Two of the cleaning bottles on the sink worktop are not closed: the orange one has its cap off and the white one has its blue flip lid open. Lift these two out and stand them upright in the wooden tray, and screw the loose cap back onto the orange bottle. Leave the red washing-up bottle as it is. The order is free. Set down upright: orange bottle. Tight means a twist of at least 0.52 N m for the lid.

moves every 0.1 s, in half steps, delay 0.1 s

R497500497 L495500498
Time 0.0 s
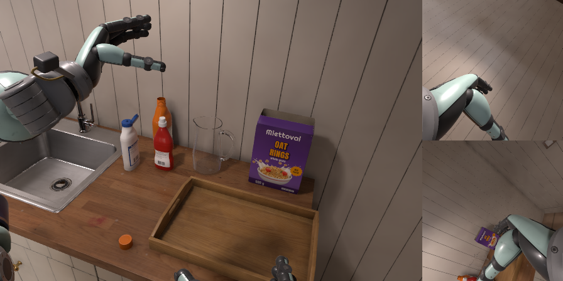C532 R511574301471510595594520527096t515488623i521606624m504606625r487607622e544620213 L475536387593500537533543416096t515512623i521394624m504394625r487393622e376583391

R495492498 L495492498
R496478500e498500495 L496478500e511466500
R496460500e498482495 L497460499e511448500
R495448498e498470495 L497448497e511438500
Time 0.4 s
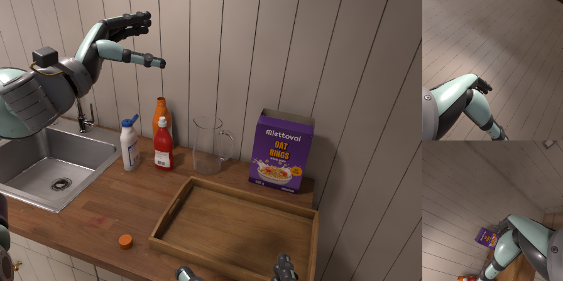C532 R511571301471510595594520527096t515488623i521606624m504606625r487607622e544618213 L475533388593500537533543416096t515512623i521394624m504394625r487393622e376582391

R495450498e498472496 L494450496e510440498
R495454498e498476495 L495456498e508444499
R496466500e496488491 L496468500e510454502
R496484500 Le511470504
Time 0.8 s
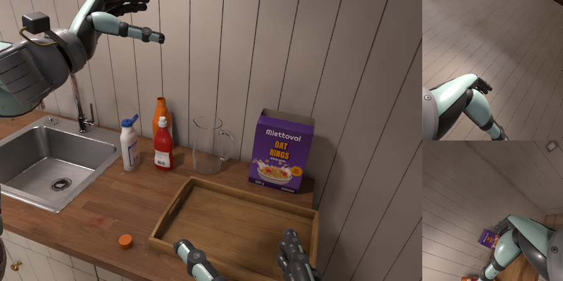C532 R511561301471510595594520527096t515488623i521606624m504606625r487607622e545608214 L475523387593500537533543416096t515512623i521394624m504394625r487393622e376572391

hold
hold
hold
hold
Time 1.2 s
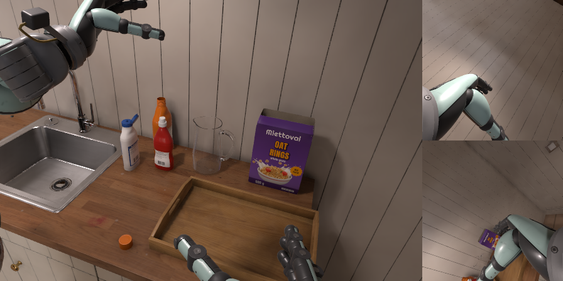C532 R511561301471510595594520527096t515488623i521606624m504606625r487607622e544606213 L475522388593500537533543416096t515512623i521394624m504394625r487393622e376570391

R495496498 L494502516496498500500t500499501i500501501m500502500r500502500
L495512537491494500500t500496501i500504501m500505500r500505500
L496524559485490500500t500488503i500508502m500506500
L498532573482488499500t500498501i500502501m500503500
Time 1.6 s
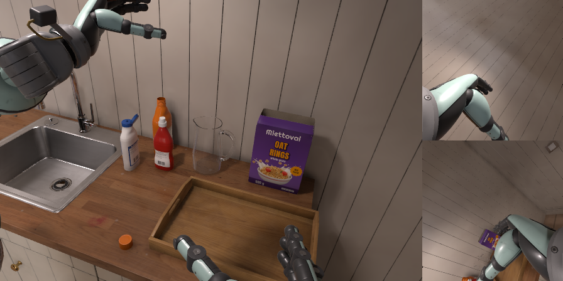C532 R511560301471510595594520527096t515488623i521606624m504606625r487607622e544606213 L475524393592502539536539415096t515509624i521397625m504397625r488397622e377572392

L497538585480488500500
L495544590478486499500
L490550590477484502500
L487554587477484502500
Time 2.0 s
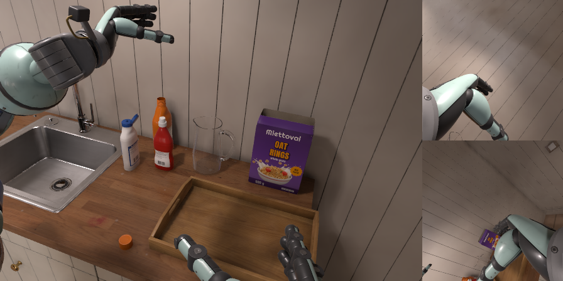C532 R511560301471510595594520527096t515488623i521606624m504606625r487607622e544606213 L475533412588509547544526414094t515508624i521398626m504399625r488398622e377580394

L483558584479484503500
L482562583479482503500
L478566578480482505500
L476566572480484505500
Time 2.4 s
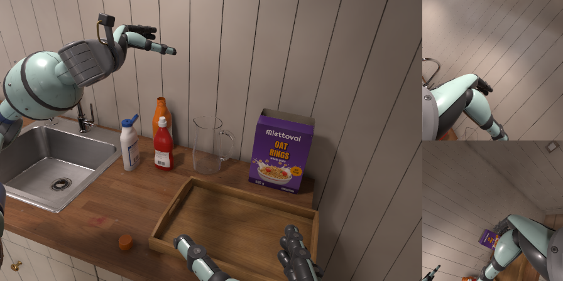C532 R511560301471510595594520527096t515488623i521606624m504606625r487607622e544606213 L472547430581519555554514417094t515508624i521398626m504399625r488398622e378589396

L472570570480484505500
L470572566483482506500
L467574563484482507500
L465576559483484506500
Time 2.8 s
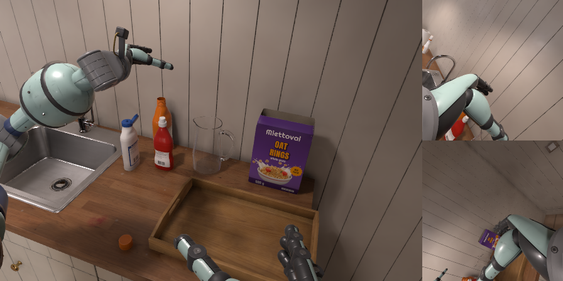C532 R511560301471510595594520527096t515488623i521606624m504606625r487607622e544606213 L467563446573530562563505423094t515508624i521398626m504399625r488398622e378598396

L461578555481484506500
L459580551482482508500e497496499
L457580546484482509500e490494498
L455580542486484508500
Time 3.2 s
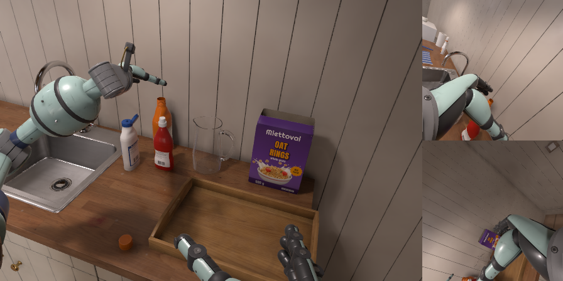C532 R511560301471510595594520527096t515488623i521606624m504606625r487607622e544606213 L459581459563542565573499431094t515508624i521398626m504399625r487398622e378607395

L452582539484484509500
L451580537484484509500
L449582532484484509500
L445586529484484509500
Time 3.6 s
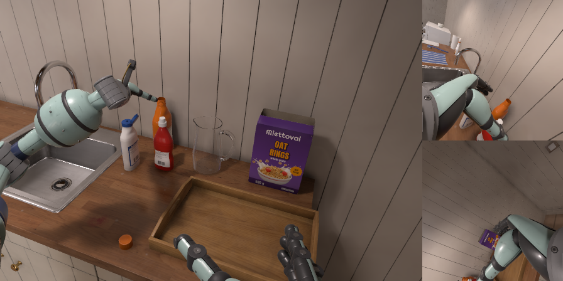C532 R511560301471510595594520527096t515488623i521606624m504606625r487607622e544606213 L449599468552553567580496441094t515508624i521398626m504399625r487398622e376615393

L443582524484484509500
L440582518485484511500e495498498
L437580515485484511500e495496498
L438580513485484511500e497500497
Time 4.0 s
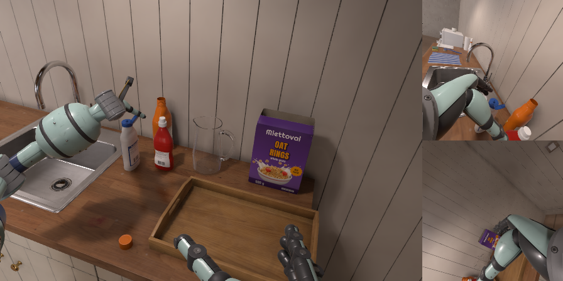C532 R511560301471510595594520527096t515488623i521606624m504606625r487607622e544606213 L436618473539564566587497451094t515508624i521398626m504399625r487398622e373622390

L443572510487486510500
L449564510489488509500
L461550506492490506500
L471536504494492505500
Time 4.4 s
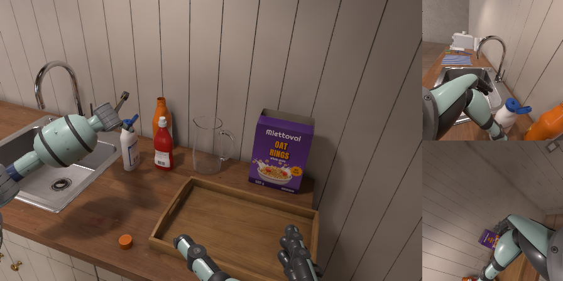C532 R511560301471510595594520527096t515488623i521606624m504606625r487607622e544606213 L424633476528573563592499461094t515508624i521398626m504399625r487398622e371627386

L485520500
hold
hold
L498498496
L499500498t500499500i500499500m500502500r500502500
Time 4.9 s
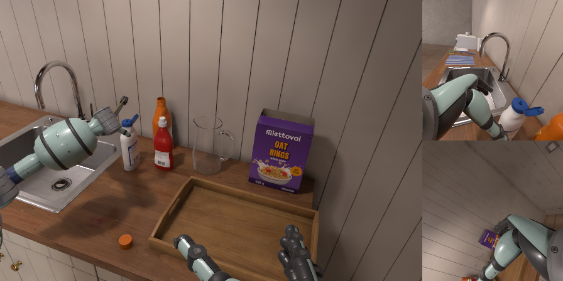C532 R511560301471510595594520527096t515488623i521606624m504606625r487607622e544606213 L422637477524574562593500463094t515508624i521398626m504399625r488398622e370628386

L503510507t500495500i500503500m500505500r500505500e515474519
L506524517t500492500i500506500m500508500r500508500e520470524
L510536526t500490500i500508499m500510500r500510500
L515542533t500490500m500511500r500511500
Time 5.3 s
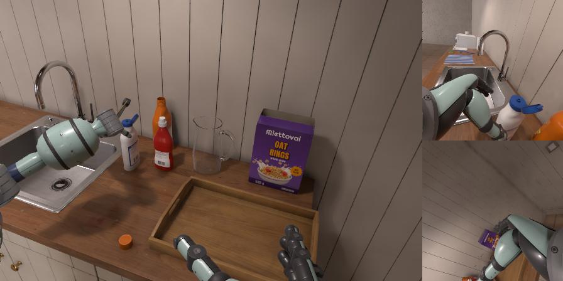C532 R511560301471510595594520527096t515488623i521606624m504606625r487607622e544606213 L423640480524574562593500463081t515501625i521404627m504406625r488405622e371626387

L516546535t500489500i500506499m500511500r500511500
L513546534t500489500i500507500m500511500r500511500
L508542532t500490500i500510500m500511500r500511500
L505536526t500490500i500510500m500511500r500511500
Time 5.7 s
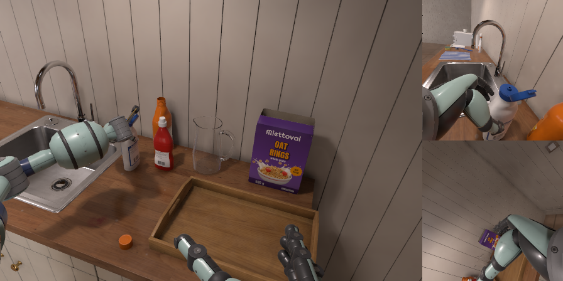C532 R511560301471510595594520527096t515488623i521606624m504606625r487607622e544606213 L427650488524574562593500464057t515488625i521413625m504420625r488419622e376623390

L502528519t500491500i500511500m500505500r500507500
L500518511t500492500i500511500m500505500r500505500
L497512503t500497500i500505500m500506500r500504500
Lt499501500i500505500
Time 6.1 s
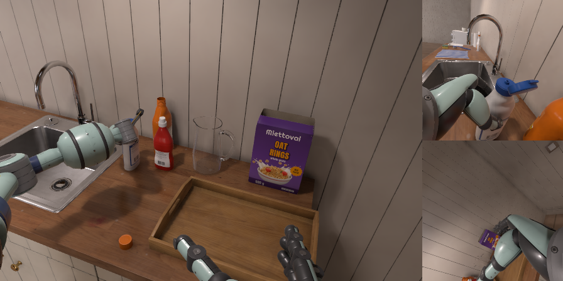C532 R511560301471510595594520527096t515488623i521606624m504606625r487607622e544606213 L429654493525574563593500463043t516483625i521424626m504426625r488428622e380622393

Li500506500m500501500
Li500506500m500499500
Lt501482497i500507499m500505499r500502500
Lt502467492i499515496m500510497
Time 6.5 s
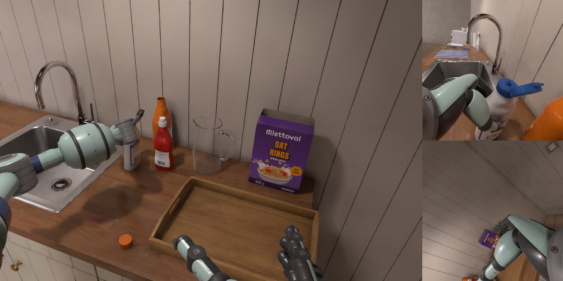C532 R511560301471510595594520527096t515488623i521606624m504606625r487607622e544606213 L429655493525574562593500463044t515486625i521427626m504427626r488431622e381622393

Lt504456485i499523493m500514496r500503500
hold
Lt503461487r500505500
Lt503465488i499520494r500506498
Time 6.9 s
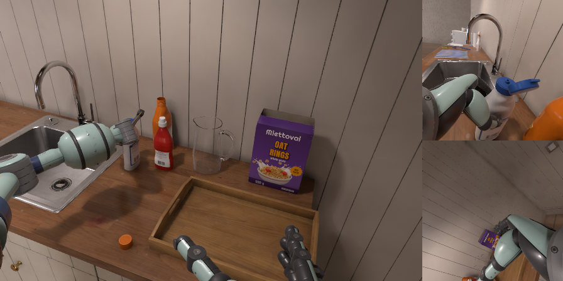C532 R511560301471510595594520527096t515488623i521606624m504606625r487607622e544606213 L429655493524574563593500463036t516479624i521428625m504428626r487430622e381622393

Lt502469490i499519495
Lt502473492i500516496m501511497
Lt501476494i500514497m501510497r501503499
Lt501479496i500512498m500509498
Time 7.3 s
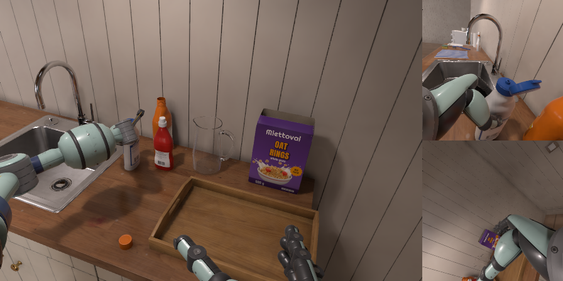C532 R511560301471510595594520527096t515488623i521606624m504606625r487607622e544606213 L429655493524574563593500463037t516480624i521428625m504429626r487431621e381622393

Lt501480496m500509498r500502500
Li499511498
Lt500480496m500508498
hold
Lt501479496
Lt501478495i500512497r500503499
Lt501477495m501509497
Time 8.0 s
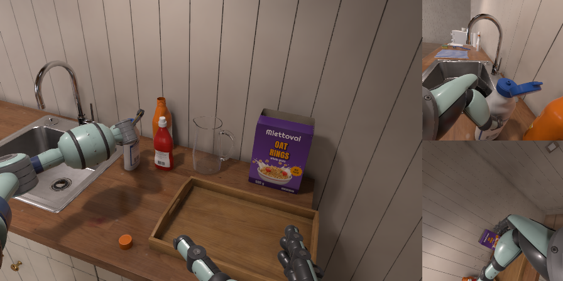C532 R511560301471510595594520527096t515488623i521606624m504606625r487607622e544606213 L429655493524574563593500463038t516482625i521428626m503429626r487431622e381622393

L493500494
L493488494498502501500t501475494i500513497
L494470492500504500500t501474494m500509498
L495452485499506498500i499514497
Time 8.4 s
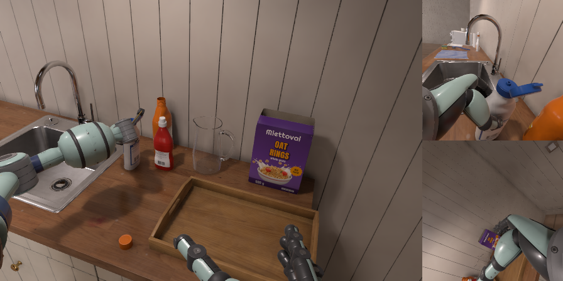C532 R511560301471510595594520527096t515488623i521606624m504606625r487607622e544606213 L429654493525575562593501462038t515482625i521429625m504430626r487431621e381622393

L504438465501508497500
L514430443502508499500t502475494i500513497e495482502
L527436424500510500500t502476495i500512497e494486501
L537444416499512498500t502478495i500511497m501508497r501502499e502490504
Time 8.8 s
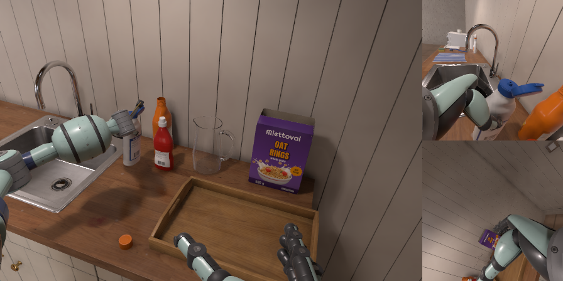C532 R511560302471510595594520527096t515488623i521606624m504606625r487607622e544606213 L432644488528574561591500458038t515482625i521429626m503429626r487431622e377619392

L549456414499512498500t501479496e509482509
L560460418499512498500t501480496e519468518
L567464426500514500500t501479496m501508498r500502500e528446527
L569472434500512500500t502477495e535442530
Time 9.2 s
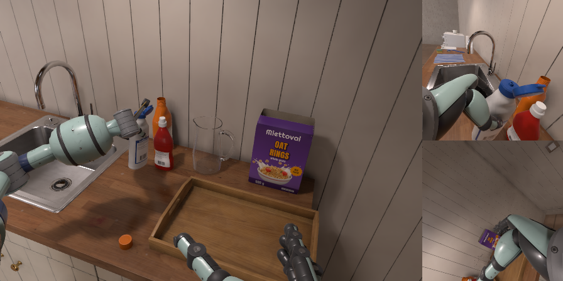C532 R511560302471510595594520527096t515488623i521606624m504606625r487607622e544606213 L444634470534574558587500450038t515482625i521428626m503430625r487430621e376620391

L553482448500508500500i500512497e542466525
L538488463500506500500e546490519
L535490471500508500500r501503499e552514514
L541490470501508497500e558528511
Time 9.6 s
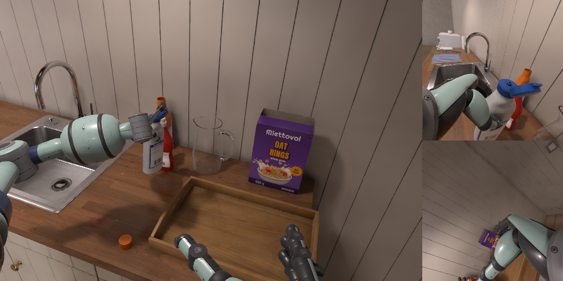C532 R511560302471510595594520527096t515488623i521606624m504606625r487607622e544606213 L457632461536575556584500446038t515482625i521428626m504431626r487430622e381614395

L562488463501510497500e581546510
L583488456501512497500t502478495e604562506
L596488455501514497500i499511497r500502499e617562502
L596488455501514497500e619552497
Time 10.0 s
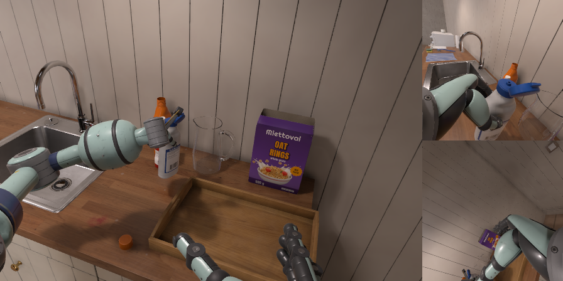C532 R511560302471510595594520527096t515488623i521606624m504606625r487607622e544606213 L473631454540575553580500440038t515482625i521428626m504431626r488430622e392620397

L592488456501512497500e616538494
L592488456501512497500
L590490455502512499500
L591490454502512499500t502477495i500512497
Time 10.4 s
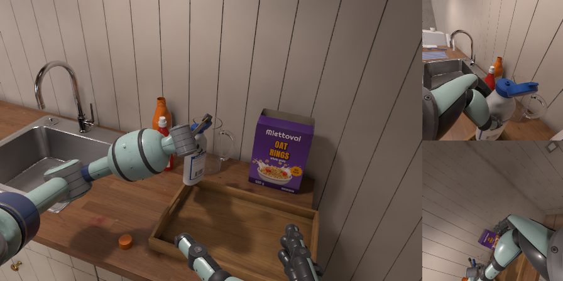C532 R511560302471510595594520527096t515488623i521606624m504606625r487607622e544606213 L494630446545575549574500433038t515482625i520428626m504430626r488430621e412627396

L592490456501512497500
L592490456499512498500i500513497
L592492456499512498500
L591492454501512497500t502478495i500512497
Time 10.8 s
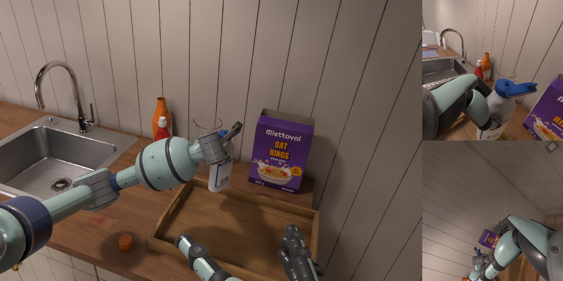C532 R511560302471510595594520527096t515488623i521606624m504606625r487607622e544606213 L515629437549575545568500427037t515481625i521428626m504430626r488430621e430630392

L588492456502512499500
L588490456502512499500
L590490457501512497500t502479496
L592492456501512497500r500501500
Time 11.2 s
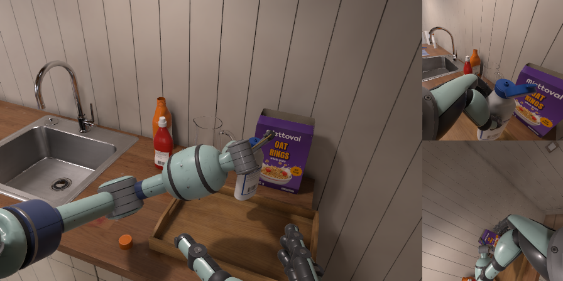C532 R511560302471510595594520527096t515488623i521606624m504606625r487607622e544606213 L535629428552575541562500421037t514481625i521428626m504430626r488430621e447629386

L591492454500512500500
L588496456500510500500
L580514458501510497500i500511498
L570536462501512497500t502480496e558486450
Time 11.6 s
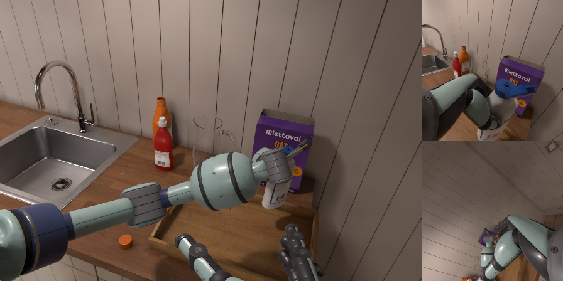C532 R511560302471510595594520527096t515488623i521606624m504606625r487607622e544606213 L556629420555575536555500417037t514481625i521428626m504430626r487430621e463625377

L545558473501512497500t502481496e538500463
L522568486501510497500m500507498e520514471
L502564495500508500500t501482497i500510498e510520478
L494550496500506500500t502483497m500506498e508514483
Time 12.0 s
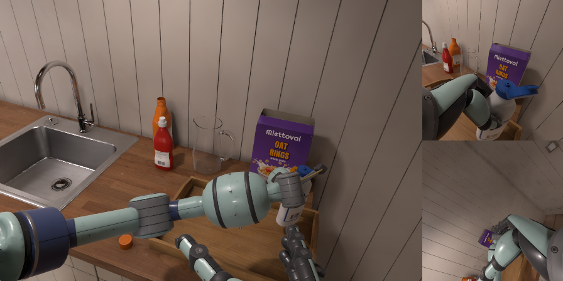C532 R511560301471510595594520527096t515488623i521606624m504606625r487607622e544606213 L566643416558574532549500413037t514482625i521428626m504430626r487430621e468627371

L492534497501504497500t502484497i500509498e509508487
L492520497e511504486
L492506497t502484497e517494488
hold
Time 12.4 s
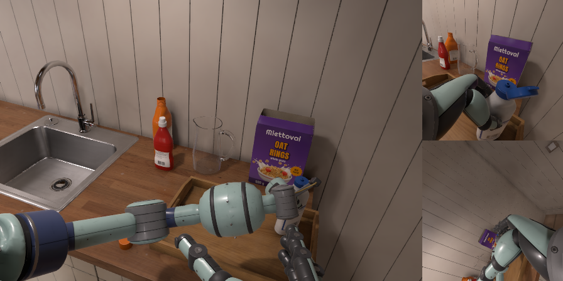C532 R511560301471510595594520527096t515488623i521606624m504606625r487607622e544606213 L566651416560574531547500411038t514482625i521428626m504430626r487430621e466632370

L494492496500500500500
hold
hold
L494496496
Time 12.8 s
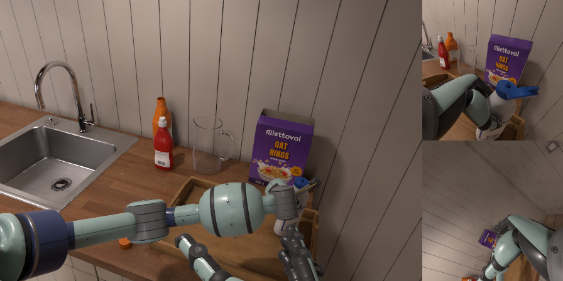C532 R511560302471510595594520527096t515488623i521606624m504606625r487607622e544606213 L566651416559574531546500411038t514482625i521428626m504430626r487430621e466632371

L494500496
L492504497
L492504497
L494506496t502483497
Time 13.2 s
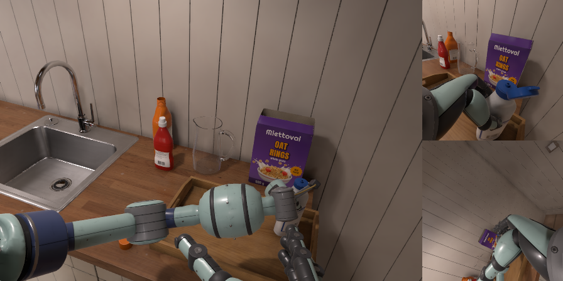C532 R511560301471510595594520527096t515488623i521606624m504606625r487607622e544606213 L566652416559574531546500411038t514482625i521428626m504430626r487430621e466632371

L496508495t502482497i500509498
L497512497i499510498
R499500498 L495494498t501481496m501507498
hold
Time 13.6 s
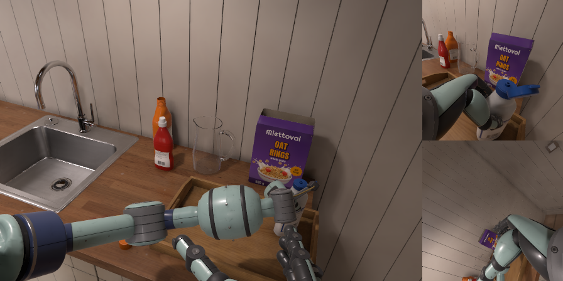C532 R511560301471510595594520527096t515488623i521606624m504606625r487607622e544606213 L565653415560574531546500411037t515482625i521428626m504430625r488431621e465633370

hold
hold
hold
L497496497
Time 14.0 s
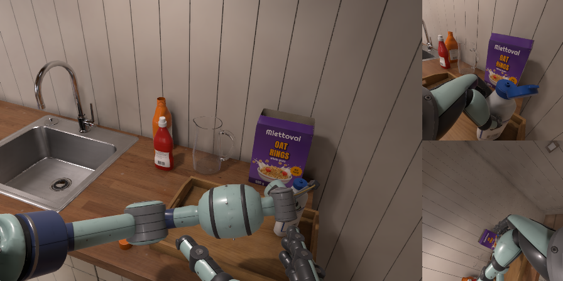C532 R511561301471510595594520527096t515488623i521606624m504606625r487607622e544606213 L566652415559574531546500411037t515482625i521428626m504430626r487430621e465633371

hold
L497498499
hold
hold
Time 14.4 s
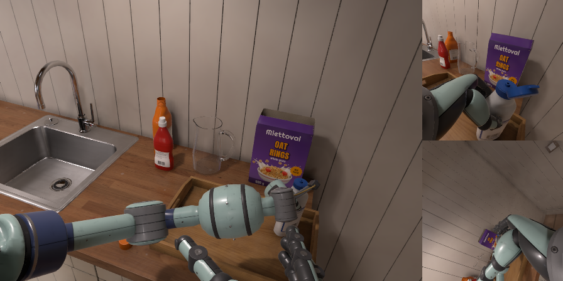C532 R511561301471510595594520527096t515488623i521606624m504606625r487607622e544606213 L566652416559574531546500411037t515482625i521428626m504430626r487430621e465633370

hold
L497500497t501486498i500506499m500503499r500498501
Lt500503502i500490502m500487502r500485502
L494498496t500524500i500473500m500470501r500476502
Lt500531498i500469498r500473501
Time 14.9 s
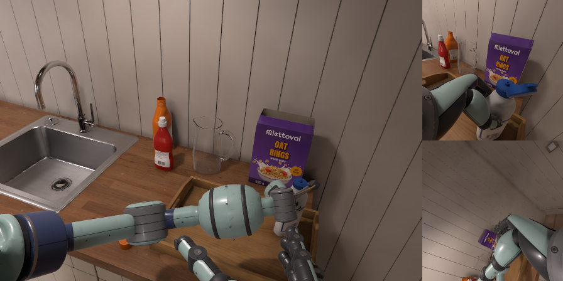C532 R511561301471510595594520527096t515488623i521606624m504606625r487607622e544606213 L566652415560574531546500411045t515482626i521422627m504423627r487421623e465633370

L493496499m500478498r500478498
L492492497m500489498r500486498
L481478491r500493498
L468464484
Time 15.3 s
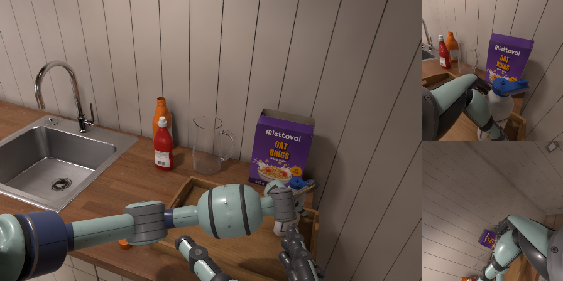C532 R511561301471510595594520527096t515488623i521606624m504606625r487607622e544606213 L565652415559574531547500411096t515512623i521395624m504395626r487394622e465633371

L454446477
L443432475
L432424480e482486523
L423420491498502501500e475482531
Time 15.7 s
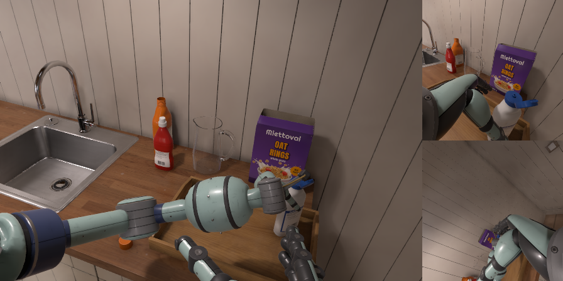C532 R511561301471510595594520527096t515488623i521606624m504606625r487607622e544606213 L557642411560574531546500411096t515512623i521395624m504394625r487393621e460634375

L416422509495508498500e461482540
L412428524492514497500e449484543
L408428535491516495500e441478544
L410432538489518496500
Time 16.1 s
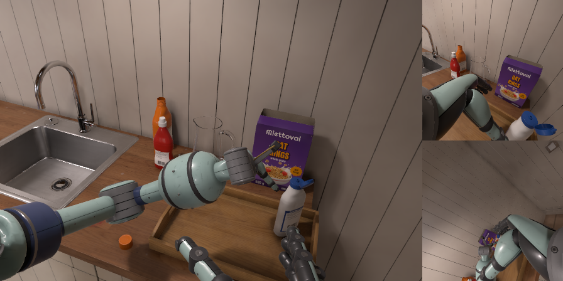C532 R511561301471510595594520527096t515488623i521606624m504606625r487607622e544607213 L538624413563574524540496408096t515512623i521395624m504394625r487393621e448631385

L411434540489518496500
L411434540489518496500
L412434539489518496500
L411434540491518495500
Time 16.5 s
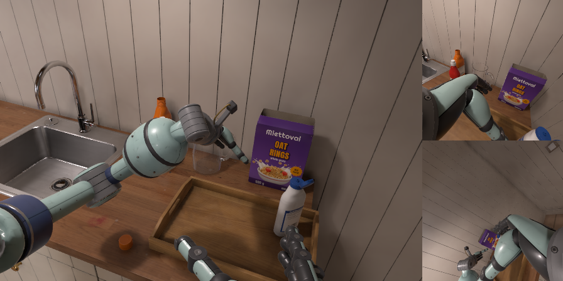C532 R511561301471510595594520527096t515488623i521606624m504606625r487607622e544606213 L519610421568573510527488405096t515512623i521395624m504394625r487393621e431627393

L410438543491518495500
L409442546489518496500
L409448552489518496500e451470513
L409456561489518496500
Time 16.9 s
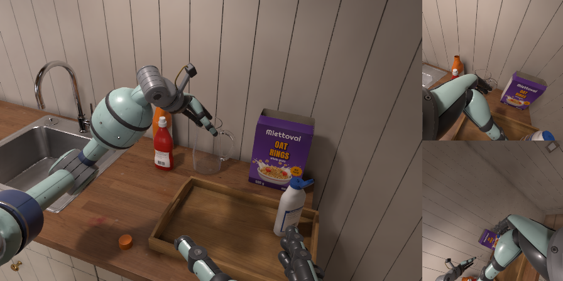C532 R511561301471510595594520527096t515488623i521606624m504606625r487607622e544607213 L501597430570571496513480403096t515512623i521395624m504394625r487393621e416621398

L410468567491516495500
L410480573491514495500
L416492575498504495500
L419500578504490494500
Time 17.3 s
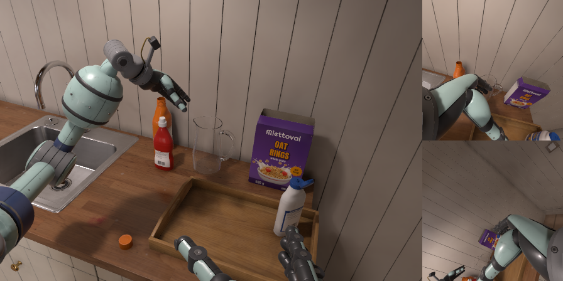C532 R511561301471510595594520527096t515488623i521606624m504606625r487607622e544607213 L483590444572568483502474403096t515512623i521395624m504394625r487393621e403616399

L422512581510476493500
L427522581514468492500
L436532582516464493500
L443538583516462493500
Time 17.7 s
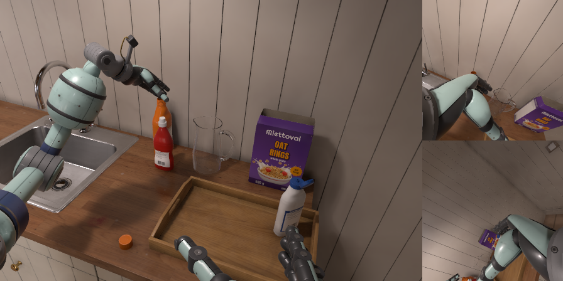C532 R511561301471510595594520527096t515488623i521606624m504606625r487607622e544607213 L469592460576565498514480403096t515512623i521395624m504394625r487393621e395620398

L449544582516464493500
L454550582516464493500
L458556582516464491500
L463558583517464490500
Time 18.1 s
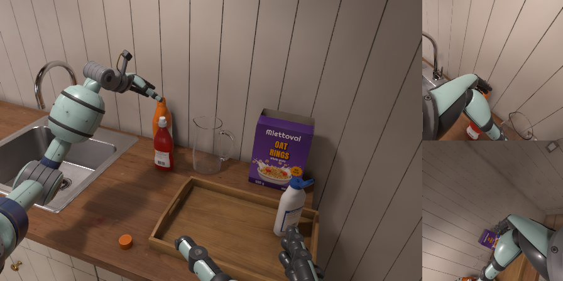C532 R511561301471510595594520527096t515488623i521606624m504606625r487607622e544607213 L457602482576558528541490409096t515512623i521395624m504394625r487393621e394628394

L464560582518464492500
L467560578516464493500
L473554571514468492500e540508502
L478546563515472493500e544502504
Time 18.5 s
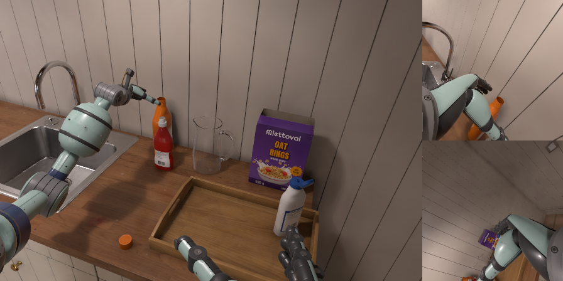C532 R511561301471510595594520527096t515488623i521606624m504606625r487607622e544606213 L449615501569549553562497422096t515512623i521395624m504394625r487393621e397635392

L482536548511478495500e546500504
L488526532509484496500e542496505
L493512514505490498500
L498504501
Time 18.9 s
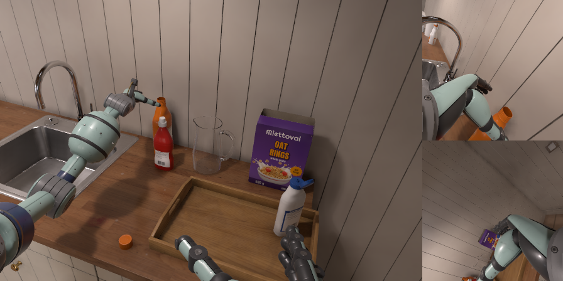C532 R511561301471510595594520527096t515488623i521606624m504606625r487607622e544606213 L445622511562543565572500431096t515512623i521395624m504394625r487393621e402636392

hold
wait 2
L497500497
L494500496
L491498495
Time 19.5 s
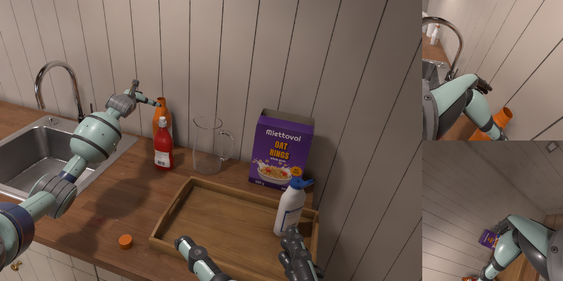C532 R511561301471510595594520527096t515488623i521606624m504606625r487607622e544606213 L445622512562543566573500432096t515512623i521395624m504394625r487393621e402636392

hold
hold
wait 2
Li501500500r500507501
Li502500500m501500500r500533498
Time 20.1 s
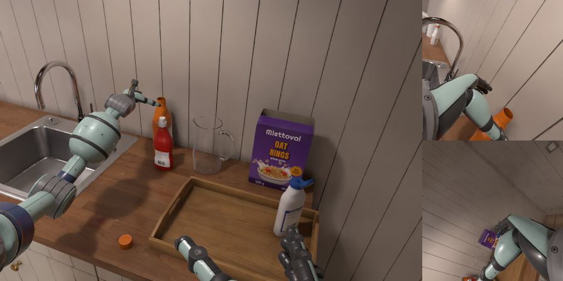C532 R511561301471510595594520527096t515488623i521606624m504606625r487607622e544606213 L445622511562543566573500432096t515512623i521395624m504394625r487393621e402636392

Lm502500500r502561474
Li502499500m502500500r502554453
Lr504529450
hold
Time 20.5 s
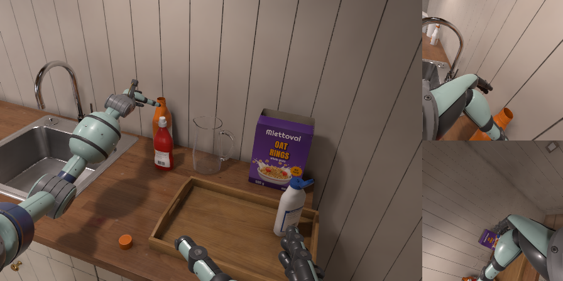C532 R511561301471510595594520527096t515488623i521606624m504606625r487607622e544606213 L445622511562543566573500432096t515512623i523395624m505394625r487445608e402636392

hold
Lr500500496
L500504500t500492501i500503501m500503500
L509508509t500490502i500505502m500505500r500500499
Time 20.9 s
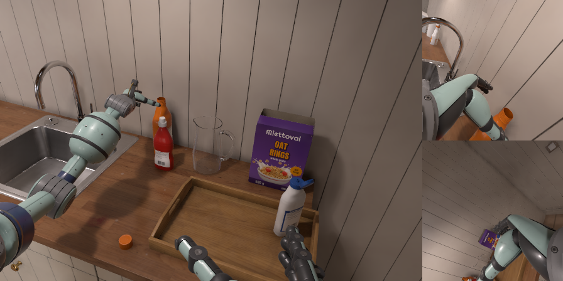C532 R511561301471510595594520527096t515488623i521606624m504606625r487607622e544606213 L445622511562543566573500432096t515512623i524394624m506394625r490460567e402636392

L517514519
L523518527501498497500t500494500i500505500m500505500
L526522528i500502500m500505500
L524520524t500497500i500500499m500505500
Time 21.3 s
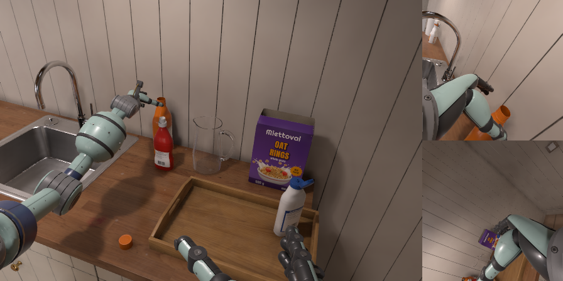C532 R511561301471510595594520527096t515488623i521606624m504606625r487607622e544606213 L449625516562542566573500432087t515502625i524400626m506399625r490459566e407634393

L518516520t500495500i500497498m500505500
L512512512t500495500i500496498m500505500
L507508506i500495498m500505500
Lt500496500i501492498m500505500
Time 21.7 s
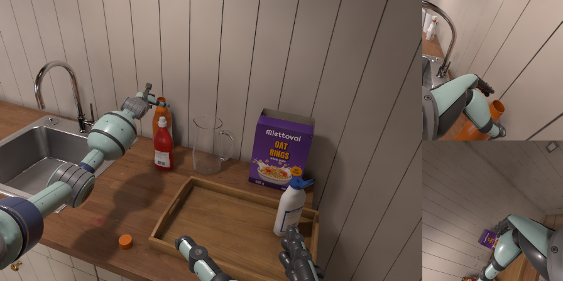C532 R511561301471510595594520527096t515488623i521606624m504606625r487607622e544606213 L454628522562542567574500432076t515496624i523405627m506406625r490459566e414629395

Lt500495500m500505500
Lm500505500
Lt500496500i500497499m500505500
Lt500496500m500505500
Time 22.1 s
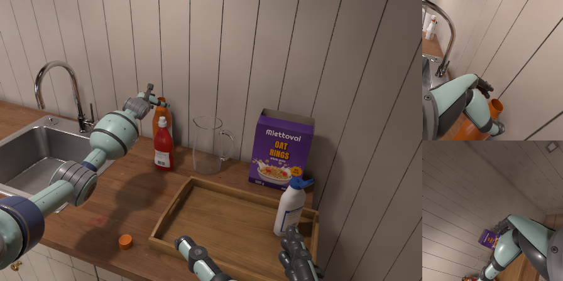C532 R511561301471510595594520527096t515488623i521606624m504606625r487607622e544606213 L454629522562542567574500432072t515491624i524397625m506412625r490459566e415628395

Lt500496500m500505500
Lt500497500m500505500
Lt500497500m500505500
Lm500505500
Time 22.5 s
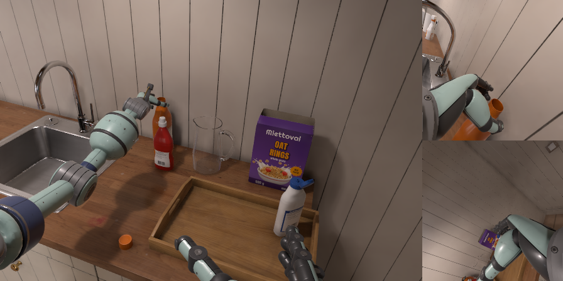C532 R511561301471510595594520527096t515488623i521606624m504606625r487607622e544606213 L454629522562542567574500432065t515487624i524397625m506418625r490459566e415628395

Lt500497500m500505500
Lm500505500
Lt500498500m500505500
Lt500498500m501505500
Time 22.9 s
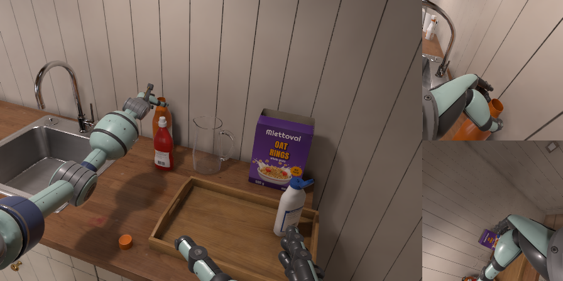C532 R511561301471510595594520527096t515488623i521606624m504606625r487607622e544606213 L454629522562542567574500432058t515484624i524397625m506425625r490459566e415628395

Lt500498500m501505500
Lt500498500m500505500
Lt500498500m500505500
Lt500497500m500501500
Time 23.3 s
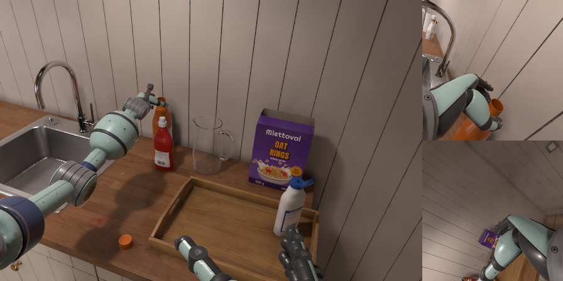C532 R511561301471510595594520527096t515488623i521606624m504606625r487607622e544606213 L454629522562542567574500432054t515482624i524397625m507430625r490459566e415628395

hold
Lt500497500
Lt500497500
hold
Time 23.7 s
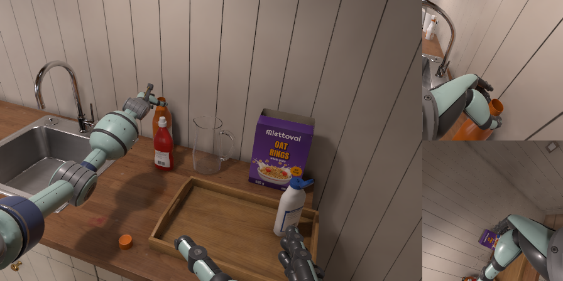C532 R511561301471510595594520527096t515488623i521606624m504606625r487607622e544606213 L454629522561542567574500432050t515479624i524397625m507431626r490459566e415628395

Lt500497500
hold
Lt500502500
Lt501489497i500506501m499508497r500500499
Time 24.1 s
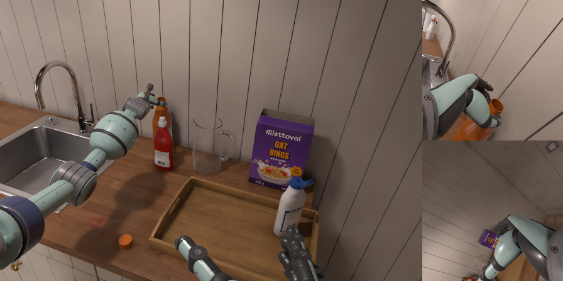C532 R511561301471510595594520527096t515488623i521606624m504606625r487607622e544606213 L454629522562542567574500432048t515477625i524397625m507431626r490459566e415628395

Lt502474491i499514503m499514494r500500497
Lt504463485i499520503m499520491
Lt503466487r500500497
Lt503470488i500505500m499523491r500500497
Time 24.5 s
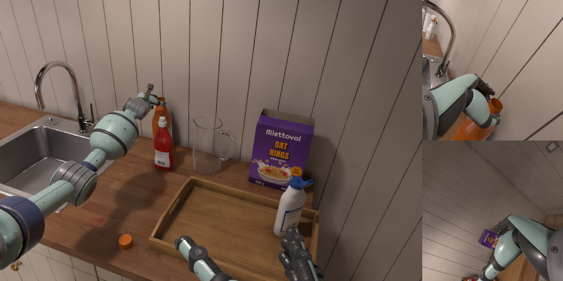C532 R511561301471510595594520527096t515488623i521606624m504606625r487607622e544606213 L454629522561542567574500432034t516472623i523414629m506430625r490459563e415628395

Lt502473489i500500499m499526490
Lt503472488i500499499m499528488r500500497
Lt503471488i500499499
Li500498499r500499497
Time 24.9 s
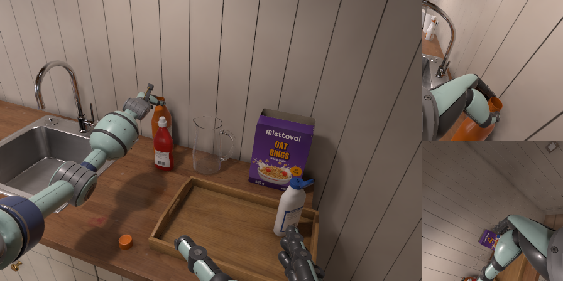C532 R511561301471510595594520527096t515488623i521606624m504606625r487607622e544606213 L454629522561542567574500432028t516470623i522424629m508428626r490459560e415628395

hold
hold
L495496494t502470487i500496499r500499498
L495494494
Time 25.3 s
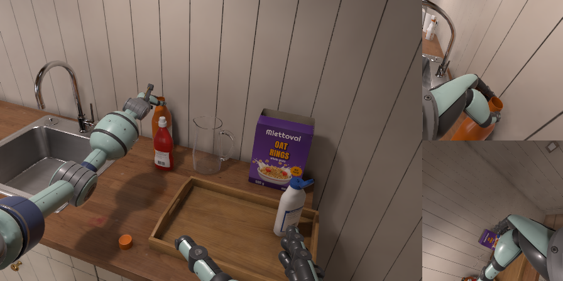C532 R511561301471510595594520527096t515488623i521606624m504606625r487607622e544606213 L454629522561542567574500432028t517470623i522425629m509429626r490458557e415628395

hold
hold
hold
hold
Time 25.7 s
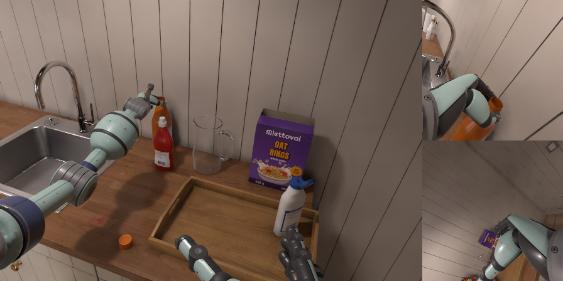C532 R511561301471510595594520527096t515488623i521606624m504606625r487607622e544606213 L455629522561542567574500432028t516470623i522425629m509429626r490458556e416628395

hold
hold
hold
hold
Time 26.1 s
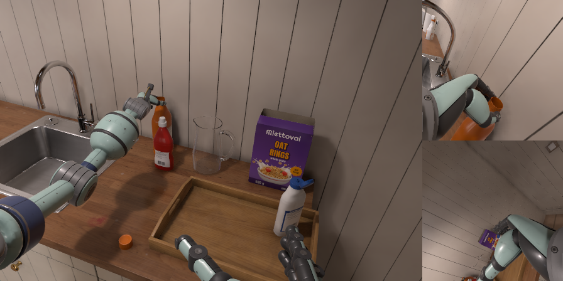C532 R511561301471510595594520527096t515488623i521606624m504606625r487607622e544606213 L455629522561542567574500432028t516470623i522425629m509429626r490458556e416628395

Li501497499m496528487r500499500
hold
hold
hold
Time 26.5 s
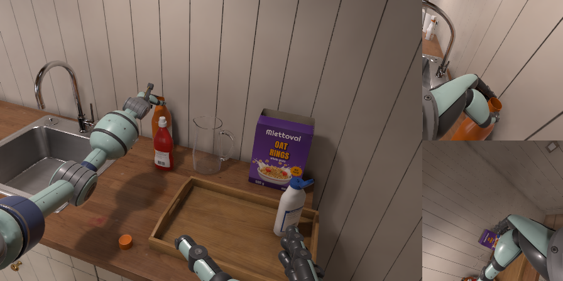C532 R511561301471510595594520527096t515488623i521606624m504606625r487607622e544606213 L454628522561542567574500432028t514470623i522425629m504429626r490457556e415628395

hold
hold
L493492494
L490482493499502498500
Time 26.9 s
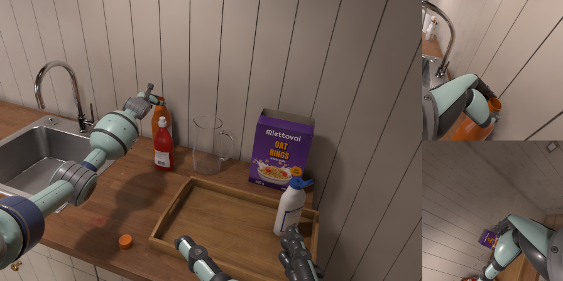C532 R511561301471510595594520527096t515488623i521606624m504606625r487607622e544606213 L454628522561542567574500432028t514470623i522425629m503429626r490457556e415628395

L482468490499504498500
L469454485499504498500
L447452471499506498500
R492496493 L429456455501508497500
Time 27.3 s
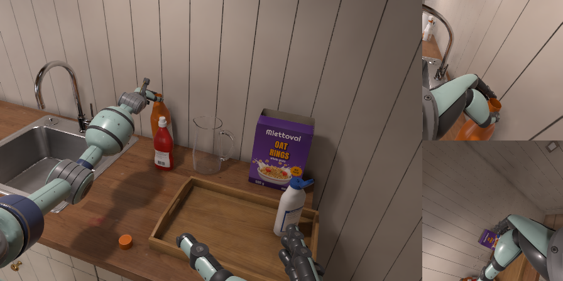C532 R511561302471510595594520527096t515488623i521606624m504606625r487607622e544606213 L451623521563542565572499430028t515470623i523424629m502430626r490457556e413628396

L416464446499510498500e428522486
L414464440499512498500e426520483
L424462429500514500500t504471488i500498499e439526477
L443460416500516500500e453530473
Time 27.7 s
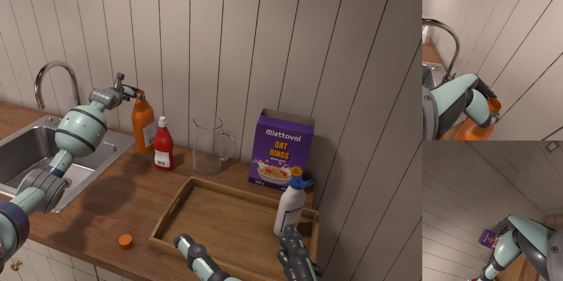C532 R511561302471510595594520527096t515488623i521606624m504606625r487607622e544607213 L435616510568542560566499425028t514470623i523424629m502429626r490457556e395633392

L470462404499520498500e466530474
L493462398499526498500e475528474
L512466400499530498500e484522479
L524472403499532498500e491518484
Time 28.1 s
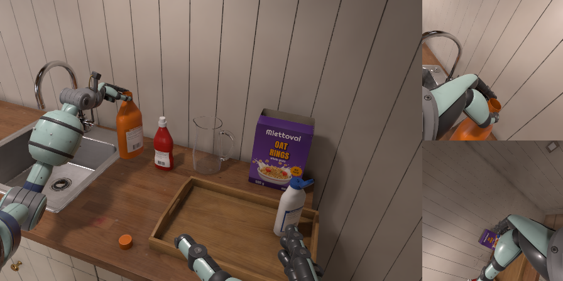C532 R511561302471510595594520527096t515488623i521606624m504606625r487607622e544606213 L431610491576542549554500416028t513470623i522425629m502429626r490457556e385642385

L537474407499530498500e495514489
L545476410499530498500i499497499m503528487e499508494
L552478415499532498500e504504498
L558480419499534498500e506498504
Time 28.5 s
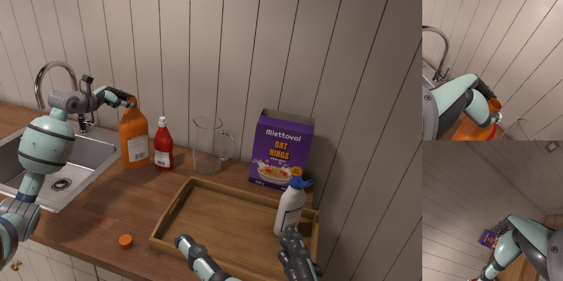C532 R511561302471510595594520527096t515488623i521606624m504606625r487607622e544606213 L441606472585542531534500406028t514470623i522425629m507429626r490457556e383647380

L563484426500536500500i500497499m496527488e508494507
L566486433499538498500e512490512
L571486437499540498500e515486518
L573488438499540498500t510471488i500496499m500529486e516484521
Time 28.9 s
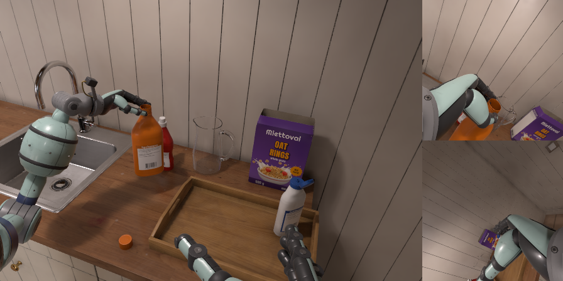C532 R511561302471510595594520527096t515488623i521606624m504606625r487607622e544606213 L455604456590542508509499400028t511470623i521425629m504429626r490457556e383647380

L574488440499538498500t509469488i500499499m501531486e519480522
L575488442501538497500t508457483i500511493m502542482
L573486443501538497500
L574490445500538500500t502456482i500508494m495540482
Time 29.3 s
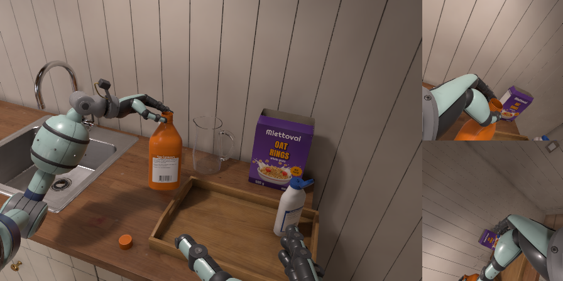C532 R511560301471510595594520527096t515488623i521606624m504606625r487607622e544606213 L470603445590542486484500401027t517471624i521427629m508431627r490457556e386645382

L576490444499538498500t506454479i500504497m495542479
L575490442499538498500
L576488439499538498500t512456479i500505499m495545476
L576486439499538498500
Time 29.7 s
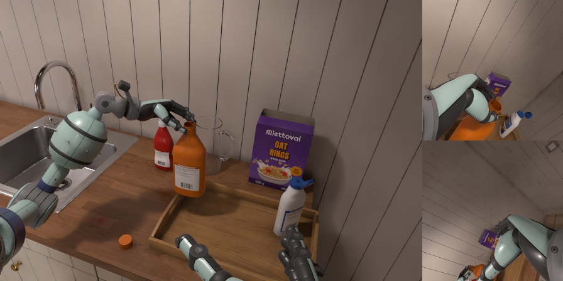C532 R511561302471510595594520527096t515488623i521606624m504606625r487607622e544606213 L489603431581542458454500411026t511469625i522427624m508428631r490457556e391641387

L575488442501538497500
L576488444501538497500
L577490443499536498500t509457480m495546475
L578490441499536498500
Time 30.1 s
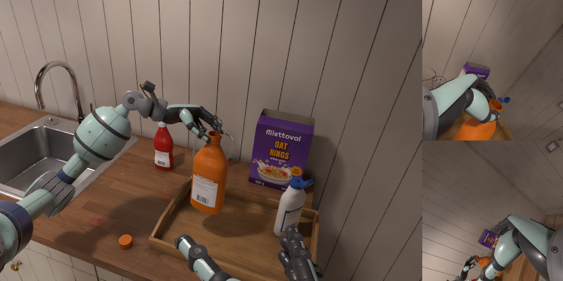C532 R511561302471510595594520527096t515488623i521606624m504606625r487607622e544606213 L506602418566542438431500427027t514469626i522426625m508428631r490457556e401635392

L578492441501536497500
L577496441501536497500
L571518444499538498500t509457479m495546474
L561540451499538498500
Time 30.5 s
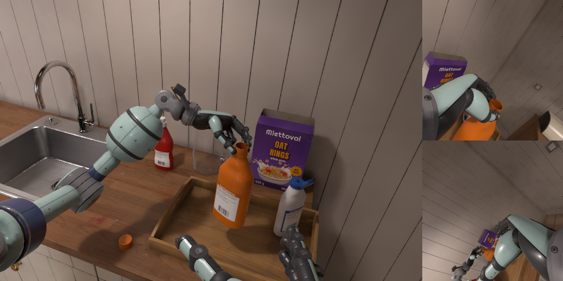C532 R511561301471510595594520527096t515488623i521606624m504606625r487607622e544606213 L523602406547542422414500449027t514469626i522426625m508428631r490457556e419632394

L540560467499534498500
L519564483499530498500
L503560492500524500500
L496546495500520500500
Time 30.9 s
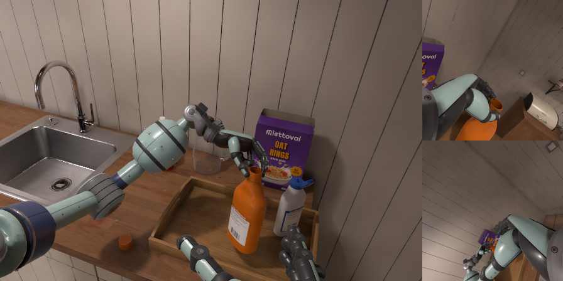C532 R511561301471510595594520527096t515488623i521606624m504606625r487607622e544606213 L531616400526541413404500471027t515469626i522426625m508428631r490457556e433633390

L495530498500514500500i500506500
L497518497500510500500
L496506495
hold
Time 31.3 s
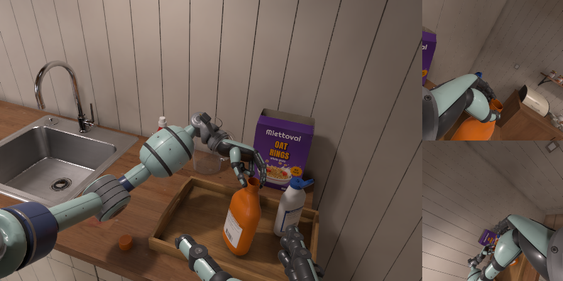C532 R511561302471510595594520527096t515488623i521606624m504606625r487607622e544606213 L531623400517542411402500481027t515469626i522426626m508429630r490457556e437633389

hold
hold
hold
L495496498
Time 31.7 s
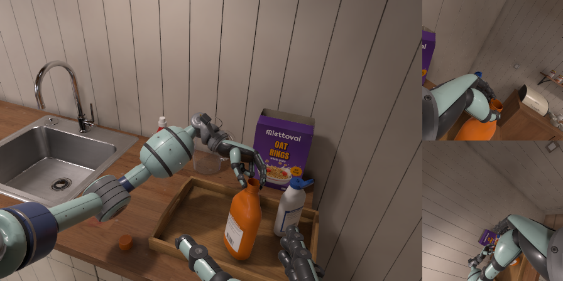C532 R511561301471510595594520527096t515488623i521606624m504606625r487607622e544606213 L531623400517542411402500481027t516469626i522426626m508429630r490457556e437633389

L495500498
L496502495
L496504495
L494504496
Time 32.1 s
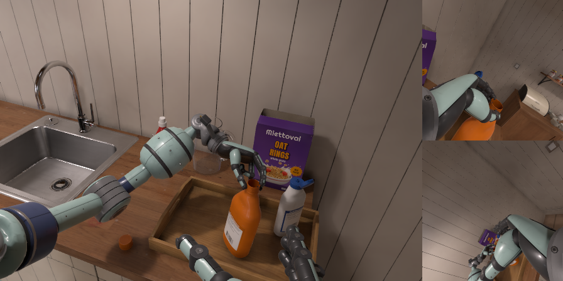C532 R511561302471510595594520527096t515488623i521606624m504606625r487607622e544606213 L531625400517542411402500481027t515469626i522426626m508429630r490457556e437633388

L494504496
L494504496
L494506496
L495510498
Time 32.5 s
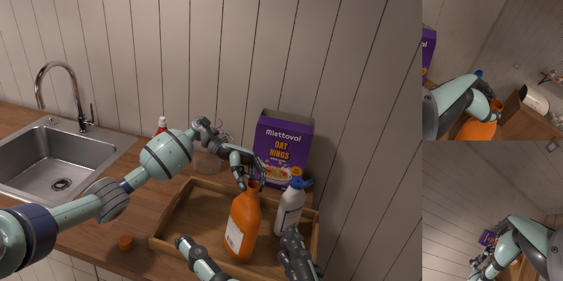C532 R511561301471510595594520527096t515488623i521606624m504606625r487607622e544606213 L531626400518541411402501481027t517469626i522426626m508429630r490457556e437634388

R497500499 L495494498500500500500
R497500499
hold
hold
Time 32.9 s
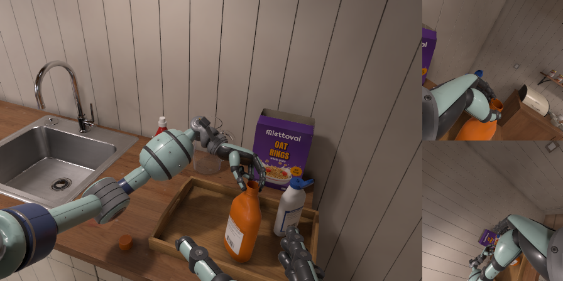C532 R511561301471510595594520527096t515488623i521606624m504606625r487607622e544607213 L531626400518541411402501481027t517469626i522426626m508429630r490457556e437634388

hold
hold
L496498495499500503500
hold
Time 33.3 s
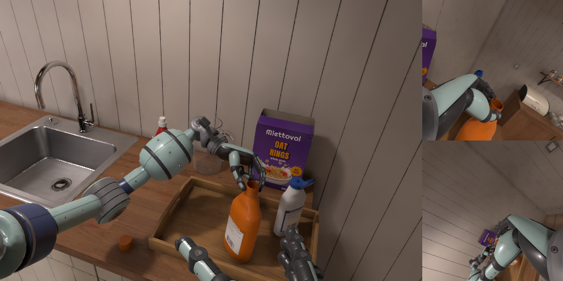C532 R511561301471510595594520527096t515488623i521606624m504606625r487607622e544607213 L530626400518542411402501481027t517469626i522426626m508429630r490457556e437634388

L497498497
hold
hold
R500508509499500498500 L493502494t504465486i500504499m496535485
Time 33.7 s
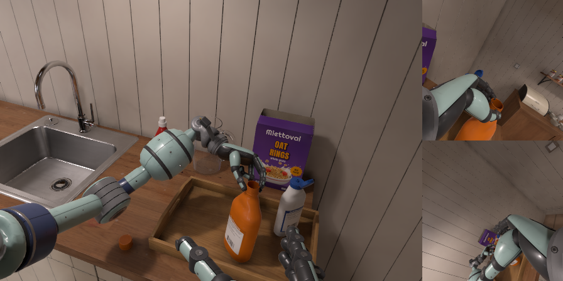C532 R511561301471510595594520527096t515488623i521606624m504606625r487607622e544607213 L531626400517541411402501481027t517469626i522426626m508429630r490457556e437634388

R505520520498498496500 L491500495t501488497i500501500m499513497
R510534533498496496500 L489500496t499500500i500499500m499500500
R515544544498494495500 L489498496t499500500m498499500
R519550551498494495500 L489500494t500500499i499498500m499499499
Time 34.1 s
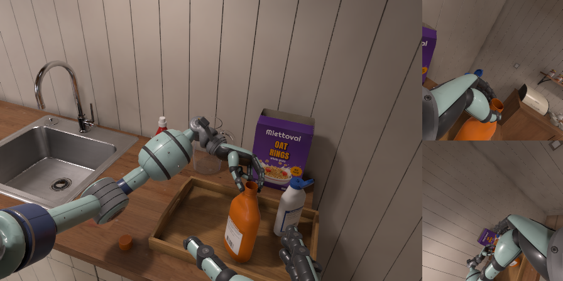C532 R513567307469512594594518529096t515488623i521606624m504606625r487607622e544611213 L530626400517541411402500481030t516472627i523425626m509428631r490457556e436635388

R520554555496494495500 L489500494m500499499
R520556555496494495500 L490498498t501501499i500497500m500497499
R520556555497494493500 L490494502t500506499i501494500m499496498r500501503
R520556555497494493500 L488486517t500510499i501491500m499496497r500502506
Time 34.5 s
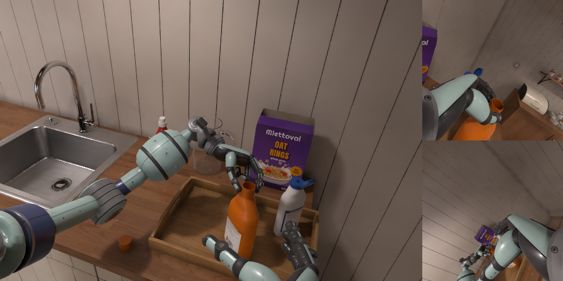C532 R518579318465516592593515533096t515488623i521606624m504606625r487607622e541622215 L528626400517541411402500481034t516473626i522423626m508425630r490457556e435635388

R520556555497492493500 L484480533t499513498i501490500m499497497r500503507
R520556555498494495500 L470476551502498499500t499512498i501490499m499496497r500502506
R520554555496494495500 L452476554504498500500t499509499i501490499m499494498r500501504
R520554555495494494500 L423488535515496504500t500507500i500489500m500492499
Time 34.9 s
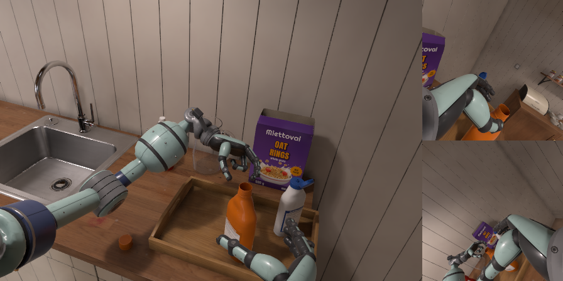C532 R523591330461520590592511537096t515488623i521606624m504606625r487607622e538630216 L524622408518542411402500480057t515488624i524410625m507420626r490460564e435631390

R518554554497494493500 L402504507528494509500t500508501i500490501m500490500r500500502
R517554552497494493500 L390514490534492511500t500507501i500492500m500492500
R519554551498494495500 L386514486535492510500i500498500
R519554553498494495500 L388516485535494510500t500502500i500501500
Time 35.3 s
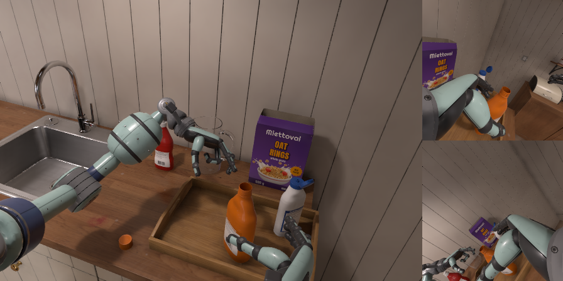C532 R528604342458525587590508542096t515488623i521606624m504606625r487607622e536634220 L504624410518560422403498476078t515497625i524397625m506410625r490460566e417632394

R523556556495494494500 L388518485534494513500i500502500e405498494
R520554555495494494500 L391522483532494512500i500502500e419506486
R519552551498496495500 L396526483532494512500i500502500e431514478
R519554551498496495500 L400534482534494511500i500502500
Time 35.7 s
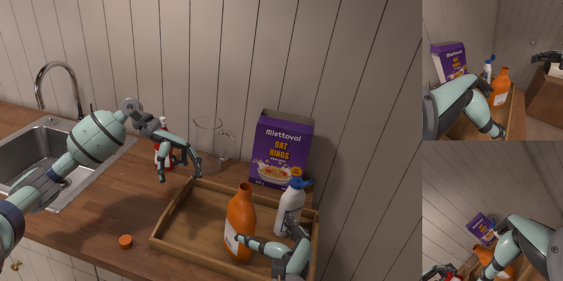C532 R532616354454529584588505546096t515488623i521606624m504606625r487607622e534635226 L482629408516580442405497470078t515498625i524400626m506409625r490460566e392633392

R519552551497494493500 L403542480534494511500i500502500
R520554555497494493500 L406554477534494513500i500503500
R520556555495494494500 L412564476534494513500
R516552550496494495500 L423574475534496513500i500503500
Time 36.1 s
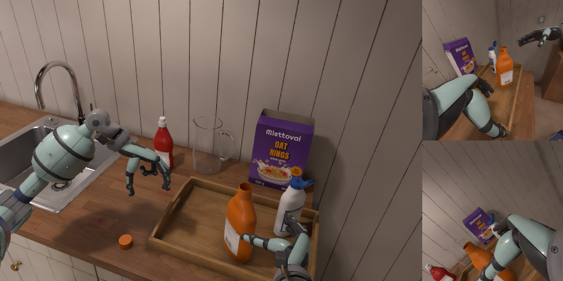C532 R537628366452533581586502550096t515488623i521606624m504606625r487607622e533635233 L462639405511593465407497463076t515498624i524404626m506409625r490460566e377642381

R513544543498494495500 L431586474534494513500
R507536534498496495500 L445586474532494512500i500503500
R504526523498498496500 L458578475529496511500
R499514512 L469564481524496509500i500502500
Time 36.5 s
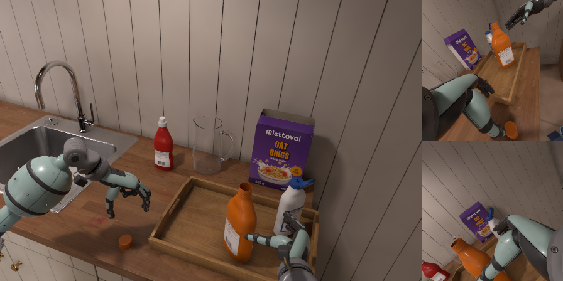C532 R540638375450537578584500554096t515488623i521606624m504606625r487607622e532632241 L449657401504599489409499459075t515498624i524407626m506409625r490460566e366653363

L478548486518496505500
R493500499 L485530491511498504500
hold
R490498498
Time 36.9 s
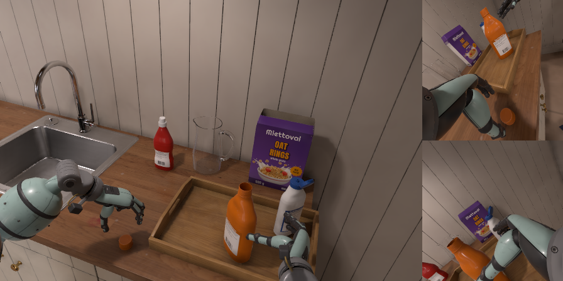C532 R541639376450537578584500554096t515488623i521606624m504606625r487607622e531631243 L445666399500600500410500457074t515498624i524408626m506409625r490460566e360657351

hold
R490498498
hold
R489498496
R488498497 L497502499
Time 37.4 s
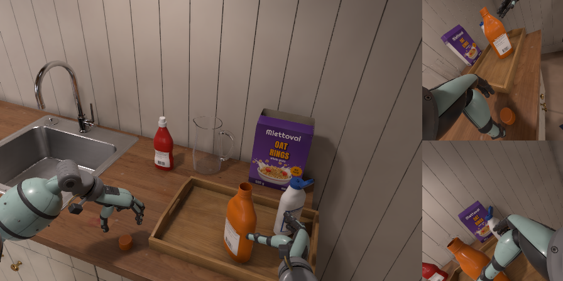C532 R541639376450537578584500554096t515488623i521606624m504606625r487607622e531631243 L445666399499600500410500457074t515498624i524408626m506409625r490460566e360657351

hold
hold
hold
R483508506497502499500t500502501i500498501m500498500r500498500 L498508496t500498500i500501500m500503500
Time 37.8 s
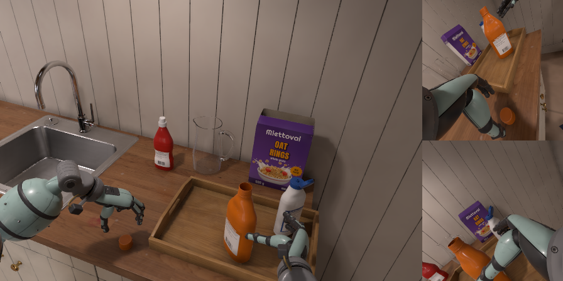C532 R541639376450537578584500554096t515488623i521606624m504606625r487607622e531631243 L445666400499600500410500457074t515498624i524408626m506409625r490460566e360657351

R473518519497504499500t500505501i500495501m500495500r500495500 L500520496t500496500i500504500m500505500
R464526532498506501500t500504501m500495500r500495500 L500532496499502498500t500496500m500505500
R461530540500508500500t500504501i500495500m500495500r500495500 L499538498t500496500i500504500m500505500
R459532545t500506500i500495500m500495500r500495500e467504554 L499542498t500496500i500504500m500505500
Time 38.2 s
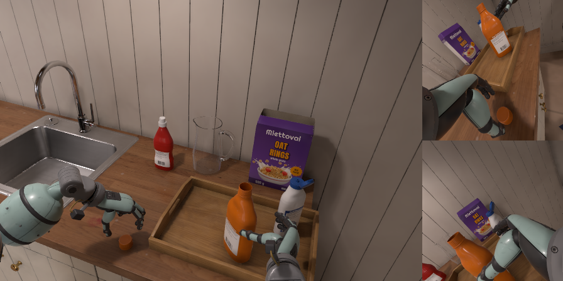C532 R537643381453538580586500551094t515492624i521600625m504602625r488602622e527635247 L446671399500600500410500457066t515494624i524412626m506414625r490460566e360658349

R461528544500502500500i500495500m500495500r500495500e478482554 L499540498t500496500m500505500
R466522542t500504500i500495500m500495500r500495500e484470551 L499536498t500496500i500504500m500505500
R468520536t500505500i500495500m500495500r500495500e483470549 L498532496t500496500i500504500m500505500
R473516528t500505500i500495500m500495500r500495500e486472541 L498526496t500496500i500504500m500505500
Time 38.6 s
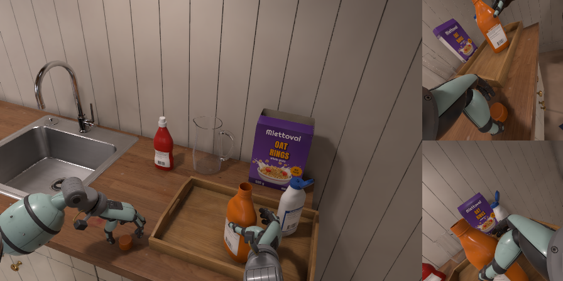C532 R530649391454538580587500550081t515498624i521594625m504595625r488595622e521635256 L446680399500600500409500458056t515490624i523416626m506420625r490460566e360660344

R478510519t500505500i500495500m500495500r500495500e489474534 L497518499t500496500i500504500m500505500
R484506507t500505500i500495500m500495500r500495500 L497508499t500496500i500505500m500505500
Rt500505500i500495500m500495500r500495500 Lt500496500i500505500m500505500
R491500495498500501500i500495500m500495500r500495500 Lt500496500i500505500m500505500
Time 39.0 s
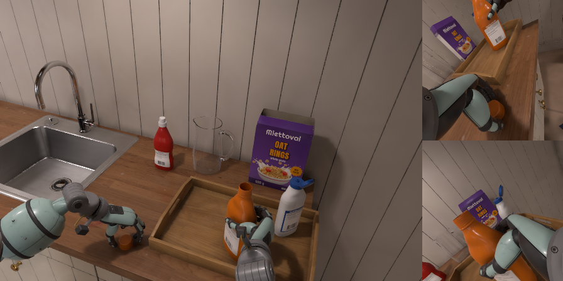C532 R528651395454538581587500549068t515505624i521587625m504589625r488589622e519633261 L446683399500600500409500457046t515485624i523422626m506426625r490460566e360661342

Rt500504500i500495500m500495500r500495500 Lt500496500i500506500m500505500
Rt499500500i500495500m500495500r500495500 Lt500496500i500506500m500505500
Rt500499500i500495500m500495500r500495500 Lt500495500i500506500m500505500
Ri500499500m500495500r500495500 Lt500501500i500506500m500499500
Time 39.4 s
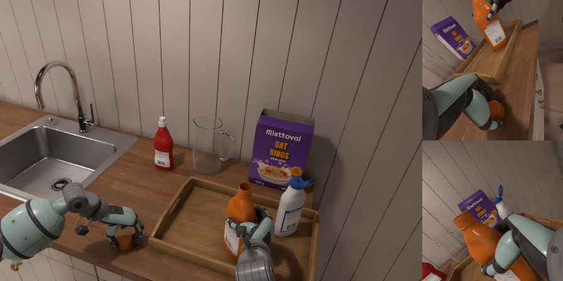C532 R528651395454538581587500549060t515507624i521582625m504583625r488583622e519633261 L446683399500600500409500457036t515482625i523429626m506431626r490460566e360661342

Rm500495500r500495500 Lt500501500i500506500m500499500
Rt500508500i500496500m500498500r500496500 Li500504500
Rt501524498i500487499m500495499 Lt501483497i499506498m500508498r500500498
Rt502539493i500480497m500491498r500495499 Lt502472494i499509497m500513496r500500497
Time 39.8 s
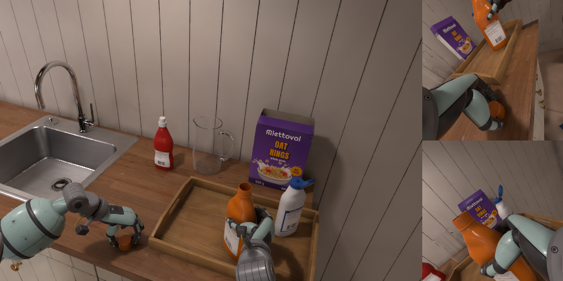C532 R528651395454538581587500549058t515507624i521580625m504580626r488578622e519633261 L446683399500600500409500457036t515483625i524434626m506431626r490460566e360661342

Rt503541491i499478496m500489497r500494499 Lt502478495i499508497m500509497r500500497
Rt503542490i499476495m500486497 Lt502477494i499511497m499511496r500500497
Ri499475494 Lt502473493i498513496m499513495r500500497
Lt502471491i498514495m499514494r500500497
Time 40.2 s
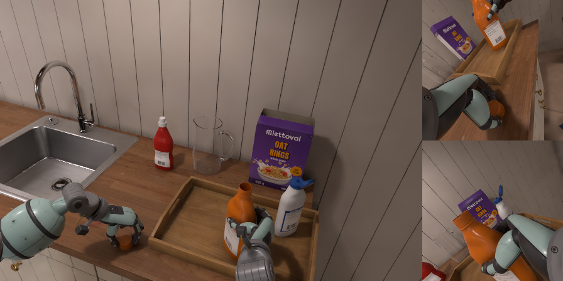C532 R528651395454538581587500549055t515509625i521579625m504580625r487579622e519633261 L446683399500600500409500457031t516479624i524433626m506432625r490460562e360661342

Li498515495m500515494r500500497
L497496499t502470490r500499497
L497480499500498500500t502469490m500515494r500499497
L497458499500494500500t502468490i497515495
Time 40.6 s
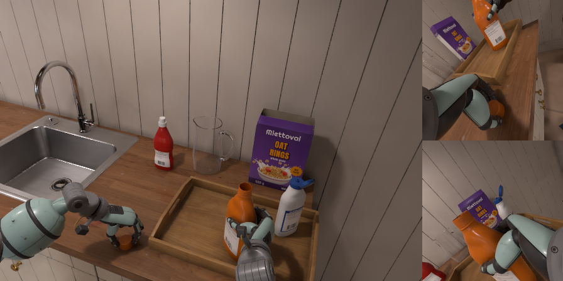C532 R528651395454538581587500549055t515509625i520579625m504580625r487578622e519633261 L446683399500600500410500457031t516479624i525434625m506432625r490459558e360661342

L497436499500492500500i497516495m499516494r500499498
L502418499500490500500t503467489
L516408497499488498500t503466488m500517493r500498499
L531406495500488500500t503465488i497517494
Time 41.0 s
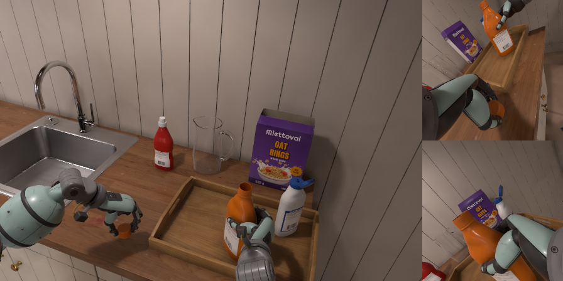C532 R528651395454538581587500549055t515509625i520579625m504580625r487578622e519633261 L447668399500600500413500452031t516479624i524434625m505433625r490458556e361659348

L548410494500488500500
L560416493500486500500t503464488i497518494
L569424488500486500500t503461485i498519493m499519492e583446616
L572428489499488498500e574418616
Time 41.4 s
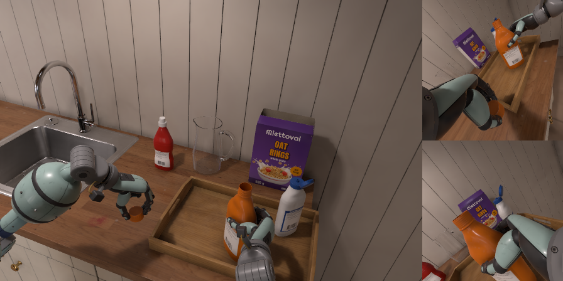C532 R528651395454538580587500549055t515509625i520579625m504580625r487578622e519633261 L459650397500600500418500443031t516479624i523434625m506432625r490457556e371653367

L572432489499488498500e560390613
L565436488499490498500e551372600
L551448490499492498500e541378576
L532464494499494498500e527396551
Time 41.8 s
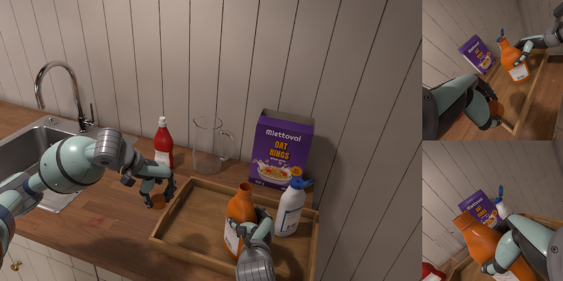C532 R528651395454538581587500549055t515509625i520579625m504579625r487578622e519633261 L474636395500600501423500436030t516478624i524434625m505432625r490457556e382634388

L523474496497494499500e525416537
L520476500497494499500e533428529
L522474501499494498500e547458522
L534468498501494497500e586510516
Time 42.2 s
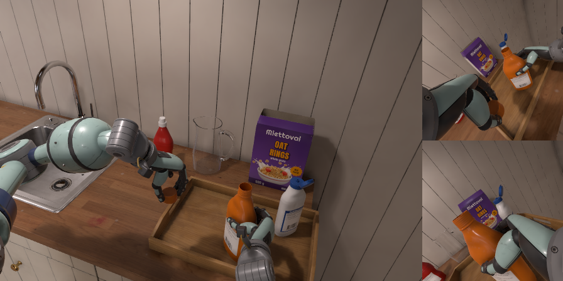C532 R528651395454538581587500549055t515509625i520579625m504579625r487578622e519633261 L481630395499600500426499433030t516478624i524434625m505432625r490457556e386614397

L548460494501492497500
L556454492499490498500
L564450495499482498500
L571446497501472497500e647494495
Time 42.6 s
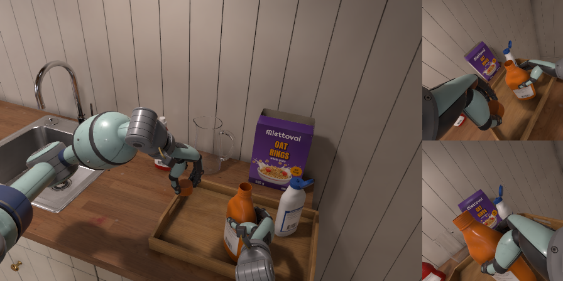C532 R528651395454538581587500549055t515509625i520579625m504579625r487578622e519633261 L492622394500600499432499427030t516478624i524434625m505432625r490457556e403617399

L576448499502468499500e628448497
L579452504502466499500e604420497
L580466508502464499500e594424490
L586482510501464497500e596442479
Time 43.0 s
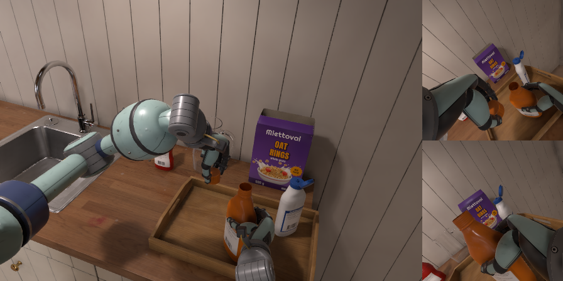C532 R528651395455538581587500549055t515509625i520579625m504579625r487578622e519634261 L509612395499600500451499413030t516478624i524434625m505432625r490457556e427608399

L578502509501468497500e589458473
Rt502542489i500476495r501494499 L568516505501472497500e574466473
L547526503501478497500e555478480
L531520501501484497500e545484482
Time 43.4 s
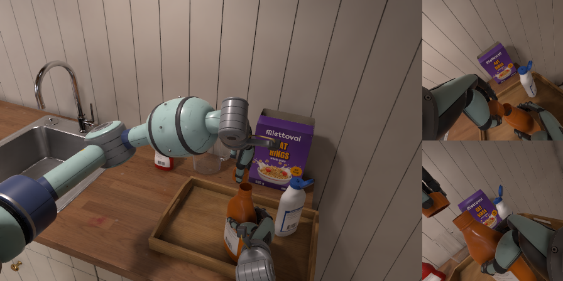C532 R528651395454538581587500549055t515509625i521579625m504579625r488578621e519634261 L525614397499600500473500404030t516478624i524434625m505432625r490457556e442597396

L515512500e533492485
Re500478511 L505502498499498498500e524496489
hold
L497500497
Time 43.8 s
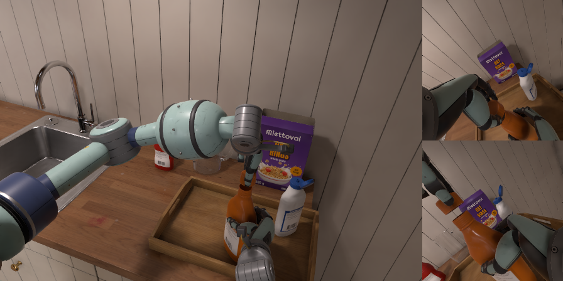C532 R528651395454538581587500549055t515509624i521579625m504579625r488578621e519633261 L529616397500600500478500402030t516478624i524434625m505432625r490457556e446594394

hold
L496502500
Re503482512 L493506499e513498494
L493508499e513496494
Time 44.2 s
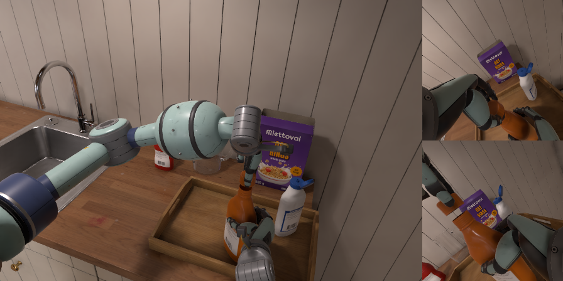C532 R528651395454538581587500549055t515509624i521579625m504579625r488578621e519633261 L529616397500600500478500403030t516478624i524434625m505432625r490457556e445594394

Re503482512 L495508498e513494494
L495508498e515494493
L496508500e515494493
L497510499t502462485i496520493m501519491e515498493
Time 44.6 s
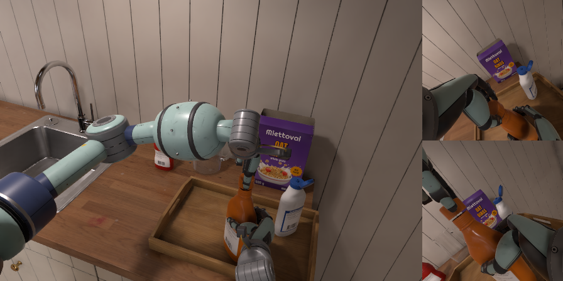C532 R528651395454538581587500549055t515509624i521579625m504579625r488578621e519633261 L528618397500600500478500403030t516478624i524434625m505432625r490457556e444593395

L497508497e515496493
L497510497e515496493
L497514497e516502493
L497498497e520504491
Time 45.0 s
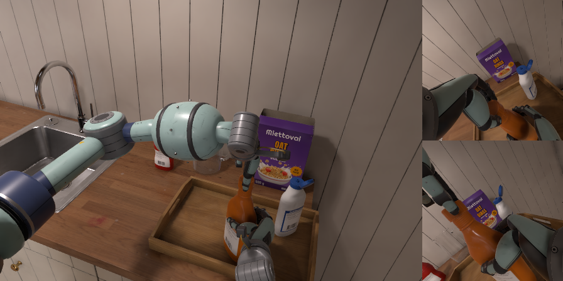C532 R528651395455538581587500549055t515509624i521579625m504579625r488578621e519633261 L528620397501600500478500403031t515479624i523434625m507432625r490457556e442591396

Le525508491
hold
hold
hold
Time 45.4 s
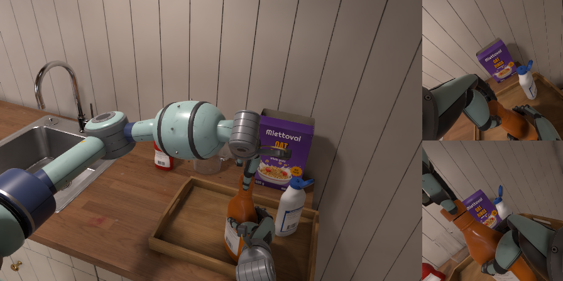C532 R528651395454538581587500549055t514509624i521579625m504579626r488578621e519632261 L528619398500600500478500403031t514479624i523434625m507432625r490457556e443591396

Lt505462486m498519492
hold
L497502499
hold
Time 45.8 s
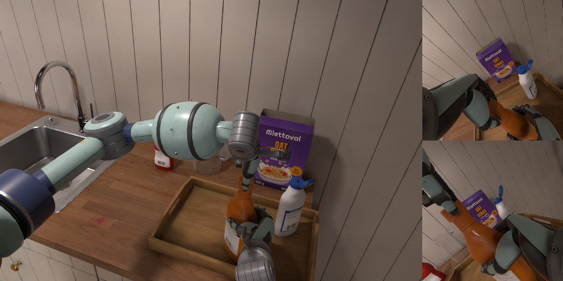C532 R528651395454538581587500549055t514509624i521579625m504580626r488578621e519632261 L528619397500600500478500403031t514479624i523434625m506432625r490457556e443591396

L497504497
hold
L497502499
L497500499
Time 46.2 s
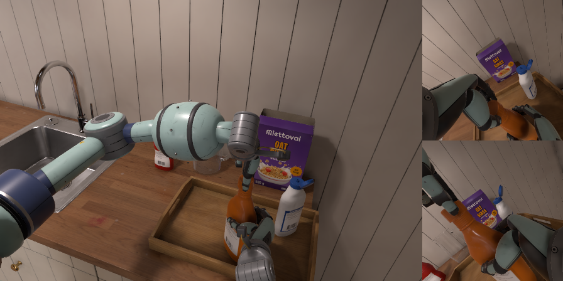C532 R528651395454538581587500549055t514509624i521579625m504580626r488579621e519632261 L528619397501600500478500403031t514479624i523434625m506432625r490457556e443591396

L499500498
hold
L496496495
L496498495
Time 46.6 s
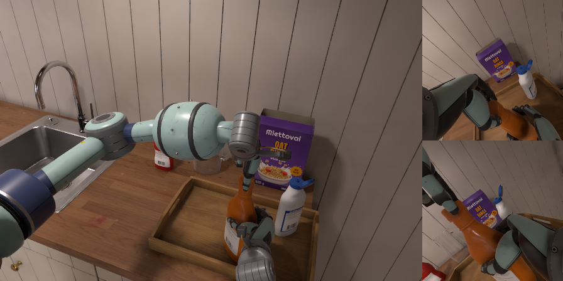C532 R528651395454538581587500549055t515509624i521579625m504580626r488579621e519632261 L528619397500600500478500403031t515479624i523434625m506432625r490457556e443591396

L497500497
L497502497
L497504497
hold
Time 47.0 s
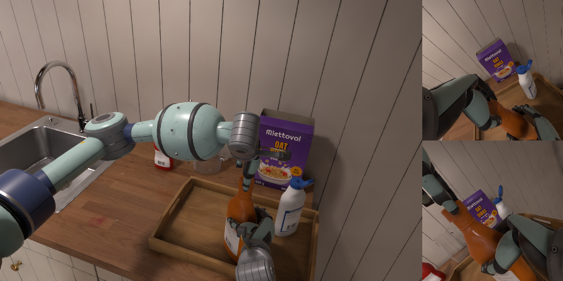C532 R528651395454538581587500549055t514509624i521579625m504580626r488578621e519632261 L528619397500600500478500403031t515479624i523434625m506432625r490457556e443591396

L496504500
hold
L495500498
L494502501
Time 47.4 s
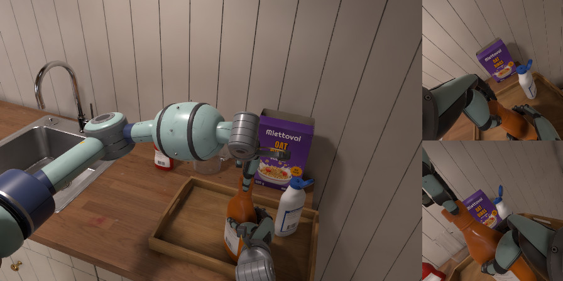C532 R528651395454538581587500549055t515509624i521579625m504580626r488578621e519632261 L528619397501600500478500403031t515479624i523434625m506432625r490457556e443591396

L495500502
L496498502
L498500501
L498498501
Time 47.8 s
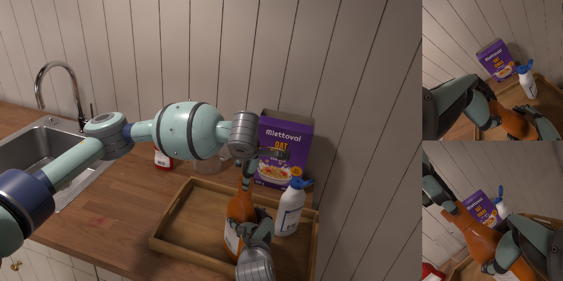C532 R528651395454538581587500549055t515509624i521579625m504580626r488578621e519632261 L528619398500600500478500403031t515479624i523434625m506433625r490457556e442591396

L500496500
L499498498
L498502496
L497504497
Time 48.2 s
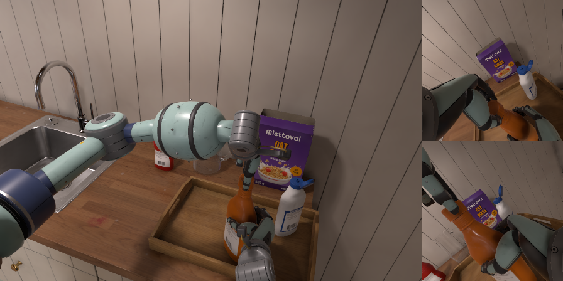C532 R528651395454538581587500549055t515509624i521579625m504580626r488578621e519632261 L528619398500600500478500403031t515479624i523434625m506432625r490457556e443591396

L497506497
hold
L497504497
L499502494
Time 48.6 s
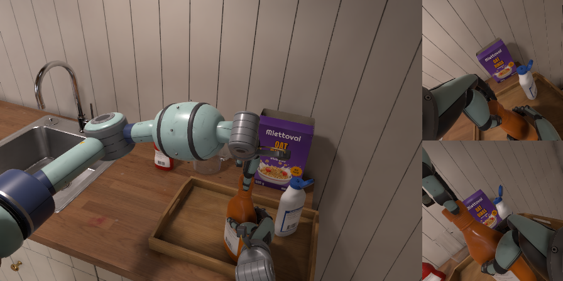C532 R528651395454538581587500549055t515509624i521579625m504580626r488578621e519632261 L528619398501600500478500403031t515479624i523434625m506432625r490457556e443591396

hold
L498500496
L498498495
hold
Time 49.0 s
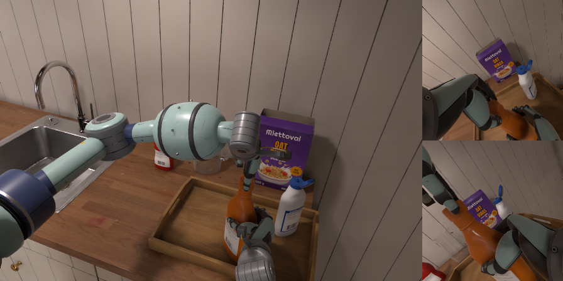C532 R528651395454538581587500549055t515509624i521579625m504580626r488578621e519632261 L529619397500600500478500403031t515479624i523434625m506432625r490457556e443591395

L498498495
L494496496
L493498494
hold
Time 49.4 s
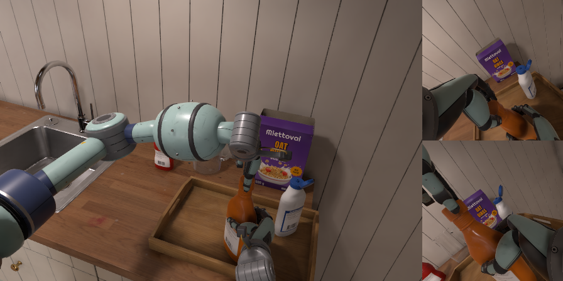C532 R528651395454538581587500549055t515509624i521579625m504580626r488578621e519632261 L528619397500600500478500403031t515479624i523434625m506432625r490457556e443591395

L497504497
L497504499t502462486i498520493m500519492
Rt504542489m501486496r500494499 L497504499
L497504497
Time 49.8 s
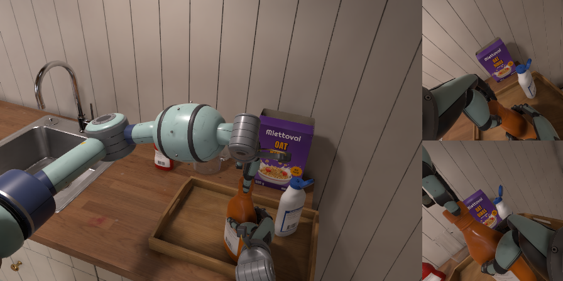C532 R528651395454538581587500549055t515509624i521579625m504580626r488578621e519632261 L528620397500600500478500403031t515479624i523434625m506432625r490457556e443592395

L497504497
L497504497
L497504497
L497504497502500499500
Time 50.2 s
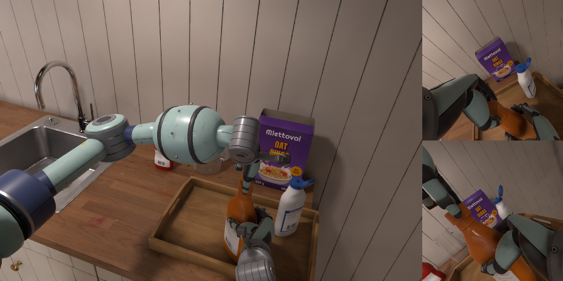C532 R528651395454538581587500549055t515509624i521579625m505579625r488578621e519632261 L528621397500600500478500403031t514479624i523434625m506432625r490457556e443592395

L497504497
L497504497
L497504497
L497504497
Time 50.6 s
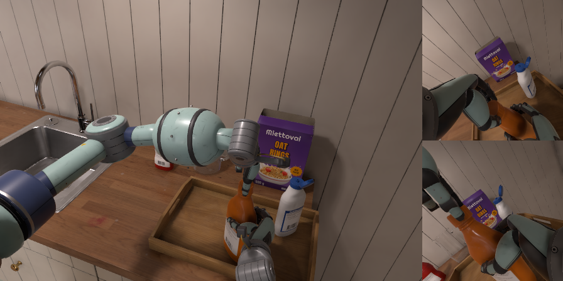C532 R528651395454538581587500549055t515509624i521579625m505579625r488578621e519632261 L528623396501600501478501403031t514479624i523434625m506432625r490457556e443593396

L497504499t505462486
L496504500
L497504497503500501500
L497504497
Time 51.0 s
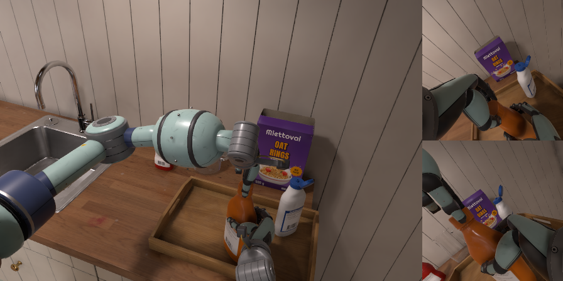C532 R528651395454538581587500549055t515509624i521579625m505579625r488578621e519632261 L528624397501600501478501403031t514479624i523434625m506432625r490457556e443594396

L497506497
hold
L497508499
L497506499498500501500
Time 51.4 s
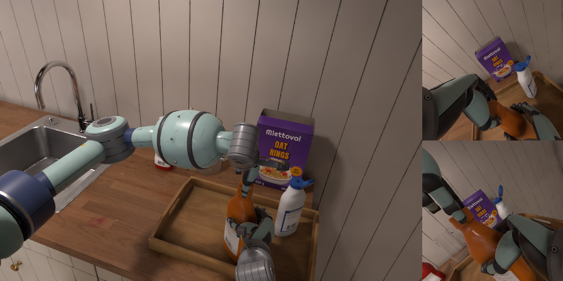C532 R528651395454538581587500549055t515509624i521579625m505579625r488578621e519632261 L528624396500600502478502403031t514479624i523434625m506432625r490457556e443594396

hold
L497506499498502501500
hold
L496500500500498500500
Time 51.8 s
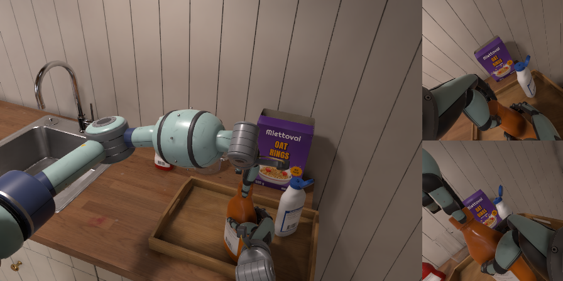C532 R528651395454538581587500549055t515509624i521579625m504580625r488578621e519632261 L528624397500600501477501403031t514479624i523434625m506432625r490457556e443594396

hold
L497500499
R491500495
hold
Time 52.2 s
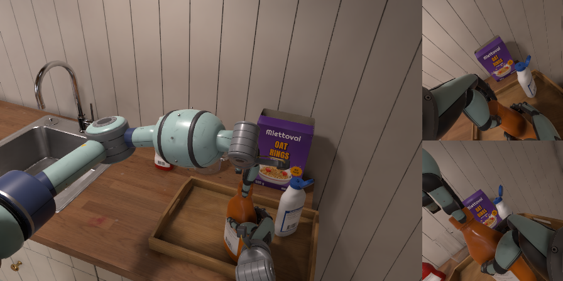C532 R528651395454538581587500549055t515509624i521579625m505580625r488578621e519632261 L528624397500600501478501402031t514479624i523434625m506432625r490457556e443594396

L497500497500514500500
L497502497500536500500
L497504497500556500500
L497504497500572500500
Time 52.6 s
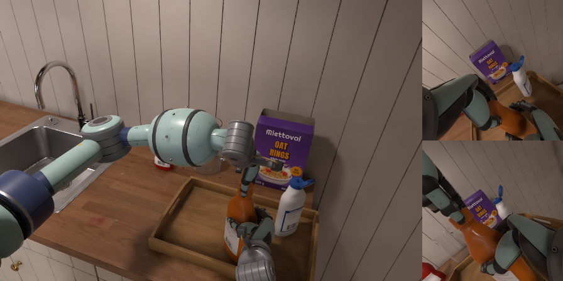C532 R528651395454538581587500549055t515509624i521579625m505579625r488578621e519632261 L528624397500600501462501408031t515479624i523434625m506432625r490457556e440594397

L497502497500580500500
L497502497498582501500
L496504495498582501500
L497504497500582500500
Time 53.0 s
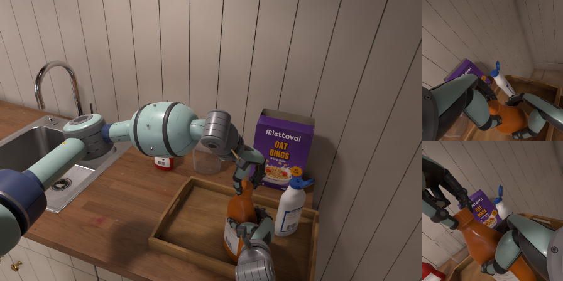C532 R528651395455538581587500549055t515509624i521579625m505579625r488578621e519632261 L528624396500600501418500443031t516479624i523434625m506432625r490457556e428596400

L496502495500582500500
L497504497498582501500
L497504497498582501500
L495502498498582501500
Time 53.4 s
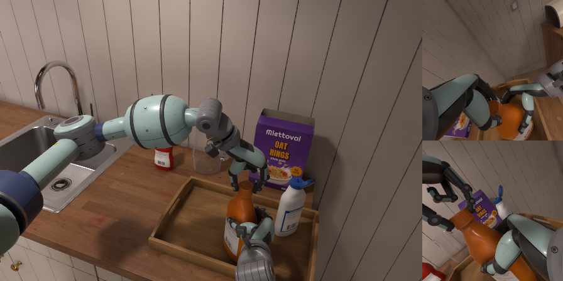C532 R528651395455538581587500549055t515509624i521579625m505579625r488578621e519632261 L528624396500600501400500499031t516479624i523434625m506433625r490457556e423597401

L495502498498582501500
L495504498498582501500
L495504498500582500500
L494502496500582500500
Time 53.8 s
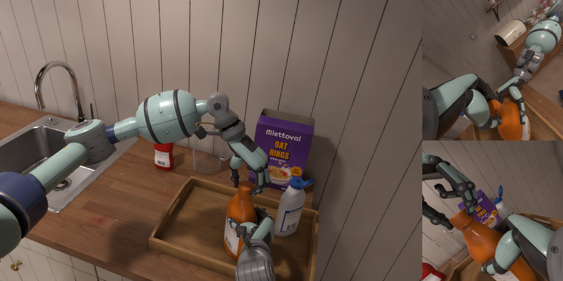C532 R528651395455538581587500549055t515509624i521579625m505579625r488578621e519632261 L528624396500600501417500555031t516479624i523434625m506433625r490457556e429599400

L494502496501582502500
L495502498499582503500
L492504497499574503500
L491504495501562502500
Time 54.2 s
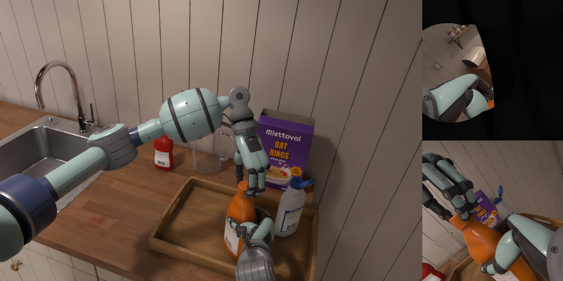C532 R528651395455538581587500549055t515509624i521579625m505579625r488578621e519632261 L528624396500600501455499590031t516479624i523434625m506433625r490457556e444598395

L491502495501540502500
hold
hold
hold
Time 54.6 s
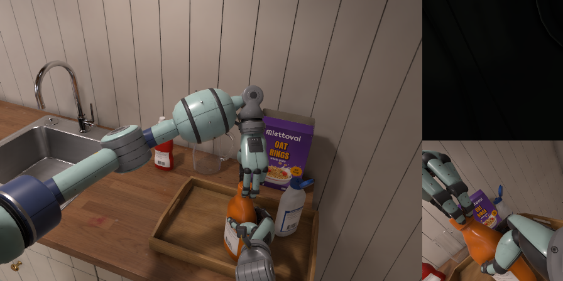C532 R528651395455538581587500549055t515509624i521579625m505579625r488578621e519632261 L527624396500600501484499599031t516479624i523434625m506433625r490457556e453596391

L494500496500500500500t501478494i499511497m499511496
Lt500498500i500501500m500501500
Lt500501500i500499500m501500500
L493498494500496500500m501499500
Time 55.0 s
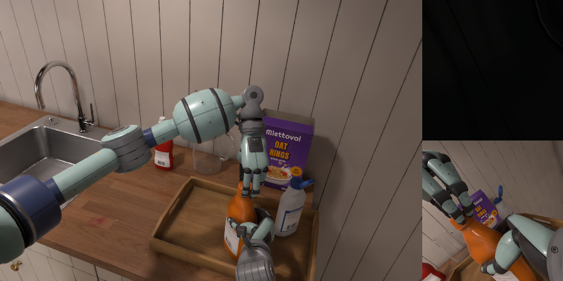C532 R528651395455538581587500549055t515509624i521579625m505579625r488578621e519632261 L527624396500600501484499599033t516481624i523433625m506432625r490457556e453596391

L494498496502476499500t500500499i500499500
Rt502542489r501495500 L495500498502452499500m500499500
L496500500501426497500t501503500i499496500m500496500
L496500500499406498500t500504501i500492500m500493500r500502504
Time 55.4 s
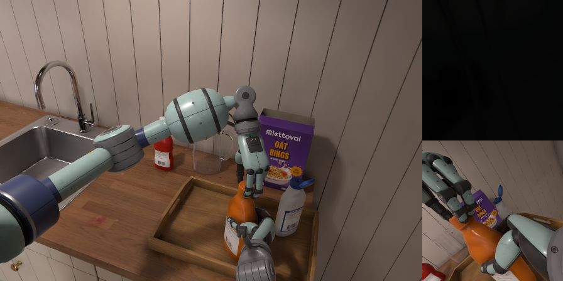C532 R528651395455538581587500549055t515509624i521579625m505579625r488578622e519632261 L527624396499600502461498592036t516481624i523431626m507430625r490457556e447598393

L497498499499400498500t499502501m499493500r500501505e437512522
L497496499500402496500t499499500i501496500m499496500r500501505
L499496498500406496500m499500500r500501506
R489500496 L499498498499410498500m500502500
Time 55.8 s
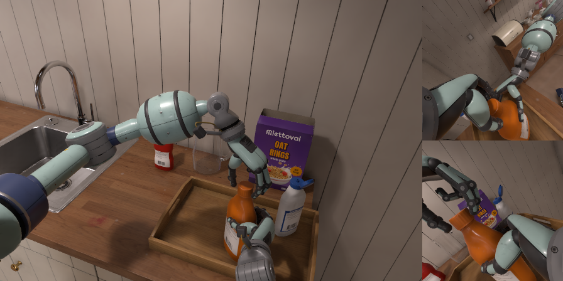C532 R528651395455538581587500549055t515509624i521579625m505579625r488578622e519632261 L527624396500600502410499544046t515484624i524424626m506422625r490458561e429601400

L499498498499412498500t500499500r500501504
L497498499501412497500
L497498499501412497500
L497498499501408497500
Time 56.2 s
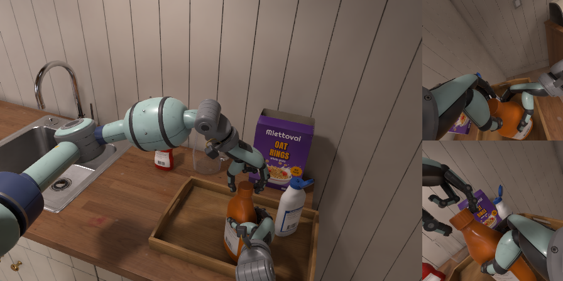C532 R528651395455538581587500549055t515509624i521579625m505579625r488578622e519632261 L527625396500600502402500481043t516483624i524424626m506424625r490460566e423599401

L499498498499402498500
L499498498499398498500
L499500498502400499500
L498500496502414499500
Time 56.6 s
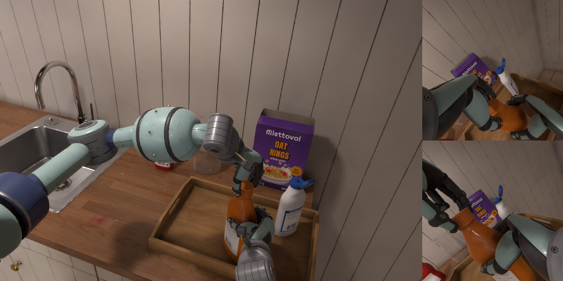C532 R528651395455538581587500549055t515509624i521579625m505579625r488578622e519632261 L527625397501600501439501421043t516482624i524424626m506424625r490460566e431599399

L498498496500432500500
L497498497501462502500
L497498497501486502500
L495500498
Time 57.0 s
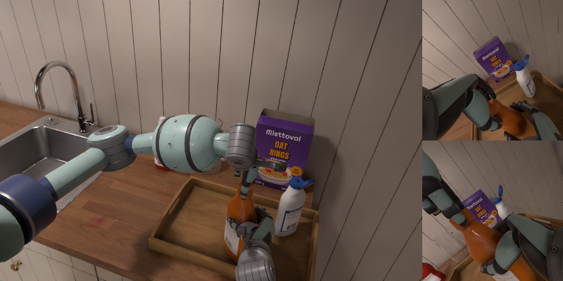C532 R528651395455538581587500549055t515509624i521579625m505579625r488578622e519632261 L528625397500600502476502403043t516482624i524424626m506424625r490460566e443599395

hold
hold
hold
Lt499497500i500504500m500503500
L497498497t499495500i500505500m500505500
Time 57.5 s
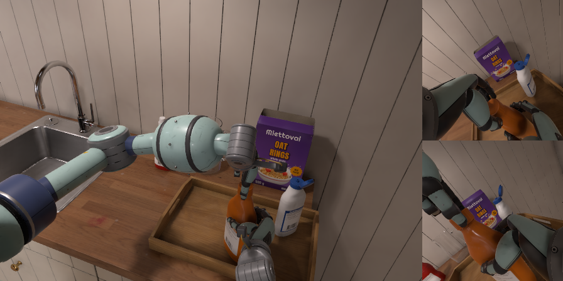C532 R528651395455538581587500549055t515509624i521579625m505579625r488578622e519632261 L528625396500600502476502403043t516482624i524424626m506425625r490460566e443599395

Li500505500m500505500
Lt500496500i500506500m500505500
Lt500501500i500506500m500505500
Lt501495499i500503499m500502499
Lt502479495i499509498m500508497r500500498
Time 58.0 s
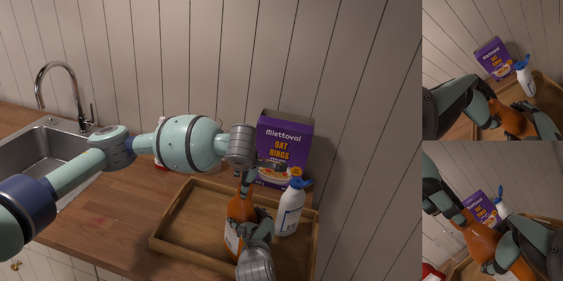C532 R528651395455538581587500549055t515509624i521579625m505579625r488578622e519632261 L528625397500600502476502403035t515480625i524430626m506431626r490460566e443599395

Lt504464488i498515495m500514494r500500497
Lt504461485i497519494m500517493
Lt504461485i497521493m499519492r500500497
Lt504462485r500500497
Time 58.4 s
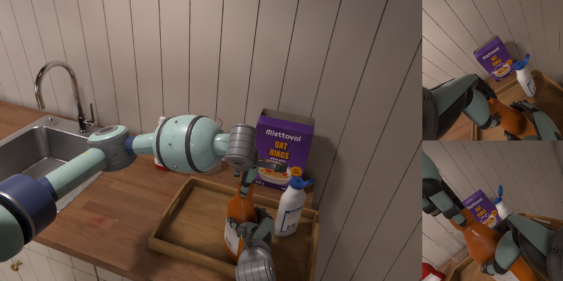C532 R528651395455538581587500549055t515509624i521579625m505579625r488578622e519632261 L528625396500600502476501403031t515476624i524430625m506431625r490460563e443599395

hold
Lm500519492r500500497
L497498499500510500500
L497500499500532500500
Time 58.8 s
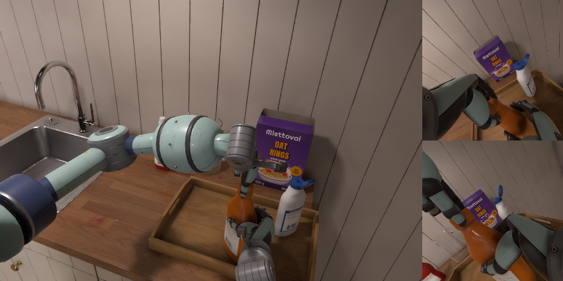C532 R528651395455538581587500549055t515509624i521579625m505579625r488578622e519632261 L528625396500600501475501403030t515477624i524431625m505431625r490460559e443599395

L496504500498556501500r500499498
L496506500498570501500
L497504499498578501500
L497504499500582500500r500499499
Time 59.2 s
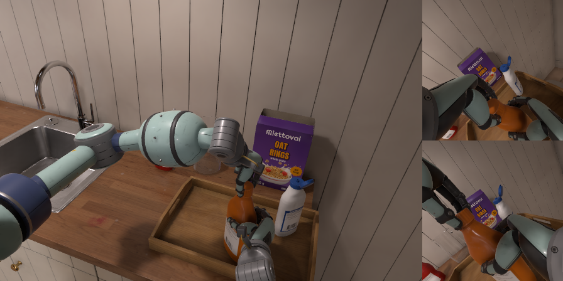C532 R528651395455538581587500549055t515509624i521579625m505579625r488578622e519632261 L528625396500600501438501422030t515477624i524431625m505432625r490459557e435600398

L497504499500582500500
L497504499498578501500
L497504499498562501500
L497504499498548501500
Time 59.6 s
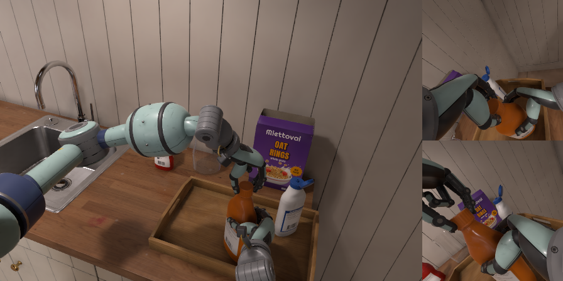C532 R528651395455538581587500549055t515509624i521579625m505579625r488578622e519632261 L528625396500600502405500468030t515477624i524431625m505432625r490458556e425601401

L499506498498540501500
L499506498498540501500
L497504499500540500500
L497504499500540500500
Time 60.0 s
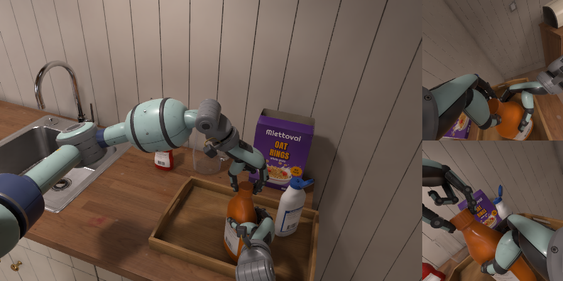C532 R528651395455538581587500549055t515509624i521579625m505579625r488578622e519632261 L528625396500600501400500498030t515477624i524431625m505432625r490458556e423602401

L499504498498540501500
L498506496498540501500
L497506497500538500500
L497504497501540502500
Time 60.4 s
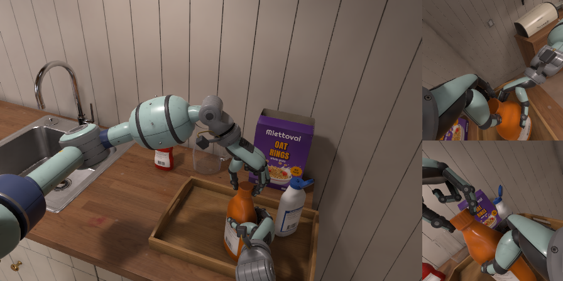C532 R528651395455538581587500549055t515509624i521579625m505579625r488578622e519632261 L528625396501600501403500526030t516477624i524431625m505432625r490458556e425603400

L498504496499540503500
L498506496498540501500t500461484m500517493r500499499
L497504497498542501500
L496504495499542503500
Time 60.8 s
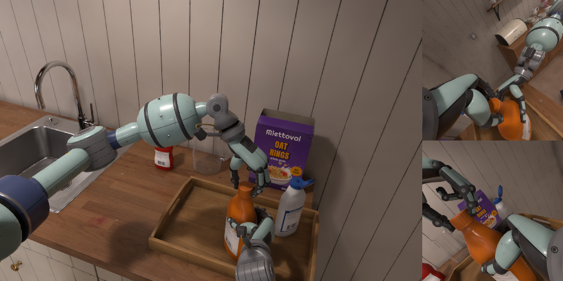C532 R528651395455538581587500549055t515509624i521578625m505579625r488578622e519632261 L528625397501600501414500552030t520477624i524431625m505434624r490457556e430603399

L495504494501542502500t495462484
L495506494501540502500
Rt503543489m500488497r500494499 L495504494499530503500t491462484m502514494
R491500495500500500500 L497498497500500500500
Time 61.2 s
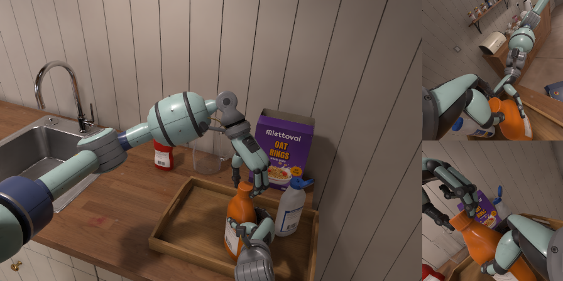C532 R528651395456538581588500548055t515508624i521578625m504578625r488577622e518633261 L528625397501600502431499572029t524476624i523430625m504435624r490457556e436603397

L495500498t489462484i498522493
R488500497
Lt489462484
hold
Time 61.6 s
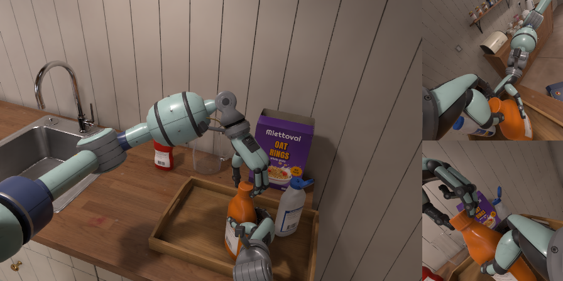C532 R529651395457538582589499546055t516508624i521578625m504578625r488577621e517634261 L528625397502600502428500570030t522476624i524430625m506433625r490457556e436603398

Lt488462484
L494500496501508502500
L493500494501514502500t487462484
L493500494498518501500
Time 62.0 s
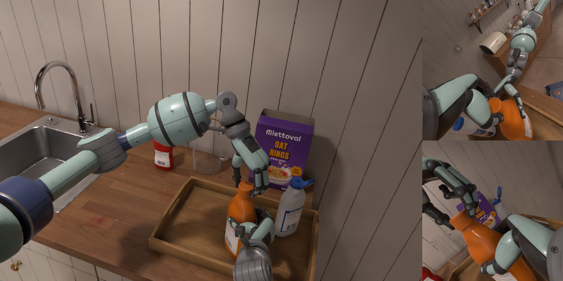C532 R529651395457538582589499546055t516508624i521578625m504578625r488577621e517634261 L528625397501600502430500571030t522476624i523430625m505433625r490457556e436603397

L494500496498520501500
L494500496501516502500
L493500494501510502500
Rt500544489i500478495m500489498r500496500 L493500494
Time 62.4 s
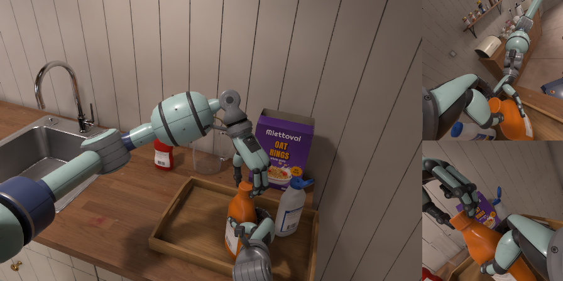C532 R529651395458538582589499546055t516508624i521578625m504578624r488576621e517635261 L529625397502600502436500577030t521476624i523430625m505433625r490457556e439603397

hold
Rt500542490i500479495m501490498 Lt489463485i498520494
R489500494t500521498i500490498m501495499r500498500 Lt495482496i500510498m501508498
Rt501500500i500500501m501500500r501500500 L493498494t499500500i501500500m500500501
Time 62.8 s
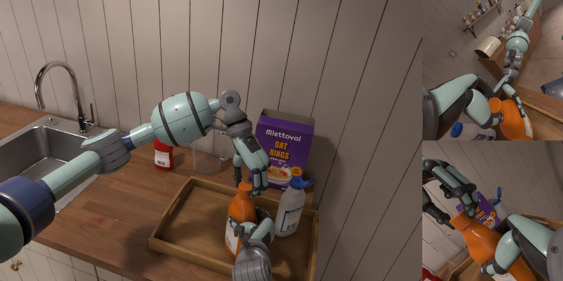C532 R529651395458538583589499545055t516507624i521577625m504578625r487576622e517635262 L529625397502600502436500577030t522476624i523430625m505433625r490457556e439603397

R490498492t500499500i500501500m500501500r500501500e519460509 L493496494t500501500i500499500m500499500
Re521458508
R491498491t500501500i500501500m500501500r500502500 L496496495t498500500i499500500m500498500
R491500491t501500500i500502500m500502500r500502500 L497494497t499501500i500499500m500498500
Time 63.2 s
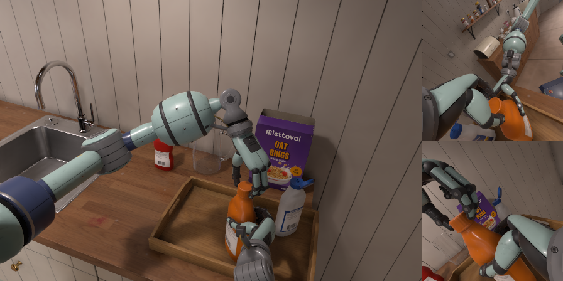C532 R529651395457538582588500547060t516504624i521579625m504579625r488577622e519632261 L528625397501600502437499578034t523479624i523427626m505432625r490457556e439603397

R497496484t500497499i500505500m500505500r500506500 L497482497t498505500i500495500m500494500r500501501
R503490472t500497500i500508500m500508500r500510500 L497466497t495508499i500491499m501490499r500502505
R513482457t499496500i500510500m500511500r500512500 L493448494t495509500i500490500m501488500r500503506
R521476444t499495500i500511500m500512500r500512500e533486461 L487432491t496509500i500490500m501489500r500502506
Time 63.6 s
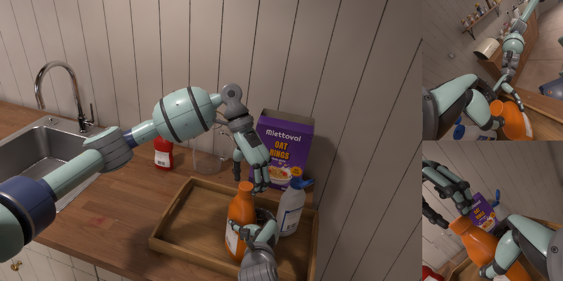C532 R530650392456538581588500548067t516502624i521584625m504584625r488583622e522631258 L528621397501600501438499578044t520483624i523423626m505425625r490458557e440601396

R527470433t499494500i500511500m500512500r500511500e539482450 L475434483506500493500t497509500i501490500m500490500r500501505
R525466429t500492500i500510500m500511500r500510500e543474444 L460446474513500481500t498510500i500490500m500490500r500500504
R524460426t500491499i500509499m500511500r500509500e545468438 L446456467516500473500t499509500i500491500m500491500
R516458425t500493499i500507499r500507500e540466438 L441462465516500473500i500495500
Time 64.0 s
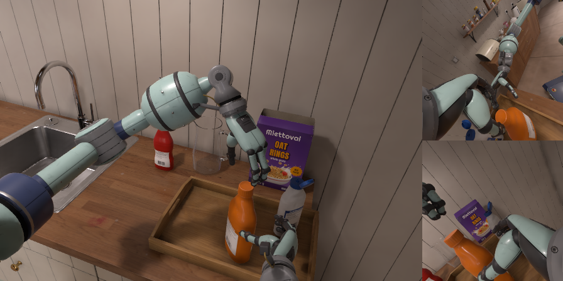C532 R538643378456538582588500547092t515493624i521601625m504601625r488600622e530630245 L523608393510599508438500578072t515496624i524408626m506410625r490460565e436597398

R512456429r500506500e535464442 L445466466514500474500t500503500i500499500r500500501
R507462438e528466450 L453470469513500476500i500501500
R503470448r500501500e520472462 L463478475510502482500
R501474462e514474474 L470482483508502488500
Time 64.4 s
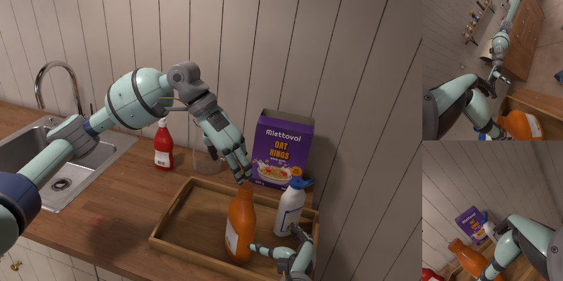C532 R542634363456538582588500547096t515488623i521606624m504606625r487607622e537626231 L513601386528594520438502578080t515501624i523405626m506406625r490460566e419598402

R498484477e509480487 L480490489505500491500
Re505486502
hold
hold
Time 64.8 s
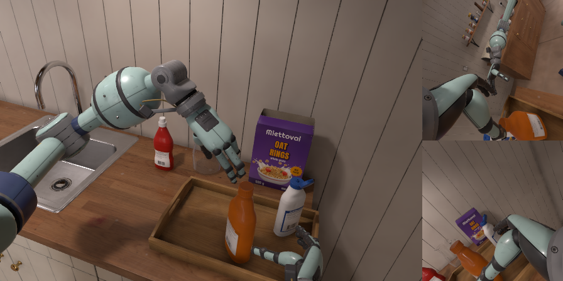C532 R542631359456538581588500548096t515488623i521606624m504606625r487607622e539624226 L510599385532592522438502579080t515501624i523406626m506406625r490460566e413598402

hold
L497498497
hold
R490500498
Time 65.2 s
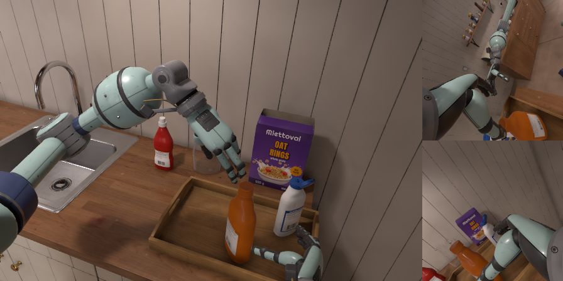C532 R543631359456538581588500548096t515488623i521606624m504606625r487607622e539624226 L510599385532592522438503579080t515501624i523406626m506406625r490460566e413598402

hold
hold
L497498499
hold
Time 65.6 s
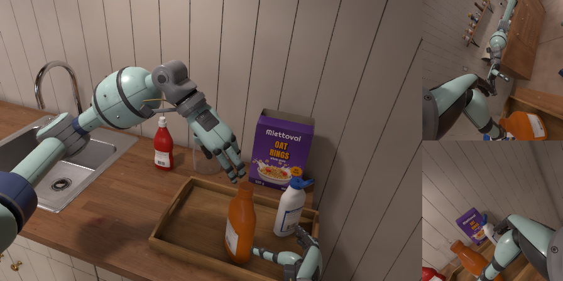C532 R542631359456538581588500548096t515488623i521606624m504606625r487607622e539624226 L510599385532592522438503579080t515501624i523406626m506406625r490460566e413598402

hold
hold
hold
hold
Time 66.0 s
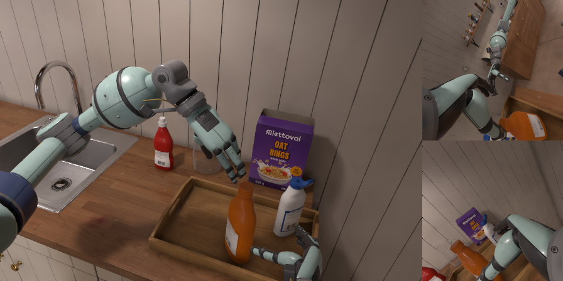C532 R542631359456538581588500548096t515488623i521606624m504606625r487607622e539624226 L510599385532592522438503579080t515501624i523406626m506406625r490460566e413598402

hold
hold
hold
hold
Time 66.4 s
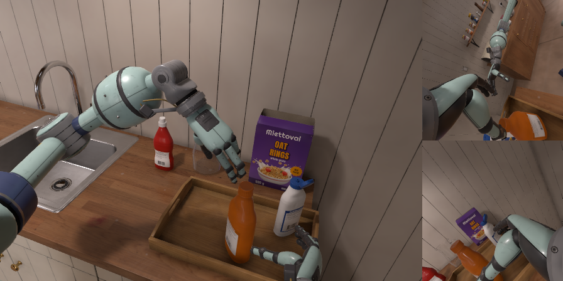C532 R542631359456538581588500548096t515488623i521606624m504606625r487607622e539624226 L510599385532592522438503579080t515501624i523406626m506406625r490460566e413598402

done
